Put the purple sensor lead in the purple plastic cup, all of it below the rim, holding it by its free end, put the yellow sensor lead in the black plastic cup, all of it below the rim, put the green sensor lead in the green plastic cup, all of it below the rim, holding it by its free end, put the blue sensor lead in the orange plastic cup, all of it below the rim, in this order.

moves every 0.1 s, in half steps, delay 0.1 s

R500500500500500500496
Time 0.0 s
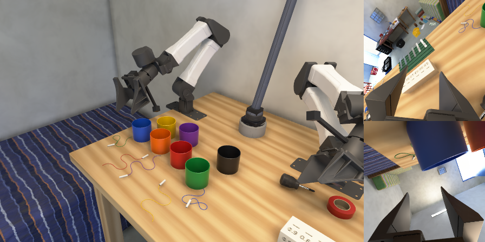C529 R451603457446524419579482442075 L570605359434555448488560579075

R505500493507498497500
R514500482517494495487
R527500464535490488500
R545510447557484480490
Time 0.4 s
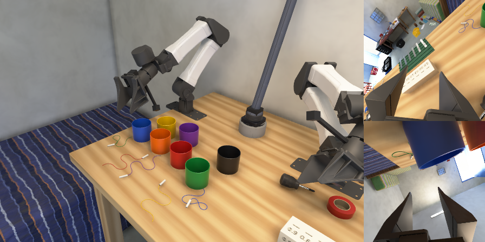C529 R453600453450527418582484445062 L570605359434555448488560579075

R558520440576482474500
R570532440593480469491
R575540449602480468500
R577544460608480470492
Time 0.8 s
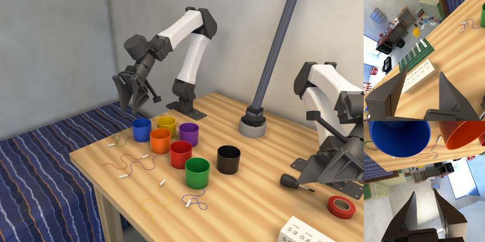C529 R461597436466555424588490453043 L570605359434555448488560579075

R577546472607482471500
R579546478605480473494
R576554488601482474500
R570564495592482475500
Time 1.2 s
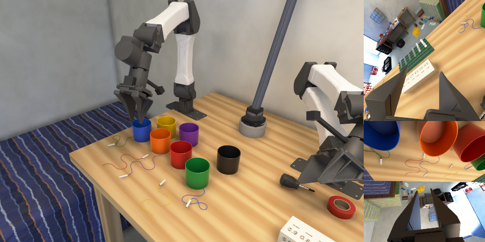C529 R470601422482584449593497462029 L570605359434555448488560579075

R557586511581486479500
R544604525564490484500
R529610532547496489500
R516598525528498493497
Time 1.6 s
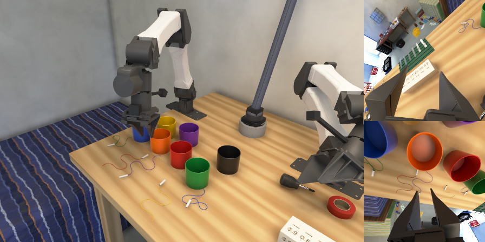C529 R478615421494598479595499469029 L570605359434555448488560579075

R504578511513500498497
R498556498
R496536489
R495522485
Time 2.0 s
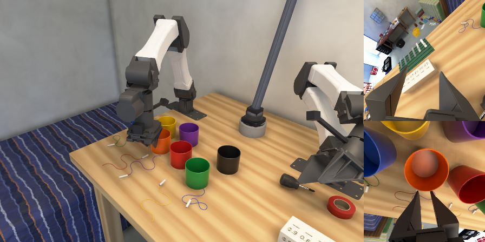C529 R479625424496599486595500470026 L570605359434555448488560579075

R496514487
hold
R497506493498502502500
hold
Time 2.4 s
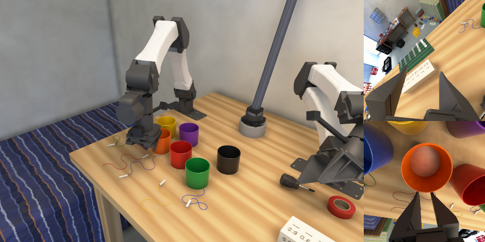C529 R478626422495599485595500470026 L570605359434555448488560579075

hold
R501510494
R505520487500502500497
R506532481
R506540477
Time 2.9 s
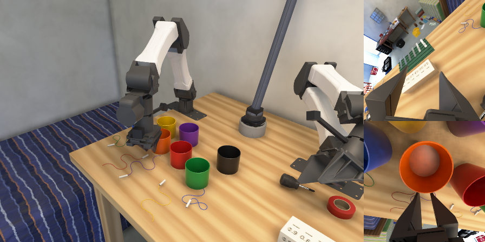C529 R479628422496599486595500470023 L570605359434555448488560579075

R504540478
R501536482
R500530488
hold
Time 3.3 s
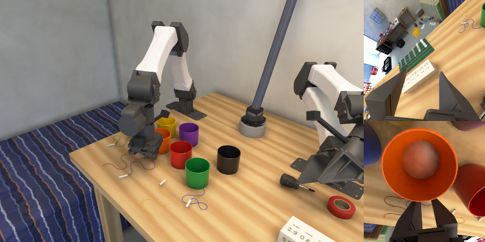C529 R480633420496599486595499470023 L570605359434555448488560579075

hold
R498512491496502501477
hold
hold
hold
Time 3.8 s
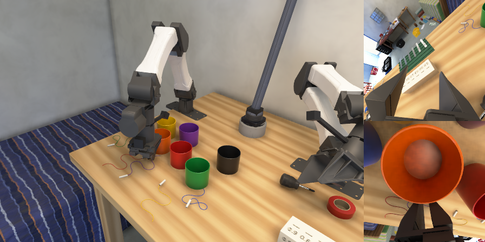C529 R479633420494599485595501470000 L570605359434555448488560579075

R503508493
R502498490
R498480487496502499500
R488448475492502500500
R478412465488504500500
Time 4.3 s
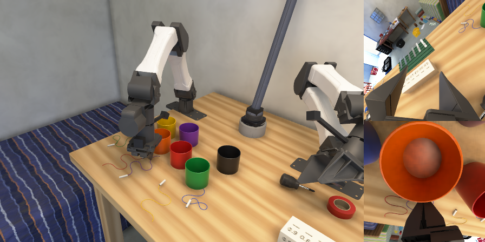C529 R478631418494598483595501469000 L570605359434555448488560579075

R469378460480508500500
R461352458472514497500
R457332459461522493500
R455320459452528487500
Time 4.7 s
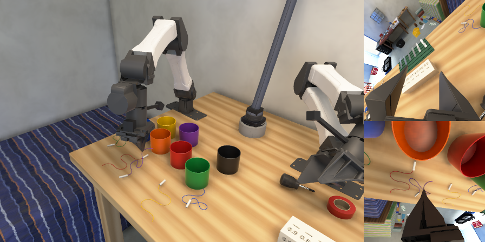C529 R471611409490594468593498464000 L570605359434555448488560579075

R461312460445536477500
R469306460439540468500
R482304466437544457500
R498308477439546448500
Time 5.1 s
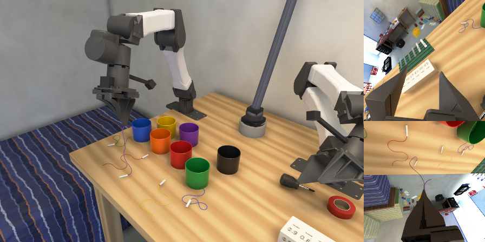C529 R462582403488581442585479452000 L570605359434555448488560579075

R515320495441544438500
R532336512444544430500
R549358530451544424500
R560376540456546420500
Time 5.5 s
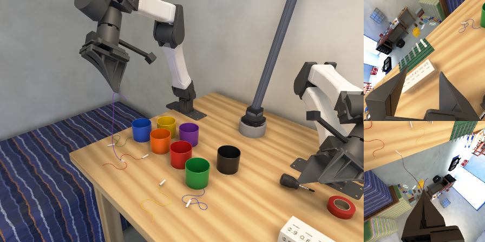C529 R462557404491564424565446447000 L570605359434555448488560579075

R572404548467546418500
R583430558476546420500
R596456573488546424500
R606476585499544429500
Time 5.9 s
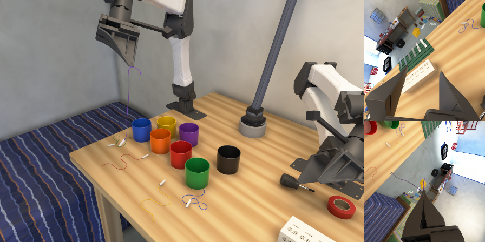C529 R474546414495556417530422445000 L570605359434555448488560579075

R618488598510540439500
R620496606520536449500
R620506610526528460500
R611514611528522471500
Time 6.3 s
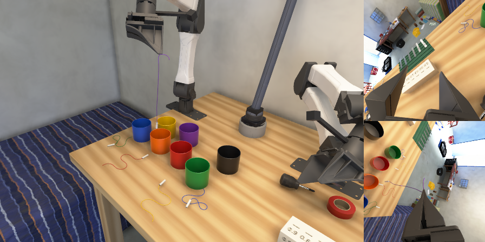C529 R493543428498558419504419442000 L570605359434555448488560579075

R597522602
R581522591521516486500
R563522577
R546518560512514492500
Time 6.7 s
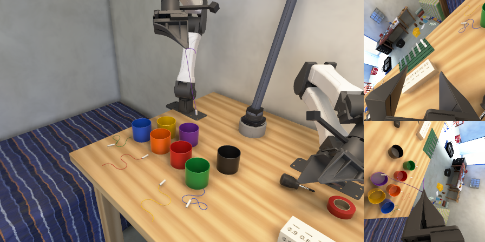C529 R509543441501564423496423436000 L570605359434555448488560579075

R527516542
R512512525
hold
hold
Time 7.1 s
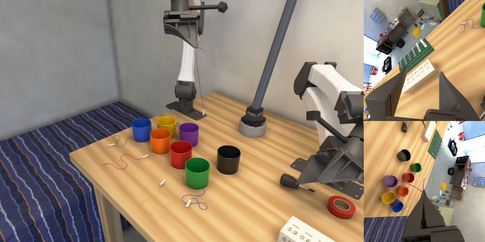C529 R514545446500566425493425434000 L570605359434555448488560579075

hold
hold
hold
hold
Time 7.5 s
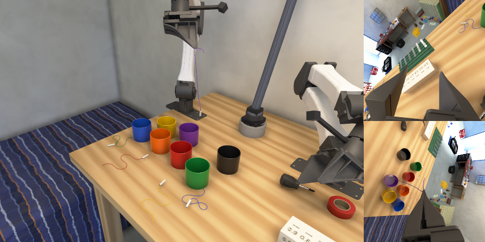C529 R513545446499566425492425434000 L570605359434555448488560579075

hold
hold
hold
hold
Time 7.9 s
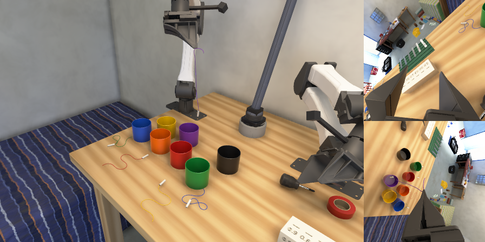C529 R513545446499566425492425434000 L570605359434555448488560579075

hold
hold
hold
hold
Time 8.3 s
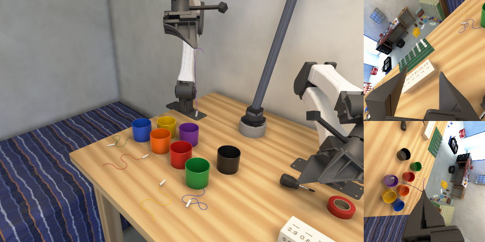C529 R513545446499566425492425434000 L570605359434555448488560579075

hold
hold
hold
hold
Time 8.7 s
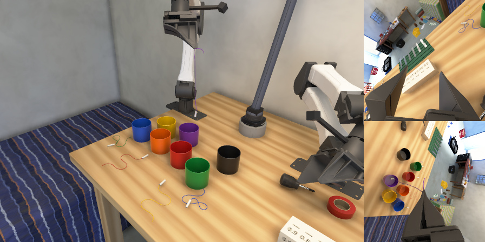C529 R513545446499566425492425434000 L570605359434555448488560579075

hold
hold
hold
hold
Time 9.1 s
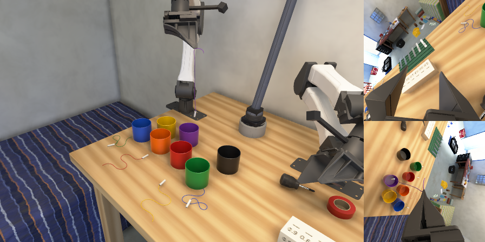C529 R513545446499566425492425434000 L570605359434555448488560579075

hold
hold
R481512503
R467522504504502501500
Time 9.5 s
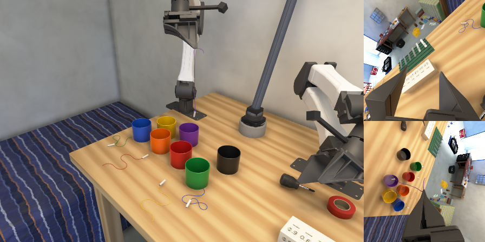C529 R512545446498566425491425434000 L570605359434555448488560579075

R460536507506500501500
R470546509506496503500
R484560509504492503500
R495570507
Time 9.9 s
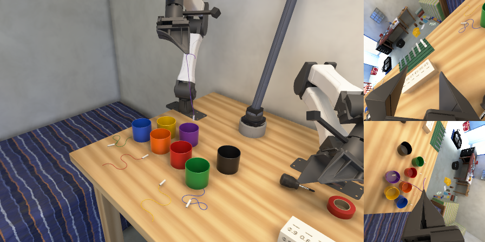C529 R506552448495570429488429431000 L570605359434555448488560579075

R497576507500492502500
R495574505499492504500
R491570504499494504500
R487562504501494504500
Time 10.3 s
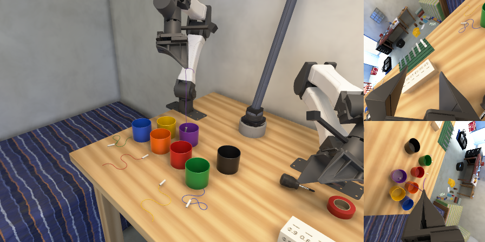C529 R505565450497573431489432428000 L570605359434555448488560579075

R491550496503496505500
R499536484503496505500
R515522454504496503500
R527516424504498501500
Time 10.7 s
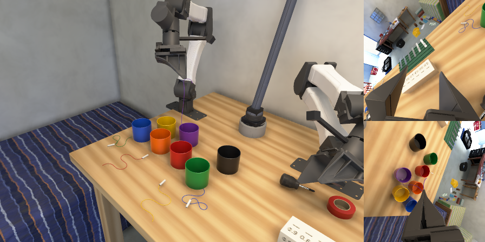C529 R506573450499575434492435425000 L570605359434555448488560579075

R534514397504502499500
R535512380502508498500
R533518380502512500500
R529526389502512500500
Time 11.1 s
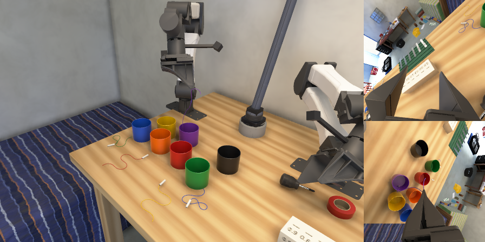C529 R513577436502580439494440420000 L570605359434555448488560579075

R527536413501508504500
R523542441501502506500
R520536471502494511500
R516528499503488515500
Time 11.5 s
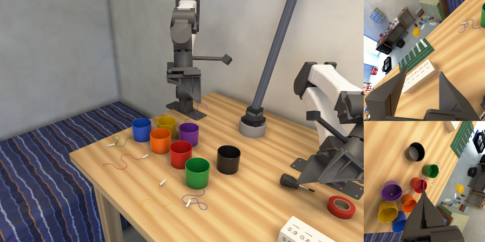C529 R518584426501582442496442418000 L570605359434555448488560579075

R513514539505482517500
R507506579506476522500
R496504609507468526500
R482510629510456532500
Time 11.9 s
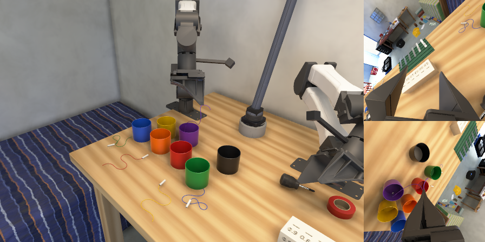C529 R520584432500581442506442419000 L570605359434555448488560579075

R463528631511436547500
R449544627513414561500
R440558611513394572500
R434564589511378580500
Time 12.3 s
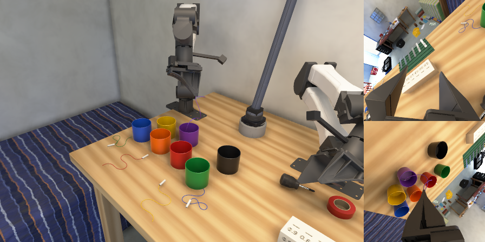C529 R514587449497583444540450423000 L570605359434555448488560579075

R422566554509368583500
R415566520506362585500
R416560480502358586500
R426552441498354585500
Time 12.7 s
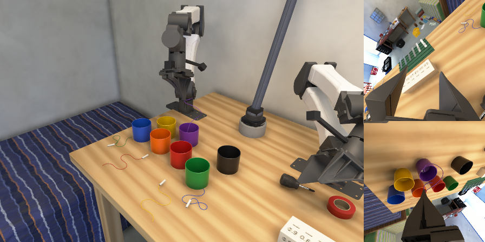C529 R503598457496587450587479457000 L570605359434555448488560579075

R448542411495356582500
R473536393493358582500
R511530388489364579500
R541526392487370577500
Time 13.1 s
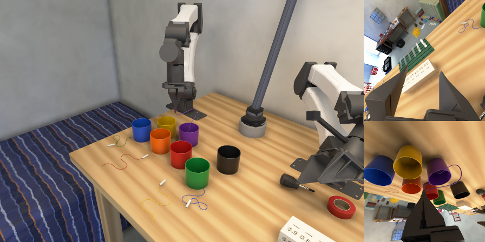C529 R499606446500587451597512521000 L570605359434555448488560579075

R556516407488378573500
R561506426487388569500
R568498466488396565500
R574498506488406561500
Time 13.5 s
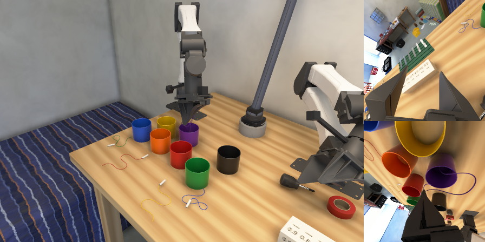C529 R510609436503586448563539567000 L570605359434555448488560579075

R555500531492424551500
R525502539493444539500
R485506538494464529500
R462512538496478522500
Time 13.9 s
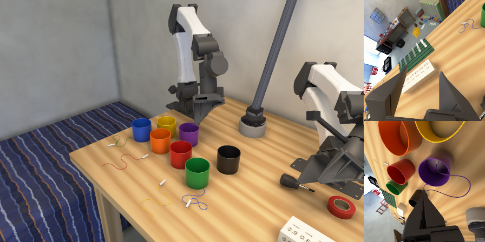C529 R518609441504585447529550582000 L570605359434555448488560579075

R464512528499486516500
R475508516
hold
hold
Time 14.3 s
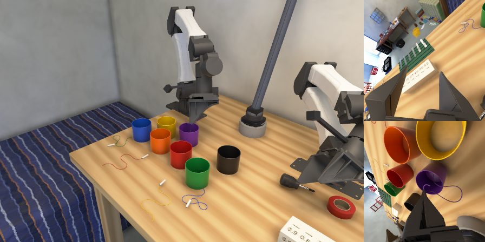C529 R514611445502584446522552582000 L570605359434555448488560579075

hold
hold
hold
hold
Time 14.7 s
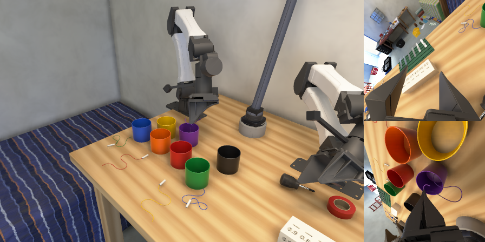C529 R514611445502584446521552583000 L570605359434555448488560579075

hold
hold
hold
hold
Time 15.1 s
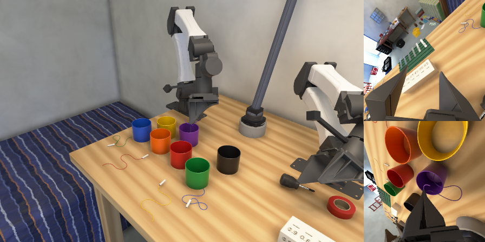C529 R514611445502584446521552583000 L570605359434555448488560579075

hold
hold
hold
hold
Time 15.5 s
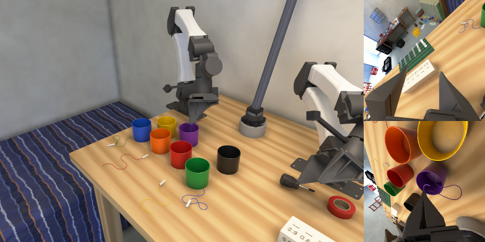C529 R514611445502584446521552583000 L570605359434555448488560579075

hold
hold
hold
hold
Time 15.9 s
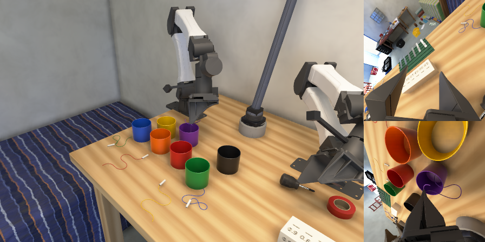C529 R514611445502584446521552583000 L570605359434555448488560579075

hold
hold
hold
hold
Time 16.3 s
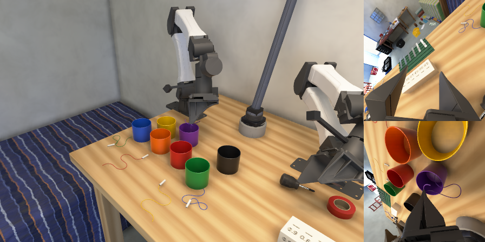C529 R514611445502584446521552583000 L570605359434555448488560579075

hold
hold
hold
hold
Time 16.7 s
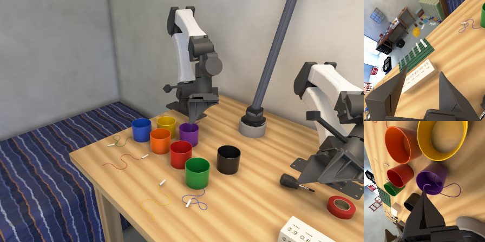C529 R514611445502584446521552583000 L570605359434555448488560579075

hold
hold
hold
hold
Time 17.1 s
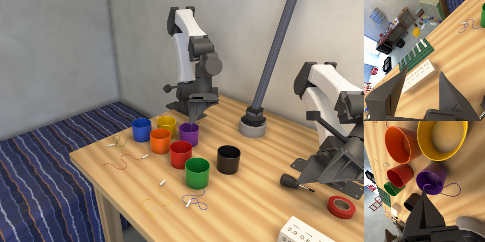C529 R514611445502584446521552583000 L570605359434555448488560579075

hold
hold
hold
hold
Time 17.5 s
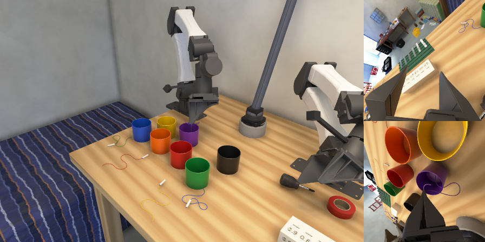C529 R514611445502584446521552583000 L570605359434555448488560579075

hold
hold
hold
R477492469501514492500
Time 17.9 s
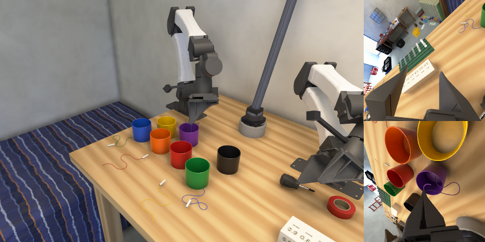C529 R514611445502584446521552583000 L570605359434555448488560579075

R459484439503532484500
R433478412503550472500
R422478408501560464500
R408482430500566459500
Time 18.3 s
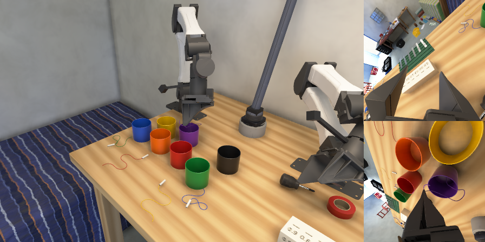C529 R506609436498585448537549579000 L570605359434555448488560579075

R405486464500566457500
R418494523500566457500
R446502581500564455500
R494508619503564454500
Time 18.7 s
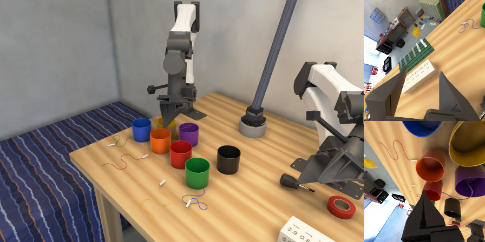C529 R488605432494584446572541556000 L570605359434555448488560579075

R538510633503564452500
R578512627506566448500
R600514615506570446500
R614516585506574446500
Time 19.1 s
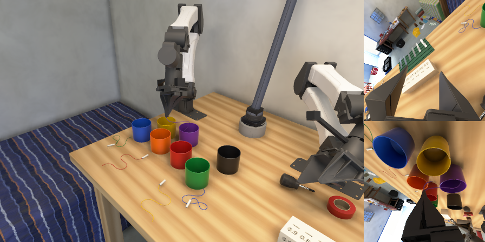C529 R495605449498584445591525534000 L570605359434555448488560579075

R615520548506578446500
R595520506506584446500
R567518470504590448500
R529514442501590451500
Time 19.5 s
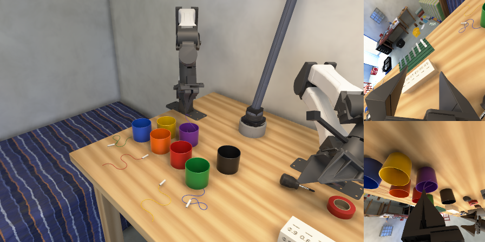C529 R511609454502586450600501505000 L570605359434555448488560579075

R504506423496582456500
R495498432494562468500
R497494451
hold
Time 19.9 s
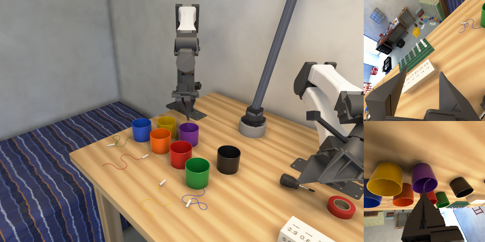C529 R510610446498586450595486472000 L570605359434555448488560579075

hold
hold
R502496490497506493500
R500498488499508494500
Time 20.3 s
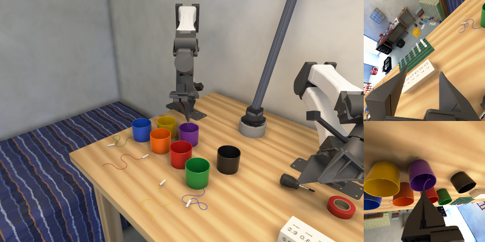C529 R510610445498586449594483469000 L570605359434555448488560579075

R497500485500512492500
R497502483500512492500
R497508485500512492500
R500514488
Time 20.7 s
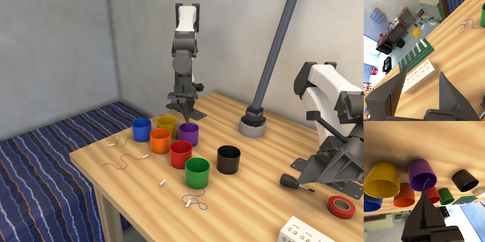C529 R509611444498587450592482464000 L570605359434555448488560579075

R502522490497506493500
R505532493
R510540492
R517544487
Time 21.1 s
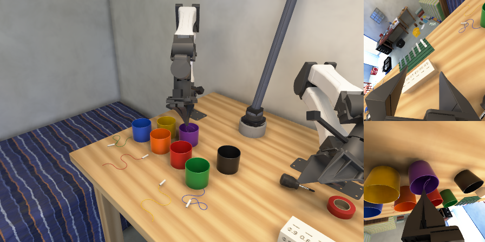C529 R509615444499587451591481462000 L570605359434555448488560579075

R521542484
R524534482
R518520481
hold
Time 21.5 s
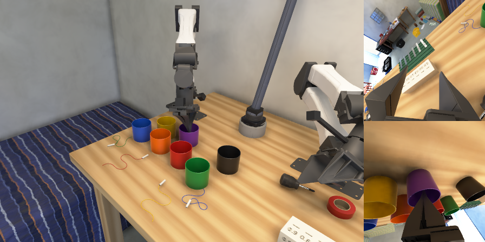C529 R513622444500588452591480463000 L570605359434555448488560579075

hold
hold
hold
R499502496498504500513
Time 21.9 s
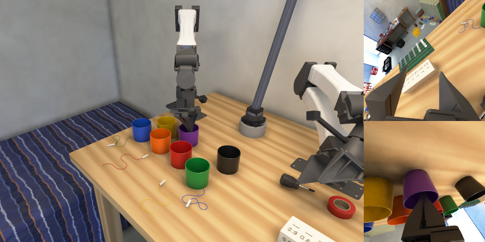C529 R513622443500586450590479463000 L570605359434555448488560579075

hold
hold
R499500496
R499498496
R500486502
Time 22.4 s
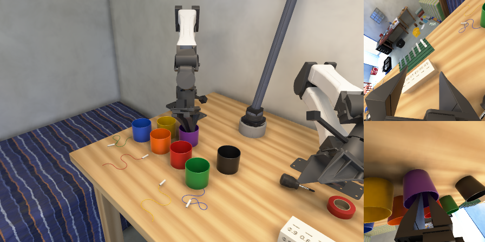C529 R513622443499586450590479462013 L570605359434555448488560579075

R498470510
R498448522
R497436536
R498444542
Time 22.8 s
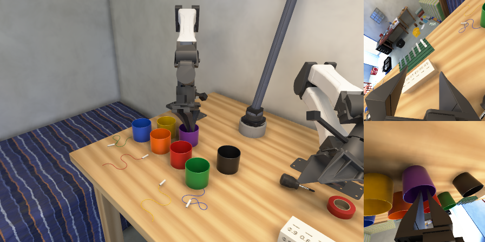C529 R513615443499584446590477463013 L570605359434555448488560579075

R496460544
R497482538
hold
R499500518
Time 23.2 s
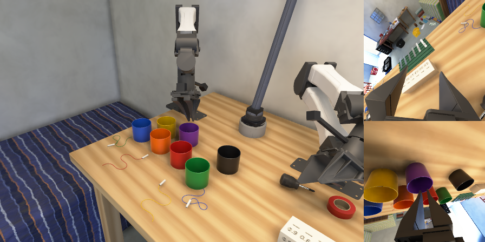C529 R513610447499585447590478463013 L570605359434555448488560579075

hold
R497496504
R494484491502506500500
R487468473502510502503
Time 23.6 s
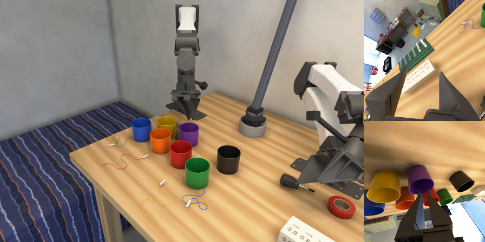C529 R513609447499586449590478462013 L570605359434555448488560579075

R474450442501518506500
R463440414500526510504
R450452387500532512500
R441472371499536514506
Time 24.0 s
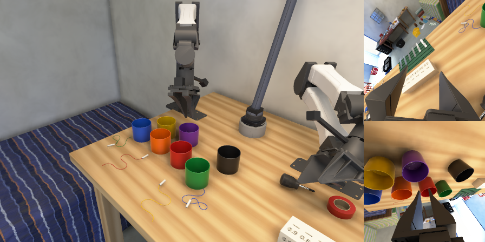C529 R510602438494585448588480457020 L570605359434555448488560579075

R435490361501538515500
R434502355499540514503
R436518354497540516500
R441538361495542515500
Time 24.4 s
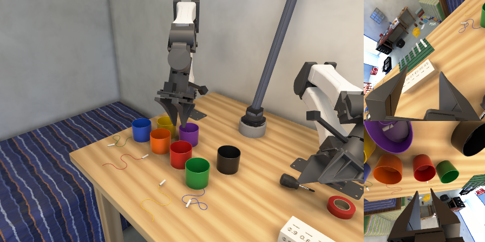C529 R500601414479585451580486442029 L570605359434555448488560579075

R446566376495542515500
R453588393493540515500
R462594413493536515500
R471588429491532513500
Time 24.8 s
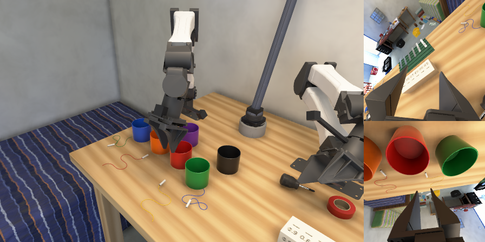C529 R493613399466584457570492429029 L570605359434555448488560579075

R477564441488526510500
R480542454488520508500
R486522465
R489510473491510504500
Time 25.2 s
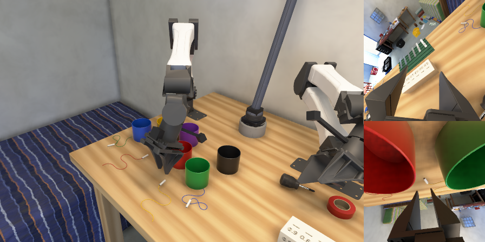C529 R491623393459581459563494423029 L570605359434555448488560579075

R494504480
hold
hold
hold
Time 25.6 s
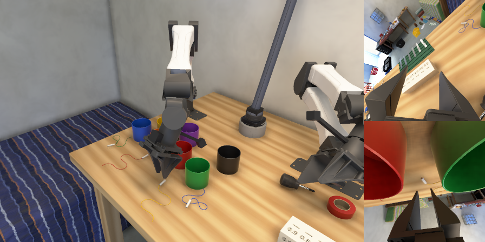C529 R490623391457580459562493422029 L570605359434555448488560579075

R500516492496504501497
R502532490
R504544491
R502544490
R500530488
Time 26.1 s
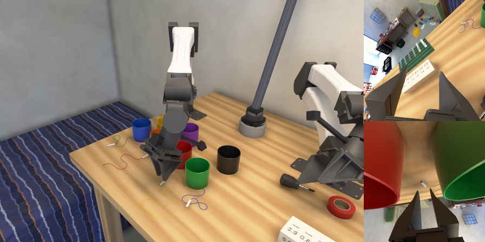C529 R491628392457581460562494422026 L570605359434555448488560579075

hold
hold
hold
R500504490496502499474
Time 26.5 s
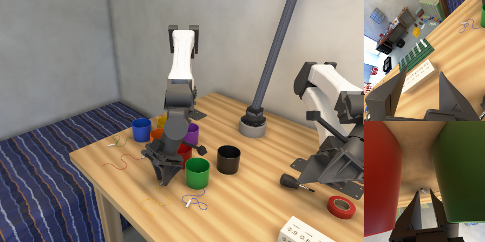C529 R491630391456580460562494421026 L570605359434555448488560579075

hold
hold
hold
R500498498
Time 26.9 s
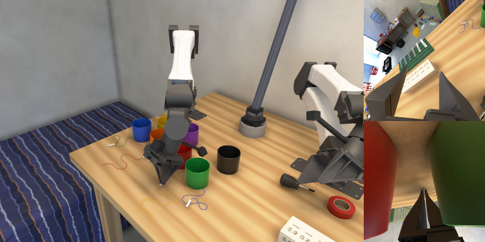C529 R491630390456580458561493421005 L570605359434555448488560579075

R500486498
R499460494498502500500
R498428489
R497392485494502497500
R495362483489502492500
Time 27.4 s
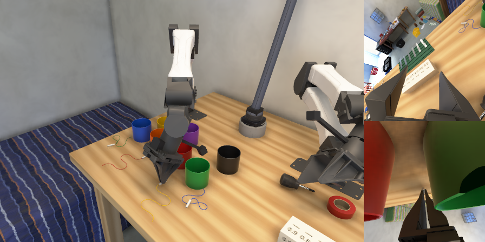C529 R490624388456579456561491422005 L570605359434555448488560579075

R496344487485502485500
R498332491478502476500
R501322496472502466500
R504316503467500457500
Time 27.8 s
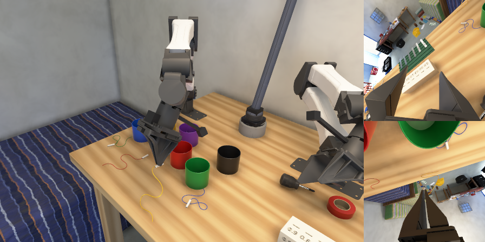C529 R488599382459574446560477423005 L570605359434555448488560579075

R512316510467498449500
R525322521470494441500
R550340538473492436500
R581364558479490429500
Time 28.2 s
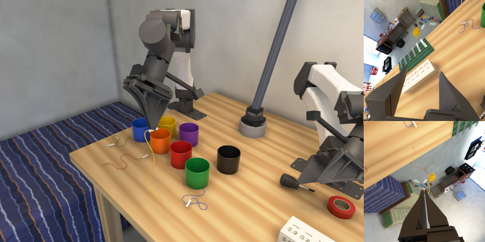C529 R486568381472566430553450432005 L570605359434555448488560579075

R619400582486490424500
R655424597491490421500
R681448606495492422500
R696470606500496425500
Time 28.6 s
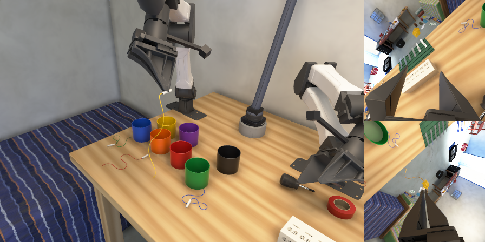C529 R501552391496564423538430440005 L570605359434555448488560579075

R691482599504502434500
R674488590507506444500
R648488577508510457500
R613490558510512471500
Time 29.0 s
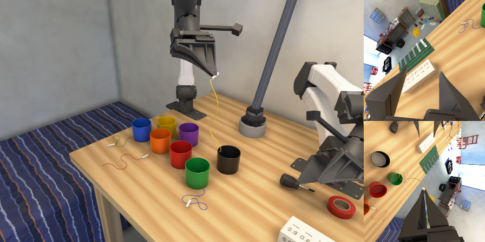C529 R531551408519564426519424439005 L570605359434555448488560579075

R576488537508514481500
R541492518
R517500509507512495500
hold
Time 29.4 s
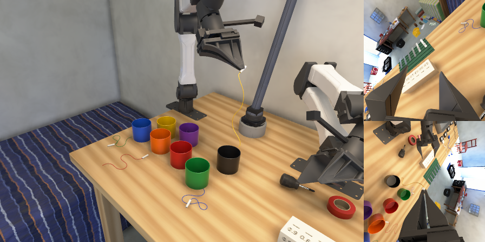C529 R545550414523564427511424436005 L570605359434555448488560579075

hold
hold
hold
R498502502
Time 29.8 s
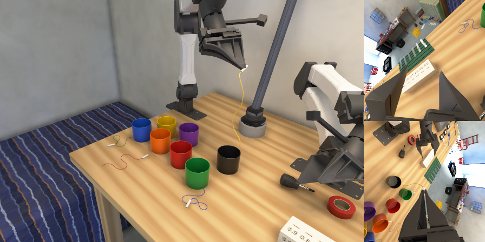C529 R545549414522565427509424435005 L570605359434555448488560579075

hold
hold
hold
hold
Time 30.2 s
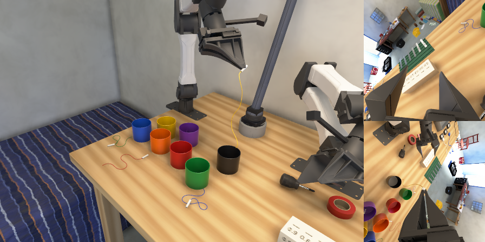C529 R545549414522565427509424435005 L570605359434555448488560579075

hold
hold
hold
hold
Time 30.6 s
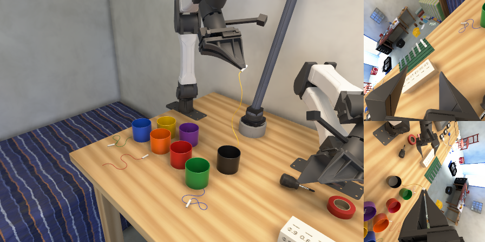C529 R545549414522565427509425435005 L570605359434555448488560579075

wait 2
R490506512
R481510523504504501500
R478520530506502501500
R479532526507502503500
R484562519511500504500
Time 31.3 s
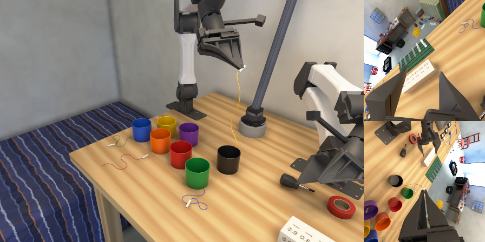C529 R543550417521566428508425434005 L570605359434555448488560579075

R491588513513498505500
R497604506515498505500
R503604496513494509500
R511590486506480520500
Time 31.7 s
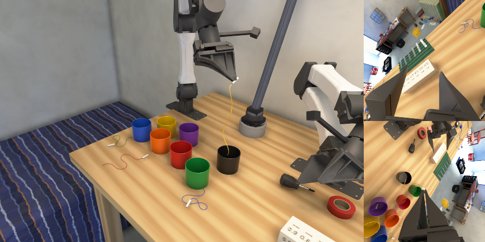C529 R541565420518574435509433426005 L570605359434555448488560579075

R518578479502460535500
R524568472498434555500
R526566470495412570500
R521566475496398577500
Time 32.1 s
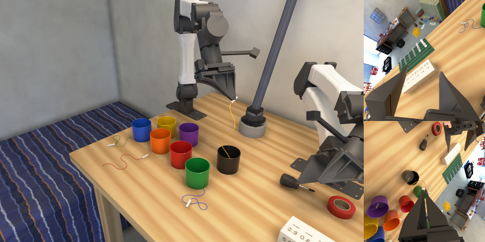C529 R544577417518579442530439426005 L570605359434555448488560579075

R510576490501392580500
R502580502504392578500
R496580509502390576500
R489576514497390571500
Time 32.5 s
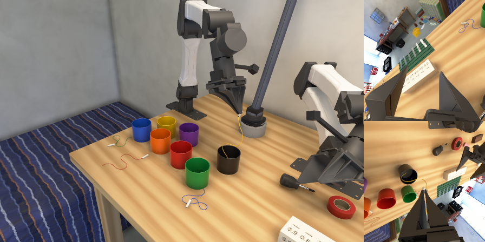C529 R548587413516585449577457453005 L570605359434555448488560579075

R483570515492390566500
R475564514486390563500
R474560507483390560500
R474552499479388557500
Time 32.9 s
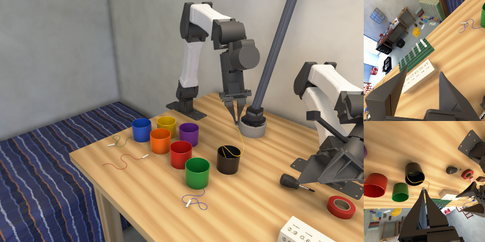C529 R547598417513589457599484497005 L570605359434555448488560579075

R475542491477388555500
R476530487476388552500
R477522483476386552500
R475512481473380556500
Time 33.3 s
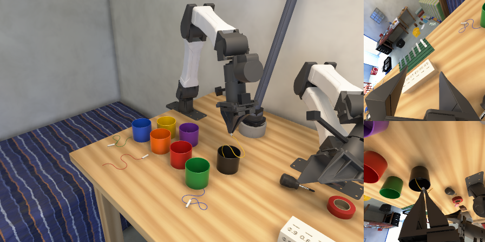C529 R544606419513590458589508545005 L570605359434555448488560579075

R475508479473376558500
R476510477475380556500
R481512474476394550500
R486510475480420539500
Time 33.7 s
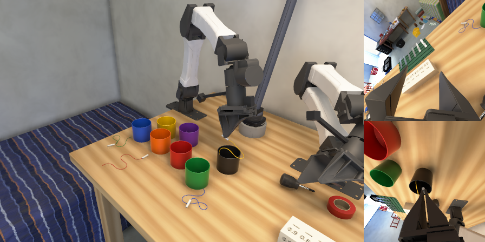C529 R540609419513590458550531581005 L570605359434555448488560579075

hold
hold
hold
hold
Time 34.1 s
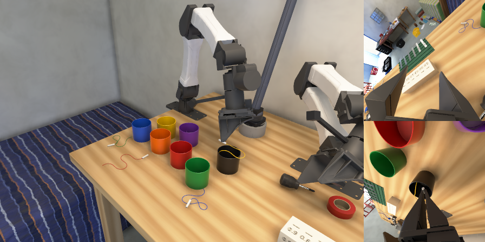C529 R539610417513589457523540589005 L570605359434555448488560579075

hold
hold
R492490499492498499500
R483484503486498497500
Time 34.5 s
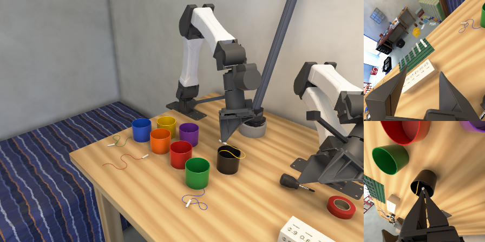C529 R539610416513589456521541589005 L570605359434555448488560579075

R467482504484498497500
R453484499
R439488486488496500500
R434492473
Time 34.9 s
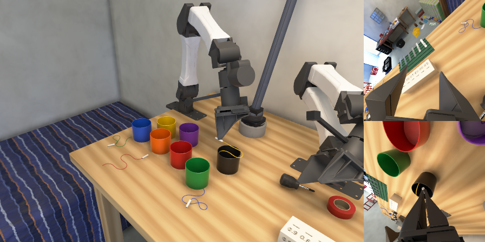C529 R533609418513586452523545586005 L570605359434555448488560579075

R453494448494494501500
R484492424
R525492409
R558492411
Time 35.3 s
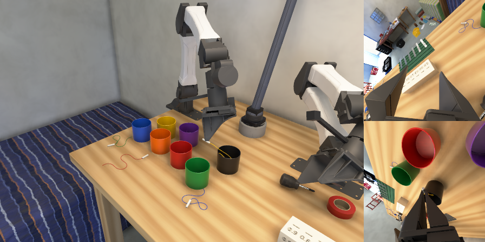C529 R525608411513585450523547585005 L570605359434555448488560579075

R580496434498494498500
R591498462
R586504498
R574506526504504499500
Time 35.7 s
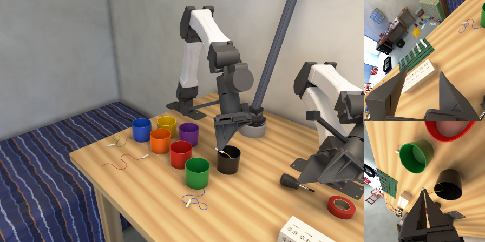C529 R538606400516584448519549585005 L570605359434555448488560579075

R549510542
R524510545
R497512548
R479510545
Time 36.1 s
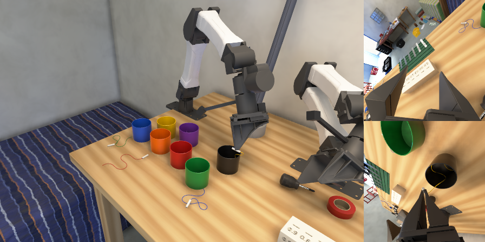C529 R546608405517585450519547586005 L570605359434555448488560579075

R477508534
hold
R494498501496504497500
hold
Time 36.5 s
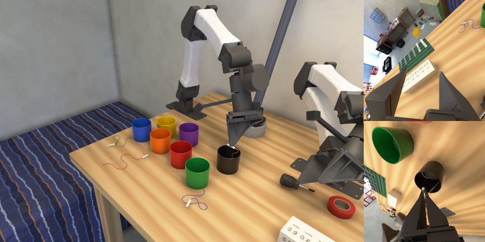C529 R543610411515586451519546587005 L570605359434555448488560579075

hold
R491500494499506496500
R481506492499510496500
R473514491501514494500
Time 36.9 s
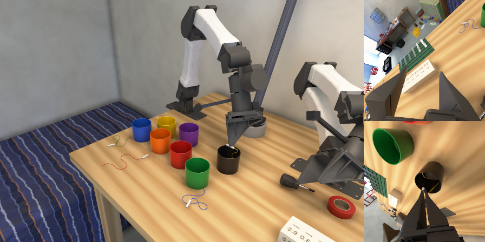C529 R543610410515585450521546586005 L570605359434555448488560579075

R474520489501514492500
R484526489502514490500
R496534489502514490500
R506540491502512490500
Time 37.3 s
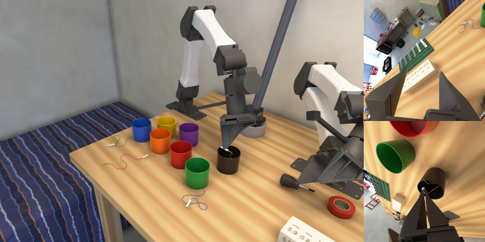C529 R538613409514586451527545585005 L570605359434555448488560579075

R512540492
R514536492
R514530492499504494510
R512520492497504495508
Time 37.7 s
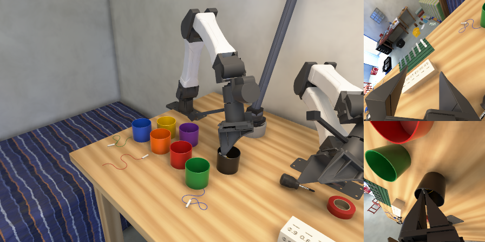C529 R539619409513587452531543585005 L570605359434555448488560579075

R509512494
hold
R505500497
R504488503
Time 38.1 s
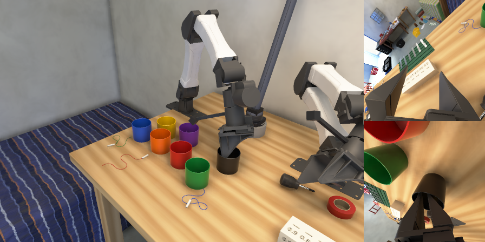C529 R540621409514586451532543585013 L570605359434555448488560579075

R502472511
R498452522
R492438531
R489444535
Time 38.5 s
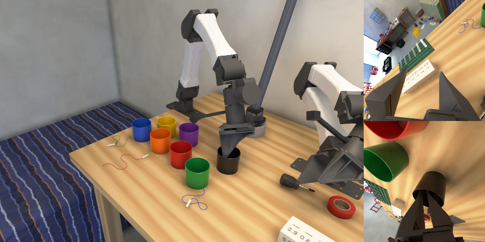C529 R540616409515585449532544584013 L570605359434555448488560579075

R488458532506502501500
R489476526
R490490519
hold
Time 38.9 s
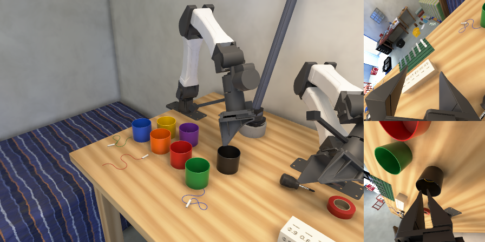C529 R539609412515585449532544584013 L570605359434555448488560579075

hold
R484484511505512497500
R469468514509528496500
R439450523514550490500
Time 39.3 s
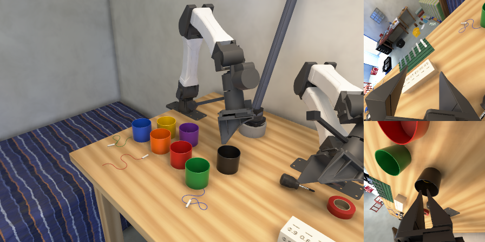C529 R538609413514586451533543584013 L570605359434555448488560579075

R405444537523574488504
R369458557529592487500
R345478574534602484503
R331500586536606484500
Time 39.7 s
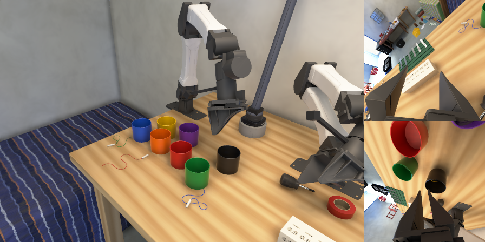C529 R525600415506587452561535571019 L570605359434555448488560579075

R329508588536608482500
R331510584532608482500
R338506581528608479505
R344508580526606479500
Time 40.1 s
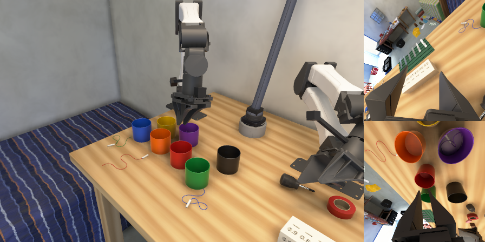C529 R498600425491593465591521534024 L570605359434555448488560579075

R349508579525606476503
R354508580523606476500
R360510581521604475500
R367520581519602475500
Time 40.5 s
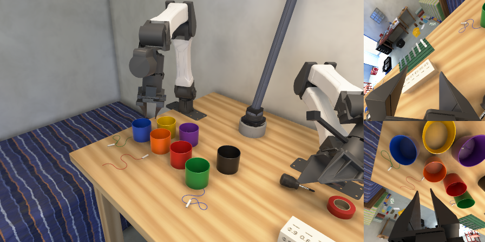C529 R472601436486597480598511485027 L570605359434555448488560579075

R376538572515596474500
R408570558512578478500
R444596538507556483503
R476608518
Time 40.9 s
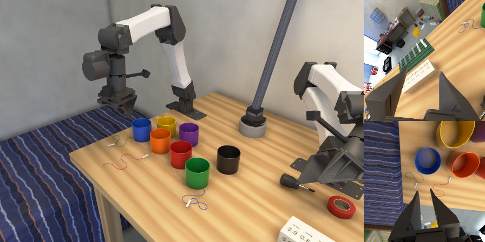C529 R454606446489599493584505447027 L570605359434555448488560579075

R487606502
R490584488
R487560481
R488540479
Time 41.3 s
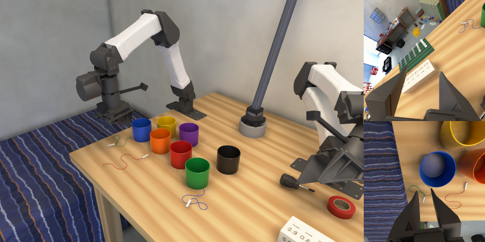C529 R452622451495600498577503436030 L570605359434555448488560579075

R489526482
hold
hold
hold
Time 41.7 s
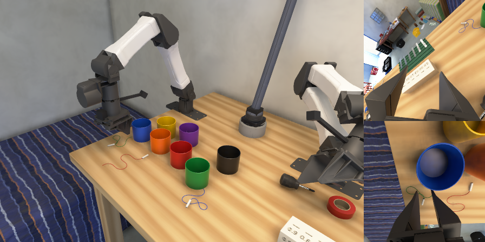C529 R451626449493600496577503436030 L570605359434555448488560579075

hold
R501518496500502500497
R501530496500502500496
R501542496
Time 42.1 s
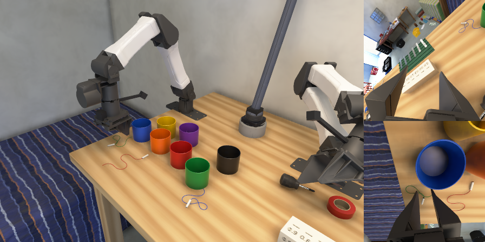C529 R451627449493600496577503436026 L570605359434555448488560579075

R499544496
R497542493
R495538493
R495528493
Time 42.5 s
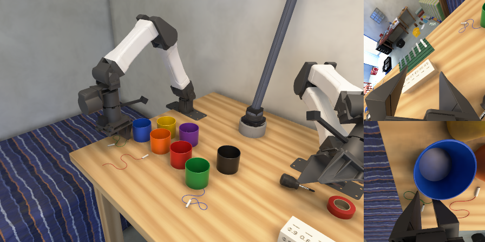C529 R451633449494600497577503436026 L570605359434555448488560579075

hold
hold
R495512493498502502474
hold
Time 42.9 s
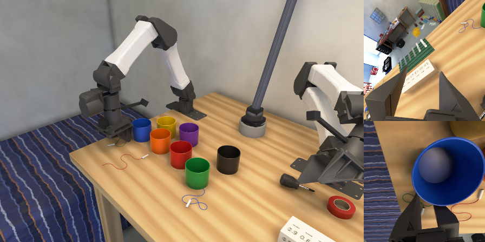C529 R451634449494600496577503436026 L570605359434555448488560579075

R495512493
hold
R495504493
R493490493498502502500
R490464490495502503500
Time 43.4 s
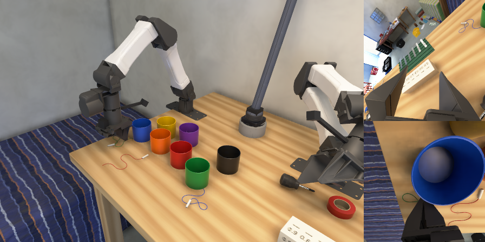C529 R451634449493600496577503436000 L570605359434555448488560579075

R485426483
R483386483489506504500
R483350484483510505500
R485326491473516501500
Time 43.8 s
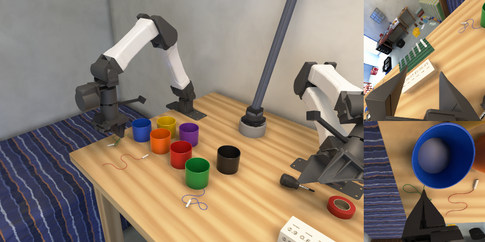C529 R447623445489599490576502435000 L570605359434555448488560579075

R489306494461520501500
R493294497450526497500
R496290497438528492500
R502292498432530485500
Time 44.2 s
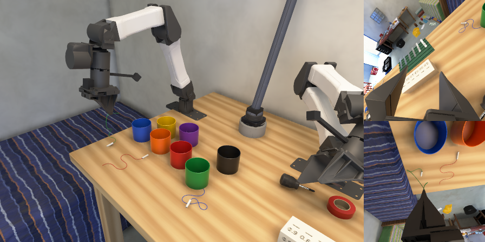C529 R441598443481595474571495430000 L570605359434555448488560579075

R514302503427528476500
R531316500427528466500
R551334491427524458500
R574360477429524446500
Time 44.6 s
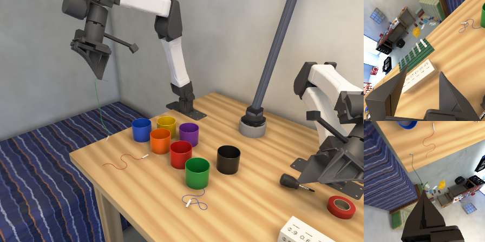C529 R437564443474578443559466427000 L570605359434555448488560579075

R593386463435522437500
R608414447442524430500
R617438431453526426500
R631458413465528428500
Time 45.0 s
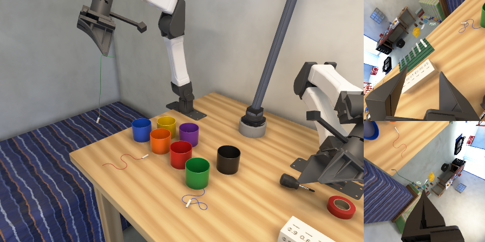C529 R449549440485564425539434436000 L570605359434555448488560579075

R642468397479530431500
R656474385493528440500
R666476379505528450500
R667480381513528462500
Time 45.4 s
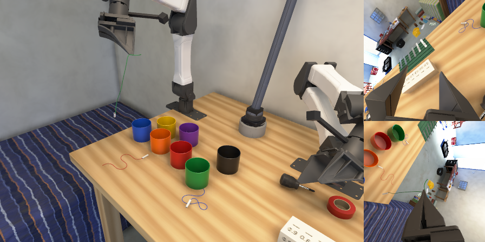C529 R474546425500560420513420441000 L570605359434555448488560579075

R660482388515528472500
R637488398514528480500
R616494412511526486500
R593502428510524490500
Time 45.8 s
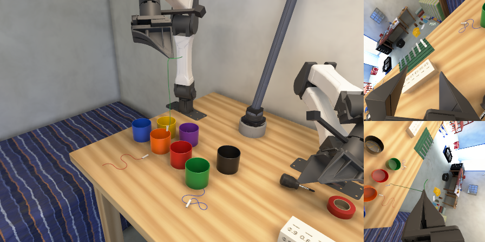C529 R502542408507563423501423437000 L570605359434555448488560579075

R574504443
R555504456
R539504467505514497500
R523504478
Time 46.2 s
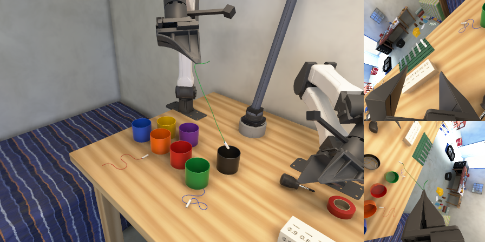C529 R515542398505565424495424435000 L570605359434555448488560579075

R510504488
hold
hold
R496506501
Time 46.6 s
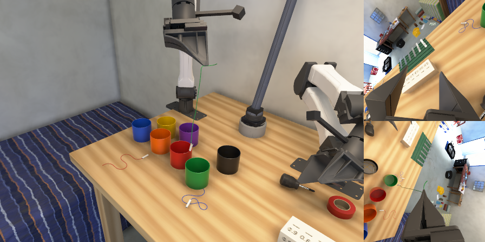C529 R517542396503565424493424435000 L570605359434555448488560579075

hold
hold
hold
hold
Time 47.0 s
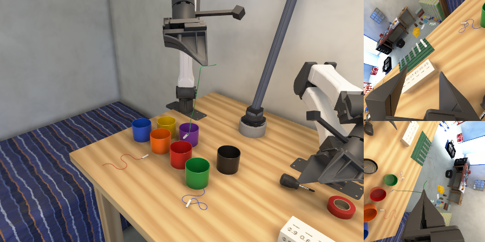C529 R517542396502565424493424435000 L570605359434555448488560579075

hold
hold
hold
hold
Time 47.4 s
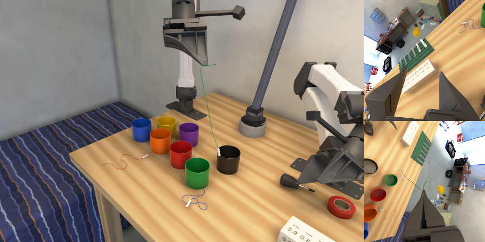C529 R517542396502565424493424435000 L570605359434555448488560579075

hold
hold
hold
hold
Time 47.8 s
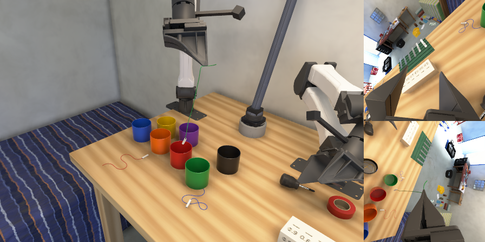C529 R517542396502565424493424435000 L570605359434555448488560579075

hold
hold
hold
hold
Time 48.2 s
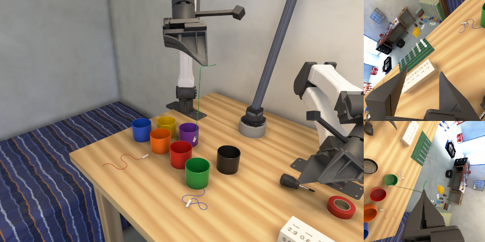C529 R517542396502565424493424435000 L570605359434555448488560579075

hold
hold
hold
hold
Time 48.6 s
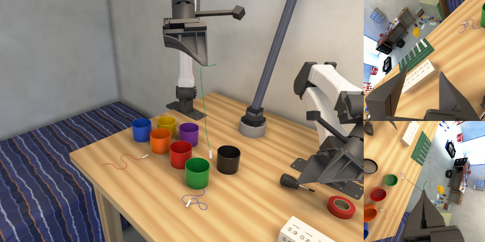C529 R517542396502565424493424435000 L570605359434555448488560579075

hold
hold
hold
hold
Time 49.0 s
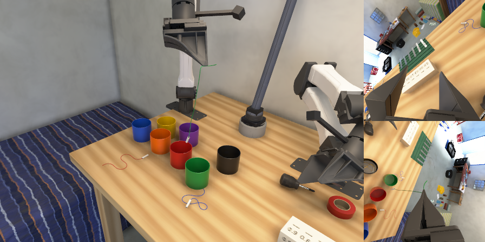C529 R517542396502565424493424435000 L570605359434555448488560579075

hold
hold
hold
hold
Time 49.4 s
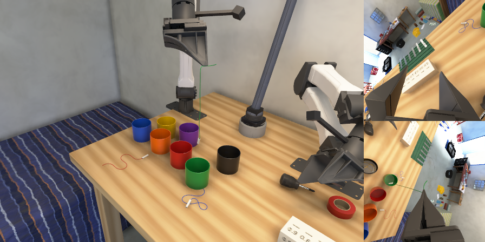C529 R517542396502565424493424435000 L570605359434555448488560579075

hold
hold
hold
hold
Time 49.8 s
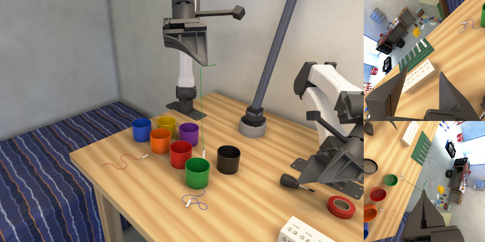C529 R517542396502565424493424435000 L570605359434555448488560579075

hold
hold
hold
hold
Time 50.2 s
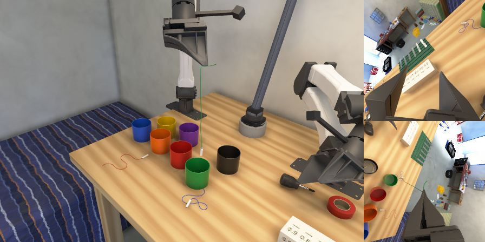C529 R517542396502565424493424435000 L570605359434555448488560579075

hold
hold
hold
hold
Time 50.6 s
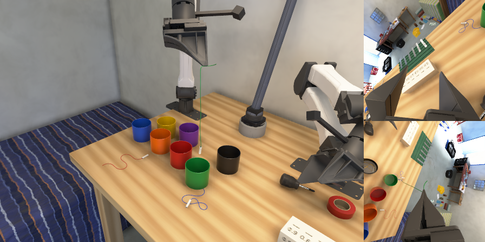C529 R517542396502565424493424435000 L570605359434555448488560579075

hold
hold
hold
hold
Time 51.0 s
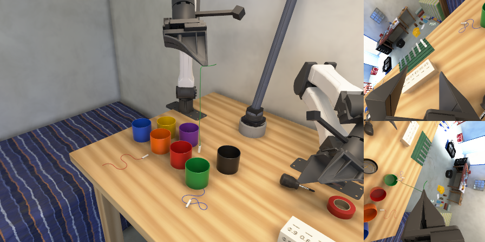C529 R517542396502565424493424435000 L570605359434555448488560579075

hold
hold
hold
hold
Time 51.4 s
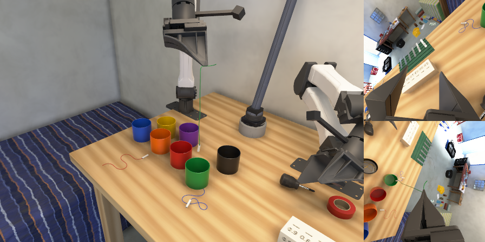C529 R517542396502565424493424435000 L570605359434555448488560579075

hold
hold
hold
hold
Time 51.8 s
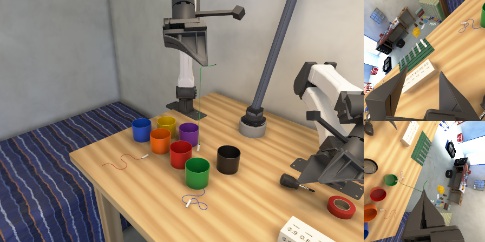C529 R517542396502565424493424435000 L570605359434555448488560579075

hold
hold
hold
hold
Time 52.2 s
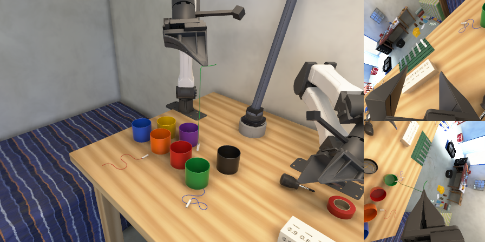C529 R517542396502565424493424435000 L570605359434555448488560579075

R495524503
R492548509504502499500
R489578514504502499500
R490590512500502500500
R488588508498500500500
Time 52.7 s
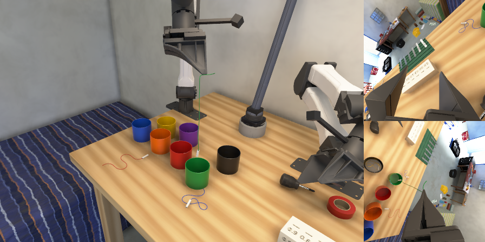C529 R516552399502570429492429430000 L570605359434555448488560579075

R489576502496500501500
R488562498494498501500
R490554498496498501500
R495542493498498502500
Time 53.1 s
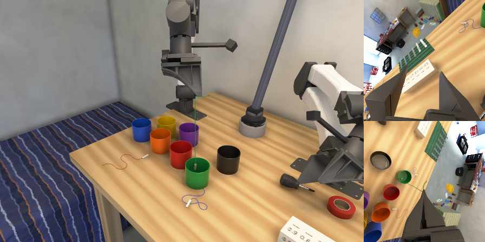C529 R514567402501573432491432427000 L570605359434555448488560579075

R502530480500498502500
R511518451502496500500
R519516422504498501500
R525516399506498501500
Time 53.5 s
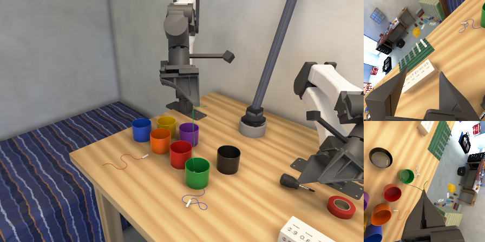C529 R514572399502574433491434426000 L570605359434555448488560579075

R529522391510500502500
R528534395512502500500
R527546410516504501500
R524560437518500503500
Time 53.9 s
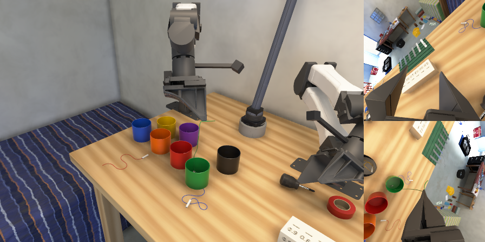C529 R519574381503575434494434425000 L570605359434555448488560579075

R521566463517496507500
R514560490516490513500
R510546512515484517500
R508526546512476521500
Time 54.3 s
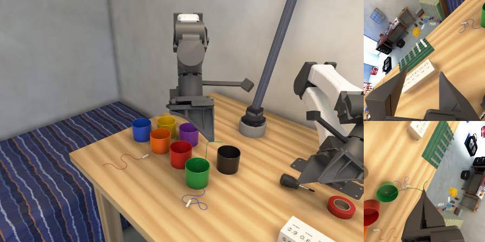C529 R522583374502579439496439421000 L570605359434555448488560579075

R507514579512472523500
R502510608511464527500
R495508621508456532500
R479520622504436545500
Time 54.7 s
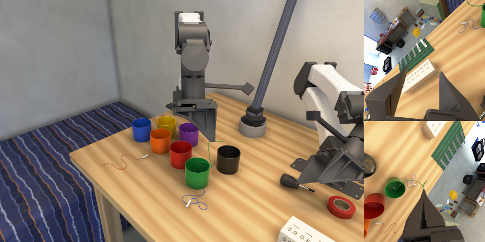C529 R524585384502583444511444418000 L570605359434555448488560579075

R466534616501414559500
R450544594497394571500
R438548572494380576500
R421552540491372582500
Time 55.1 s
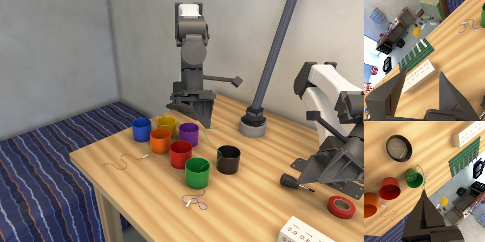C529 R520590402501586448550455426000 L570605359434555448488560579075

R413554510490366584500
R415554474490362584500
R427552443490360584500
R444548418490360584500
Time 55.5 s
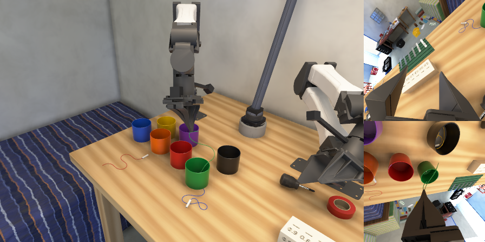C529 R508599406500586449593481468000 L570605359434555448488560579075

R465536406490362584500
R495526399489364581500
R525520401491368580500
R543512413491376578500
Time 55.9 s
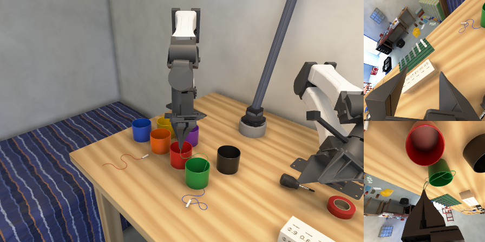C529 R505606394501585447594516529000 L570605359434555448488560579075

R555508427492384574500
R566502464493392570500
R576500498492400564500
R559500523492418553500
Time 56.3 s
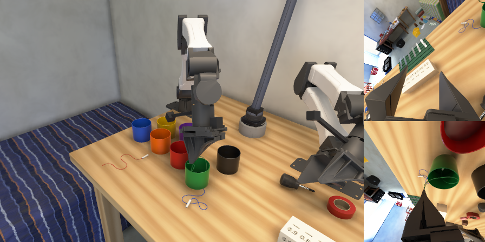C529 R515608386503585447557542571000 L570605359434555448488560579075

R532498537492438541500
R498500534490458531500
R474504532492474521500
R472504521
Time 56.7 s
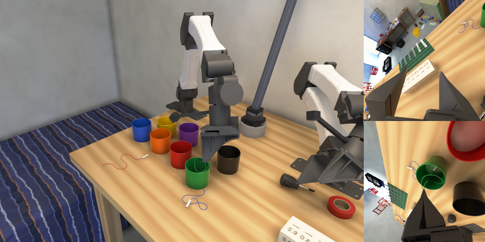C529 R520610393503585448525550583000 L570605359434555448488560579075

R479498504492490509500
R491494494
hold
hold
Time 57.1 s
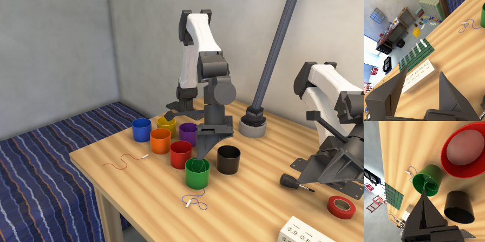C529 R518611396503585448519551584000 L570605359434555448488560579075

hold
hold
hold
hold
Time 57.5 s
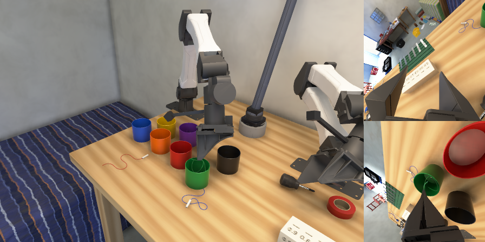C529 R518611395503585447518552583000 L570605359434555448488560579075

hold
hold
hold
hold
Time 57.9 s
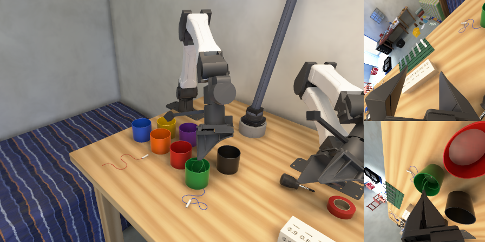C529 R518611395503585447518552583000 L570605359434555448488560579075

hold
hold
R496498491498522487500
R492502488501546472500
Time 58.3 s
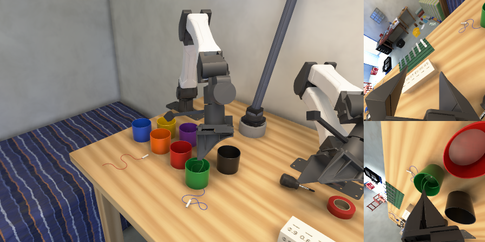C529 R518611395503584447519552583000 L570605359434555448488560579075

R488510486504570458500
R485524491510584449500
R490540500512582449500
R495554505511574453500
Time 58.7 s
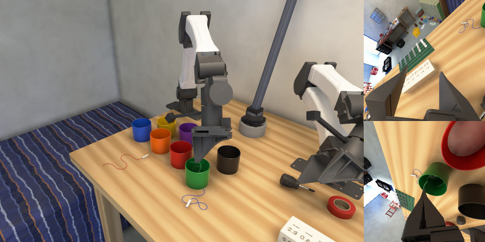C529 R515612391501584446552546572000 L570605359434555448488560579075

R498560510509554465500
R501556506
R504540501
hold
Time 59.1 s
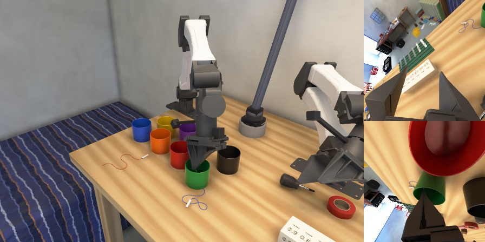C529 R514620393501586450571535561000 L570605359434555448488560579075

hold
hold
hold
hold
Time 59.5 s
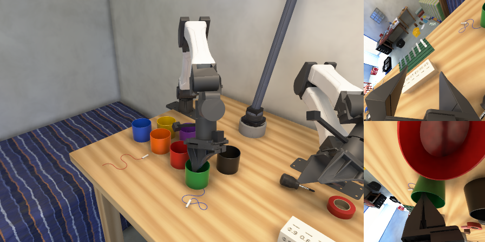C529 R514621393501586449573534559000 L570605359434555448488560579075

R503504496500502498513
hold
hold
hold
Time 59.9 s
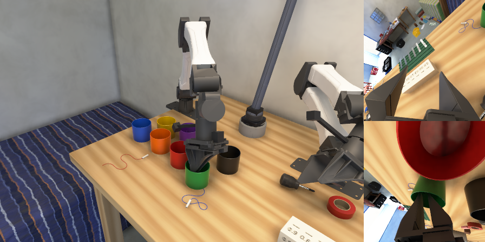C529 R514621392501586449573534559013 L570605359434555448488560579075

R500496502
R500484508
R499466516
R499444526
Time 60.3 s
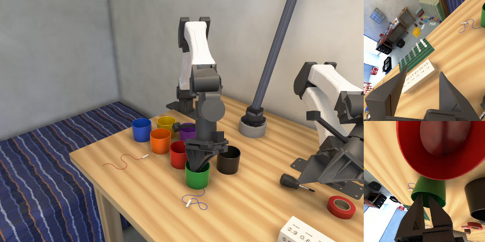C529 R514620393501586448573534559013 L570605359434555448488560579075

R498432532
R498440534
R498456532
R497476526
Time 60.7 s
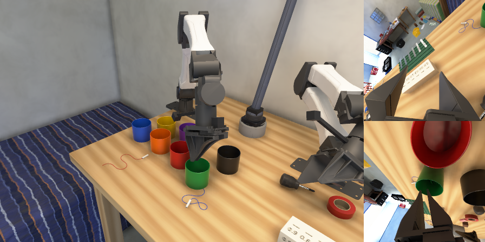C529 R514610396502584447573535558013 L570605359434555448488560579075

hold
hold
hold
R499484494499516494500
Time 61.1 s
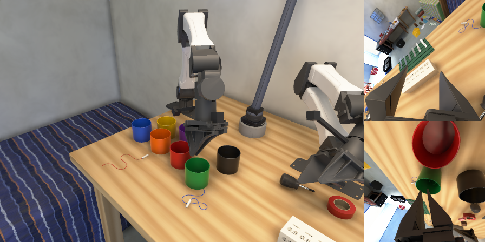C529 R514609397502586448573534559013 L570605359434555448488560579075

R498472477494532487506
R493460450490558478500
R485462430487582471510
R480482413486600465500
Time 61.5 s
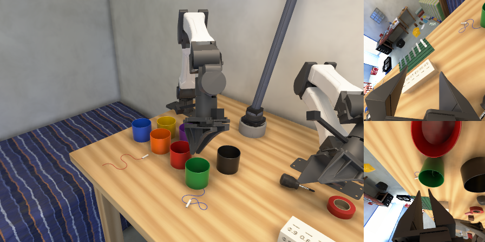C529 R514605392500583445581532548028 L570605359434555448488560579075

R476510410485612459500
R478552421486620457500
R482582432486622455500
R486594444486618457500
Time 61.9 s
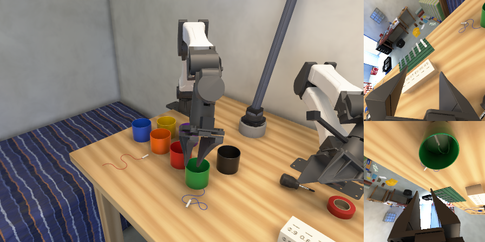C529 R510607377485580442599516496029 L570605359434555448488560579075

R488590447481610460500
R490570455480590468500
R493548462480570476500
R495528471485550483500
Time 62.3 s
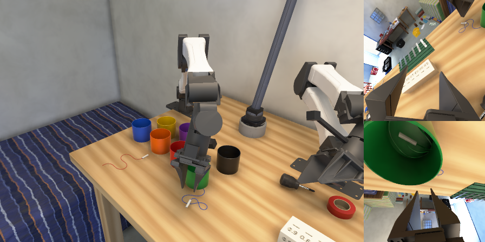C529 R509621372473581448589500454029 L570605359434555448488560579075

R498514477488534490500
hold
R498504491494514497500
hold
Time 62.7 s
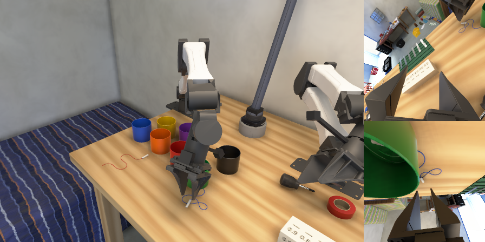C529 R509622370469580448582494443029 L570605359434555448488560579075

hold
R497510493496512499497
R495518493496518499495
R496530491496524497500
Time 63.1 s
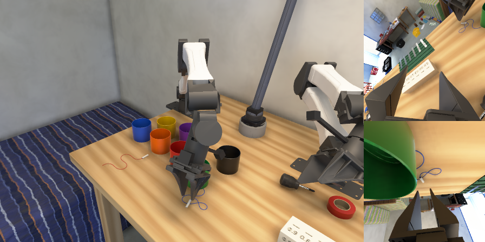C529 R509623370468580449580494441024 L570605359434555448488560579075

R496536491496526497500
R495536493
R497530495
R497520495
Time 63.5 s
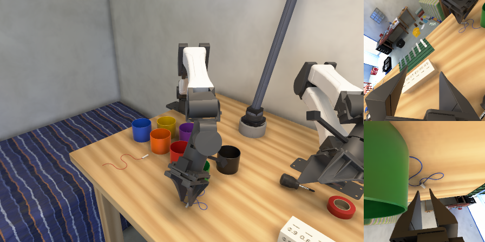C529 R508628369465580452575493434024 L570605359434555448488560579075

hold
hold
R499504494
hold
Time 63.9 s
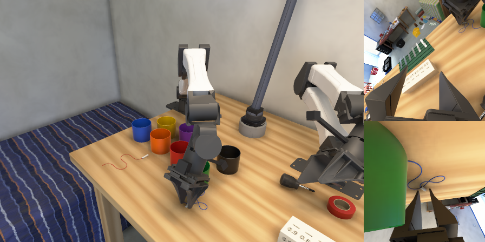C529 R508629369464580451574492433024 L570605359434555448488560579075

R502510498
R504512501
R504512501
hold
hold
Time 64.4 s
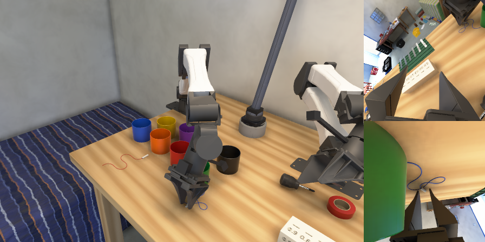C529 R508630369463579451574493433024 L570605359434555448488560579075

R504510499500502498476
hold
hold
hold
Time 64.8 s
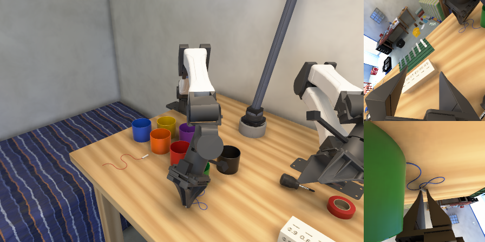C529 R509630369463579451573492433005 L570605359434555448488560579075

R504502503500502498500
R504488503498502498500
R504464503494502497500
R505430505491502496500
R507390507487506493500
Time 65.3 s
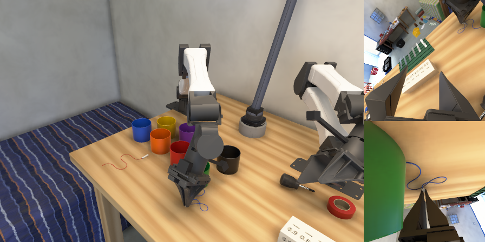C529 R509626369463578450573491432005 L570605359434555448488560579075

R510358510482510488500
R511334516479516482500
R509320526477522471500
R502314545475530461500
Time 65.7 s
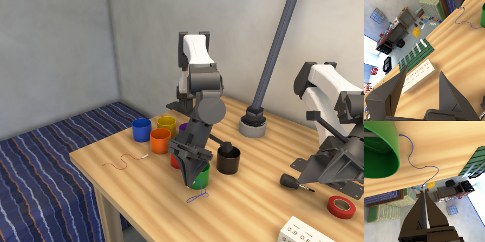C529 R509602368464572441569478431005 L570605359434555448488560579075

R491316568475536450500
R473320599476542445500
R454328626477548439500
R436340655478550435500
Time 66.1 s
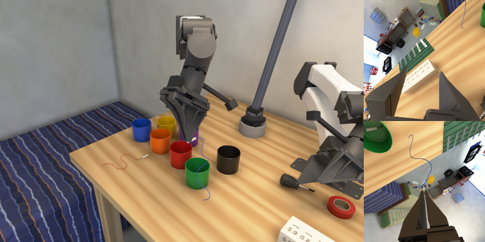C529 R505572378469568434549452427005 L570605359434555448488560579075

R419364680481552431500
R412394695481552431500
R411422701482550433500
R421454689482546435500
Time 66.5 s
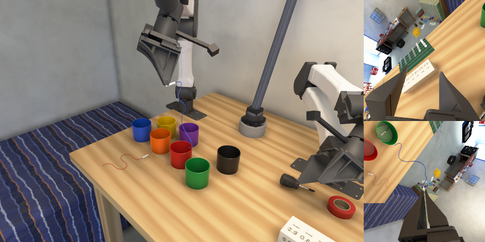C529 R489551406470567432513433427005 L570605359434555448488560579075

R438480667483540442500
R455498638481534448500
R474506603482526456500
R489506567482518464500
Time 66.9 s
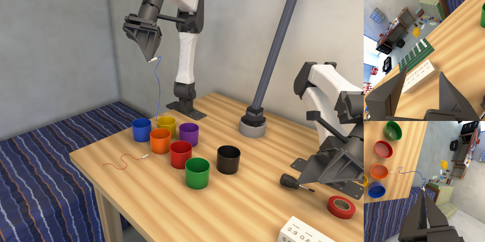C529 R478549431470568433481427434005 L570605359434555448488560579075

R500502535
R504496511489504484500
R506492499492500490500
hold
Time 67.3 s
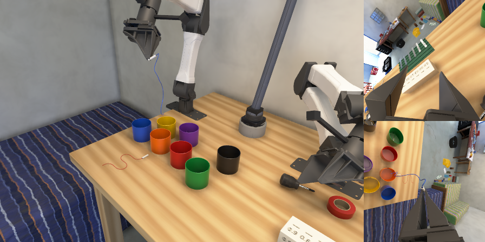C529 R478551436473568432471427439005 L570605359434555448488560579075

hold
hold
hold
hold
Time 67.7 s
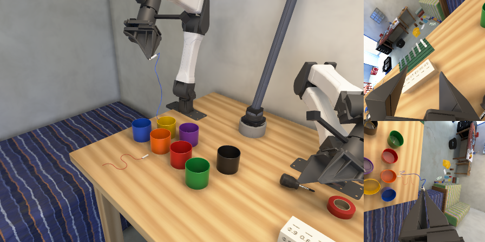C529 R478550436474568431470427439005 L570605359434555448488560579075

hold
hold
hold
hold
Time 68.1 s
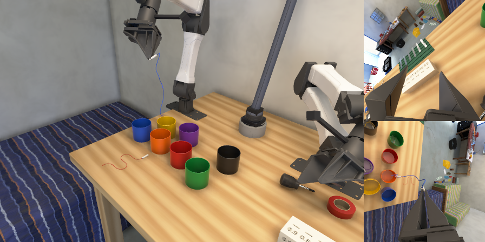C529 R478550436474568431470427439005 L570605359434555448488560579075

hold
hold
hold
hold
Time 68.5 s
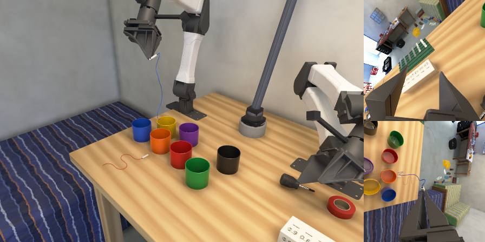C529 R478550436474568431470427439005 L570605359434555448488560579075

hold
hold
hold
hold
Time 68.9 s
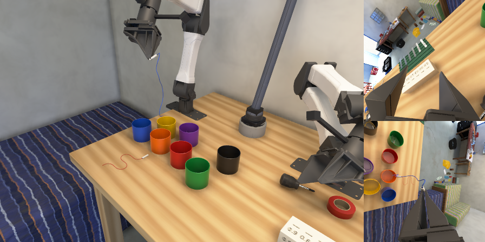C529 R478550436474568431470427439005 L570605359434555448488560579075

hold
hold
hold
R497498514
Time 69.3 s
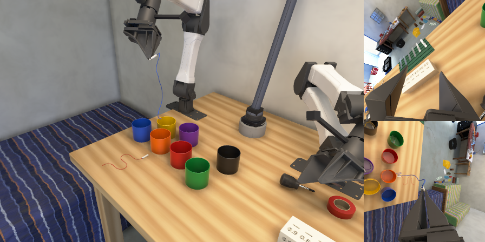C529 R478550436474568431470427439005 L570605359434555448488560579075

R496504530500500500500
R495518536502500498500
R500540533506496499500
R503588525511496498500
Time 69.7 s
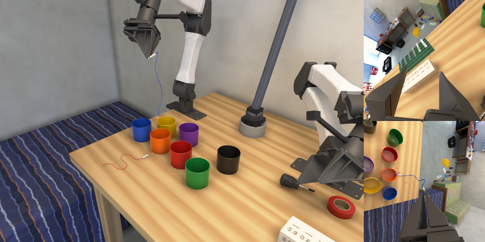C529 R477552440473568432468427440005 L570605359434555448488560579075

R507628516513494496500
R503652505513496498500
R495652493512494502500
R487620481515480517500
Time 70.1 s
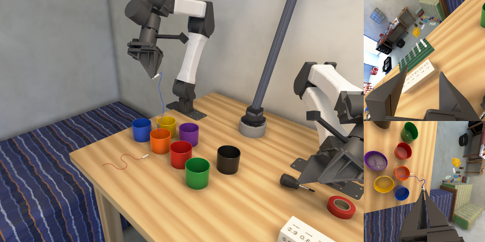C529 R479572444479576439465435432005 L570605359434555448488560579075

R482584474520460534500
R479556470527434552500
R481546470535410564500
R485546471540398567500
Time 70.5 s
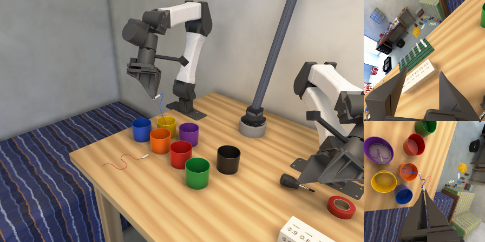C529 R478587440482582445490443419005 L570605359434555448488560579075

R489550471543392565500
R493556474543392561500
R494556477540394558500
R495554481536394558500
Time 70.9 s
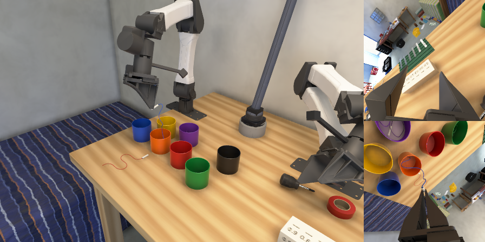C529 R478594433484587453544463418005 L570605359434555448488560579075

R499550484528394556500
R501546482522392557500
R502540480518390556500
R504536478515390558500
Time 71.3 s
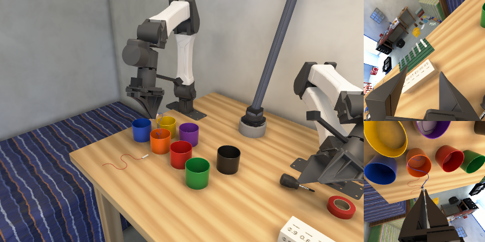C529 R481602431486589457584487447005 L570605359434555448488560579075

R506532479514390558500
R508526481512390557500
R507520483512390557500
R509512483513384559500
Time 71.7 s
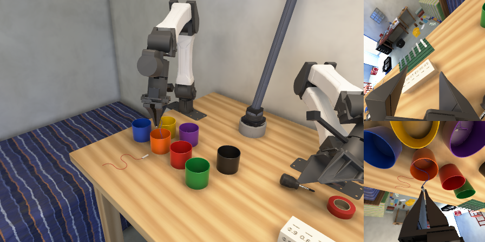C529 R484607429487589457599512494005 L570605359434555448488560579075

R513506484513380561500
R512506488511386559500
R510508492510398553500
R501506492507426540500
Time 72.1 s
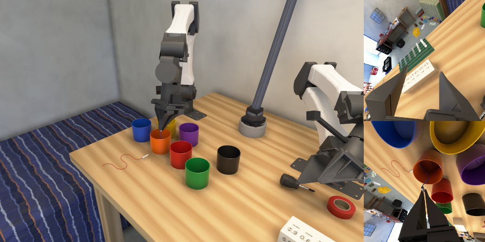C529 R488609429488590457583533545005 L570605359434555448488560579075

hold
hold
R494494491
hold
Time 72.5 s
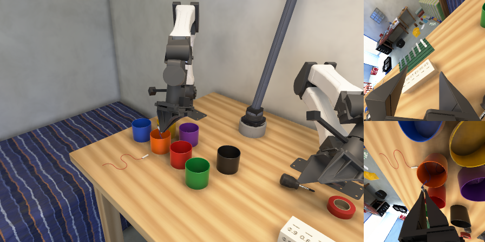C529 R488610428487589457570539560005 L570605359434555448488560579075

R497496495497496506500
R494500499496500497500
R493506503494506487500
R490514508493514474500
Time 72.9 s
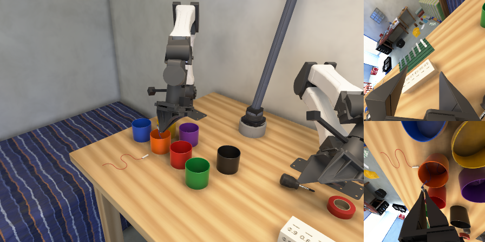C529 R487610428487589456570540560005 L570605359434555448488560579075

R493524513491518464500
R495534513490520457500
R500538512489522453500
R505540507489518459500
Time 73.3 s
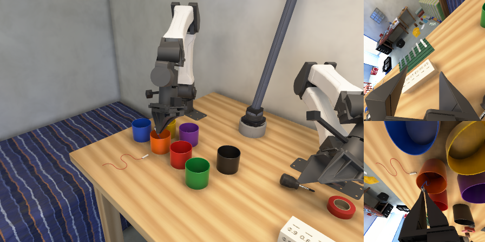C529 R484615432496589455581529551005 L570605359434555448488560579075

R508536500490512470500
R511530494
R508524491
R506518491
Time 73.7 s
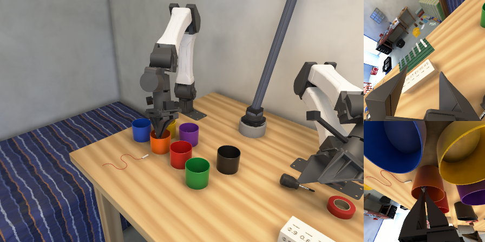C529 R484620434504588453586520547005 L570605359434555448488560579075

hold
hold
hold
hold
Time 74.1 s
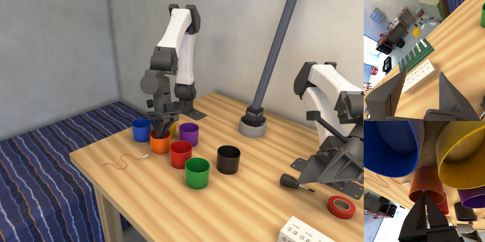C529 R485621433505587452586521546005 L570605359434555448488560579075

R501500496498502498510
R501500496498502498508
R500498498
R499482504
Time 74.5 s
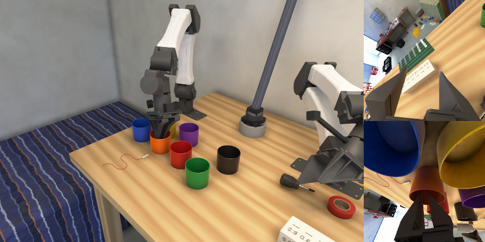C529 R485621433505587451586521546013 L570605359434555448488560579075

R497460516
R492430533498502500500
R486408554498502500511
R477400579495504503500
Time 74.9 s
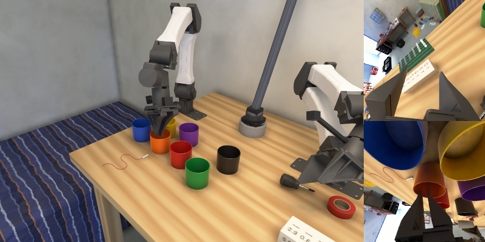C529 R482612434503585447587524543019 L570605359434555448488560579075

R469400600493506507516
R462404613488510512500
R456408616485510515505
R460424604485508513500
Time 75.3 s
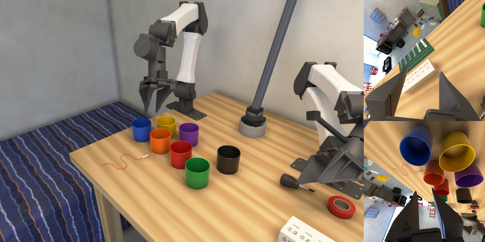C529 R476597446495580440588532535040 L570605359434555448488560579075

R470444584490504512500
R485468556495500507500
R500486531
R506496513500494500500
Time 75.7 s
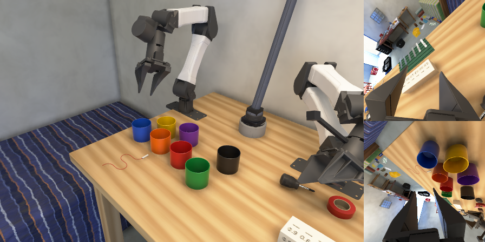C529 R470588459485575436587541526040 L570605359434555448488560579075

hold
hold
hold
hold
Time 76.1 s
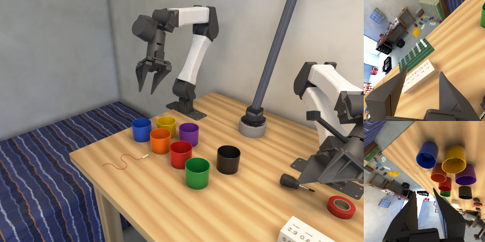C529 R471588459486575435587541528040 L570605359434555448488560579075

hold
hold
hold
hold
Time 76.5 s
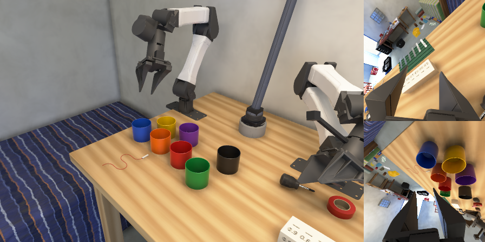C529 R471588459486575435587541528040 L570605359434555448488560579075

hold
hold
hold
hold
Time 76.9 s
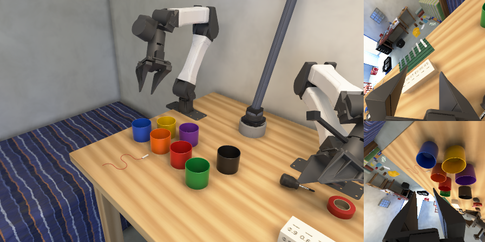C529 R471588459486575435587541528040 L570605359434555448488560579075

hold
hold
hold
hold
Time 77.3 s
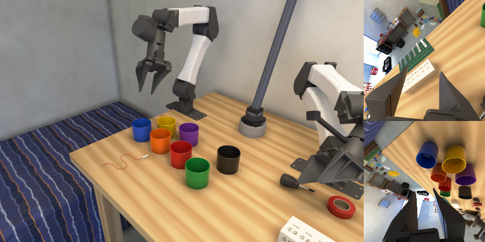C529 R471588459486575435587541528040 L570605359434555448488560579075

hold
hold
hold
hold
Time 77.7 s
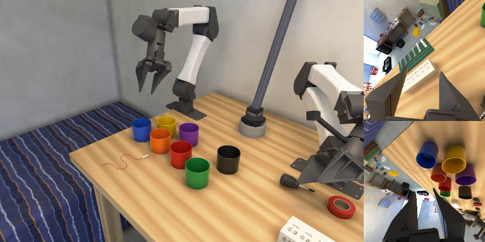C529 R471588459486575435587541528040 L570605359434555448488560579075

hold
hold
hold
hold
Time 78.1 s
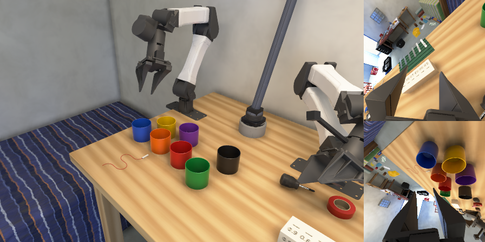C529 R471588459486575435587541528040 L570605359434555448488560579075

hold
hold
hold
hold
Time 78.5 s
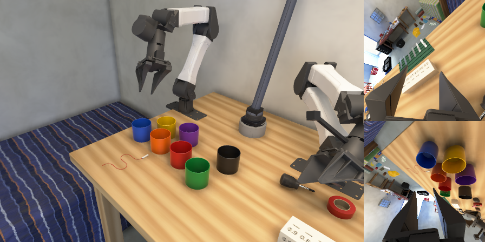C529 R471588459486575435587541528040 L570605359434555448488560579075

done
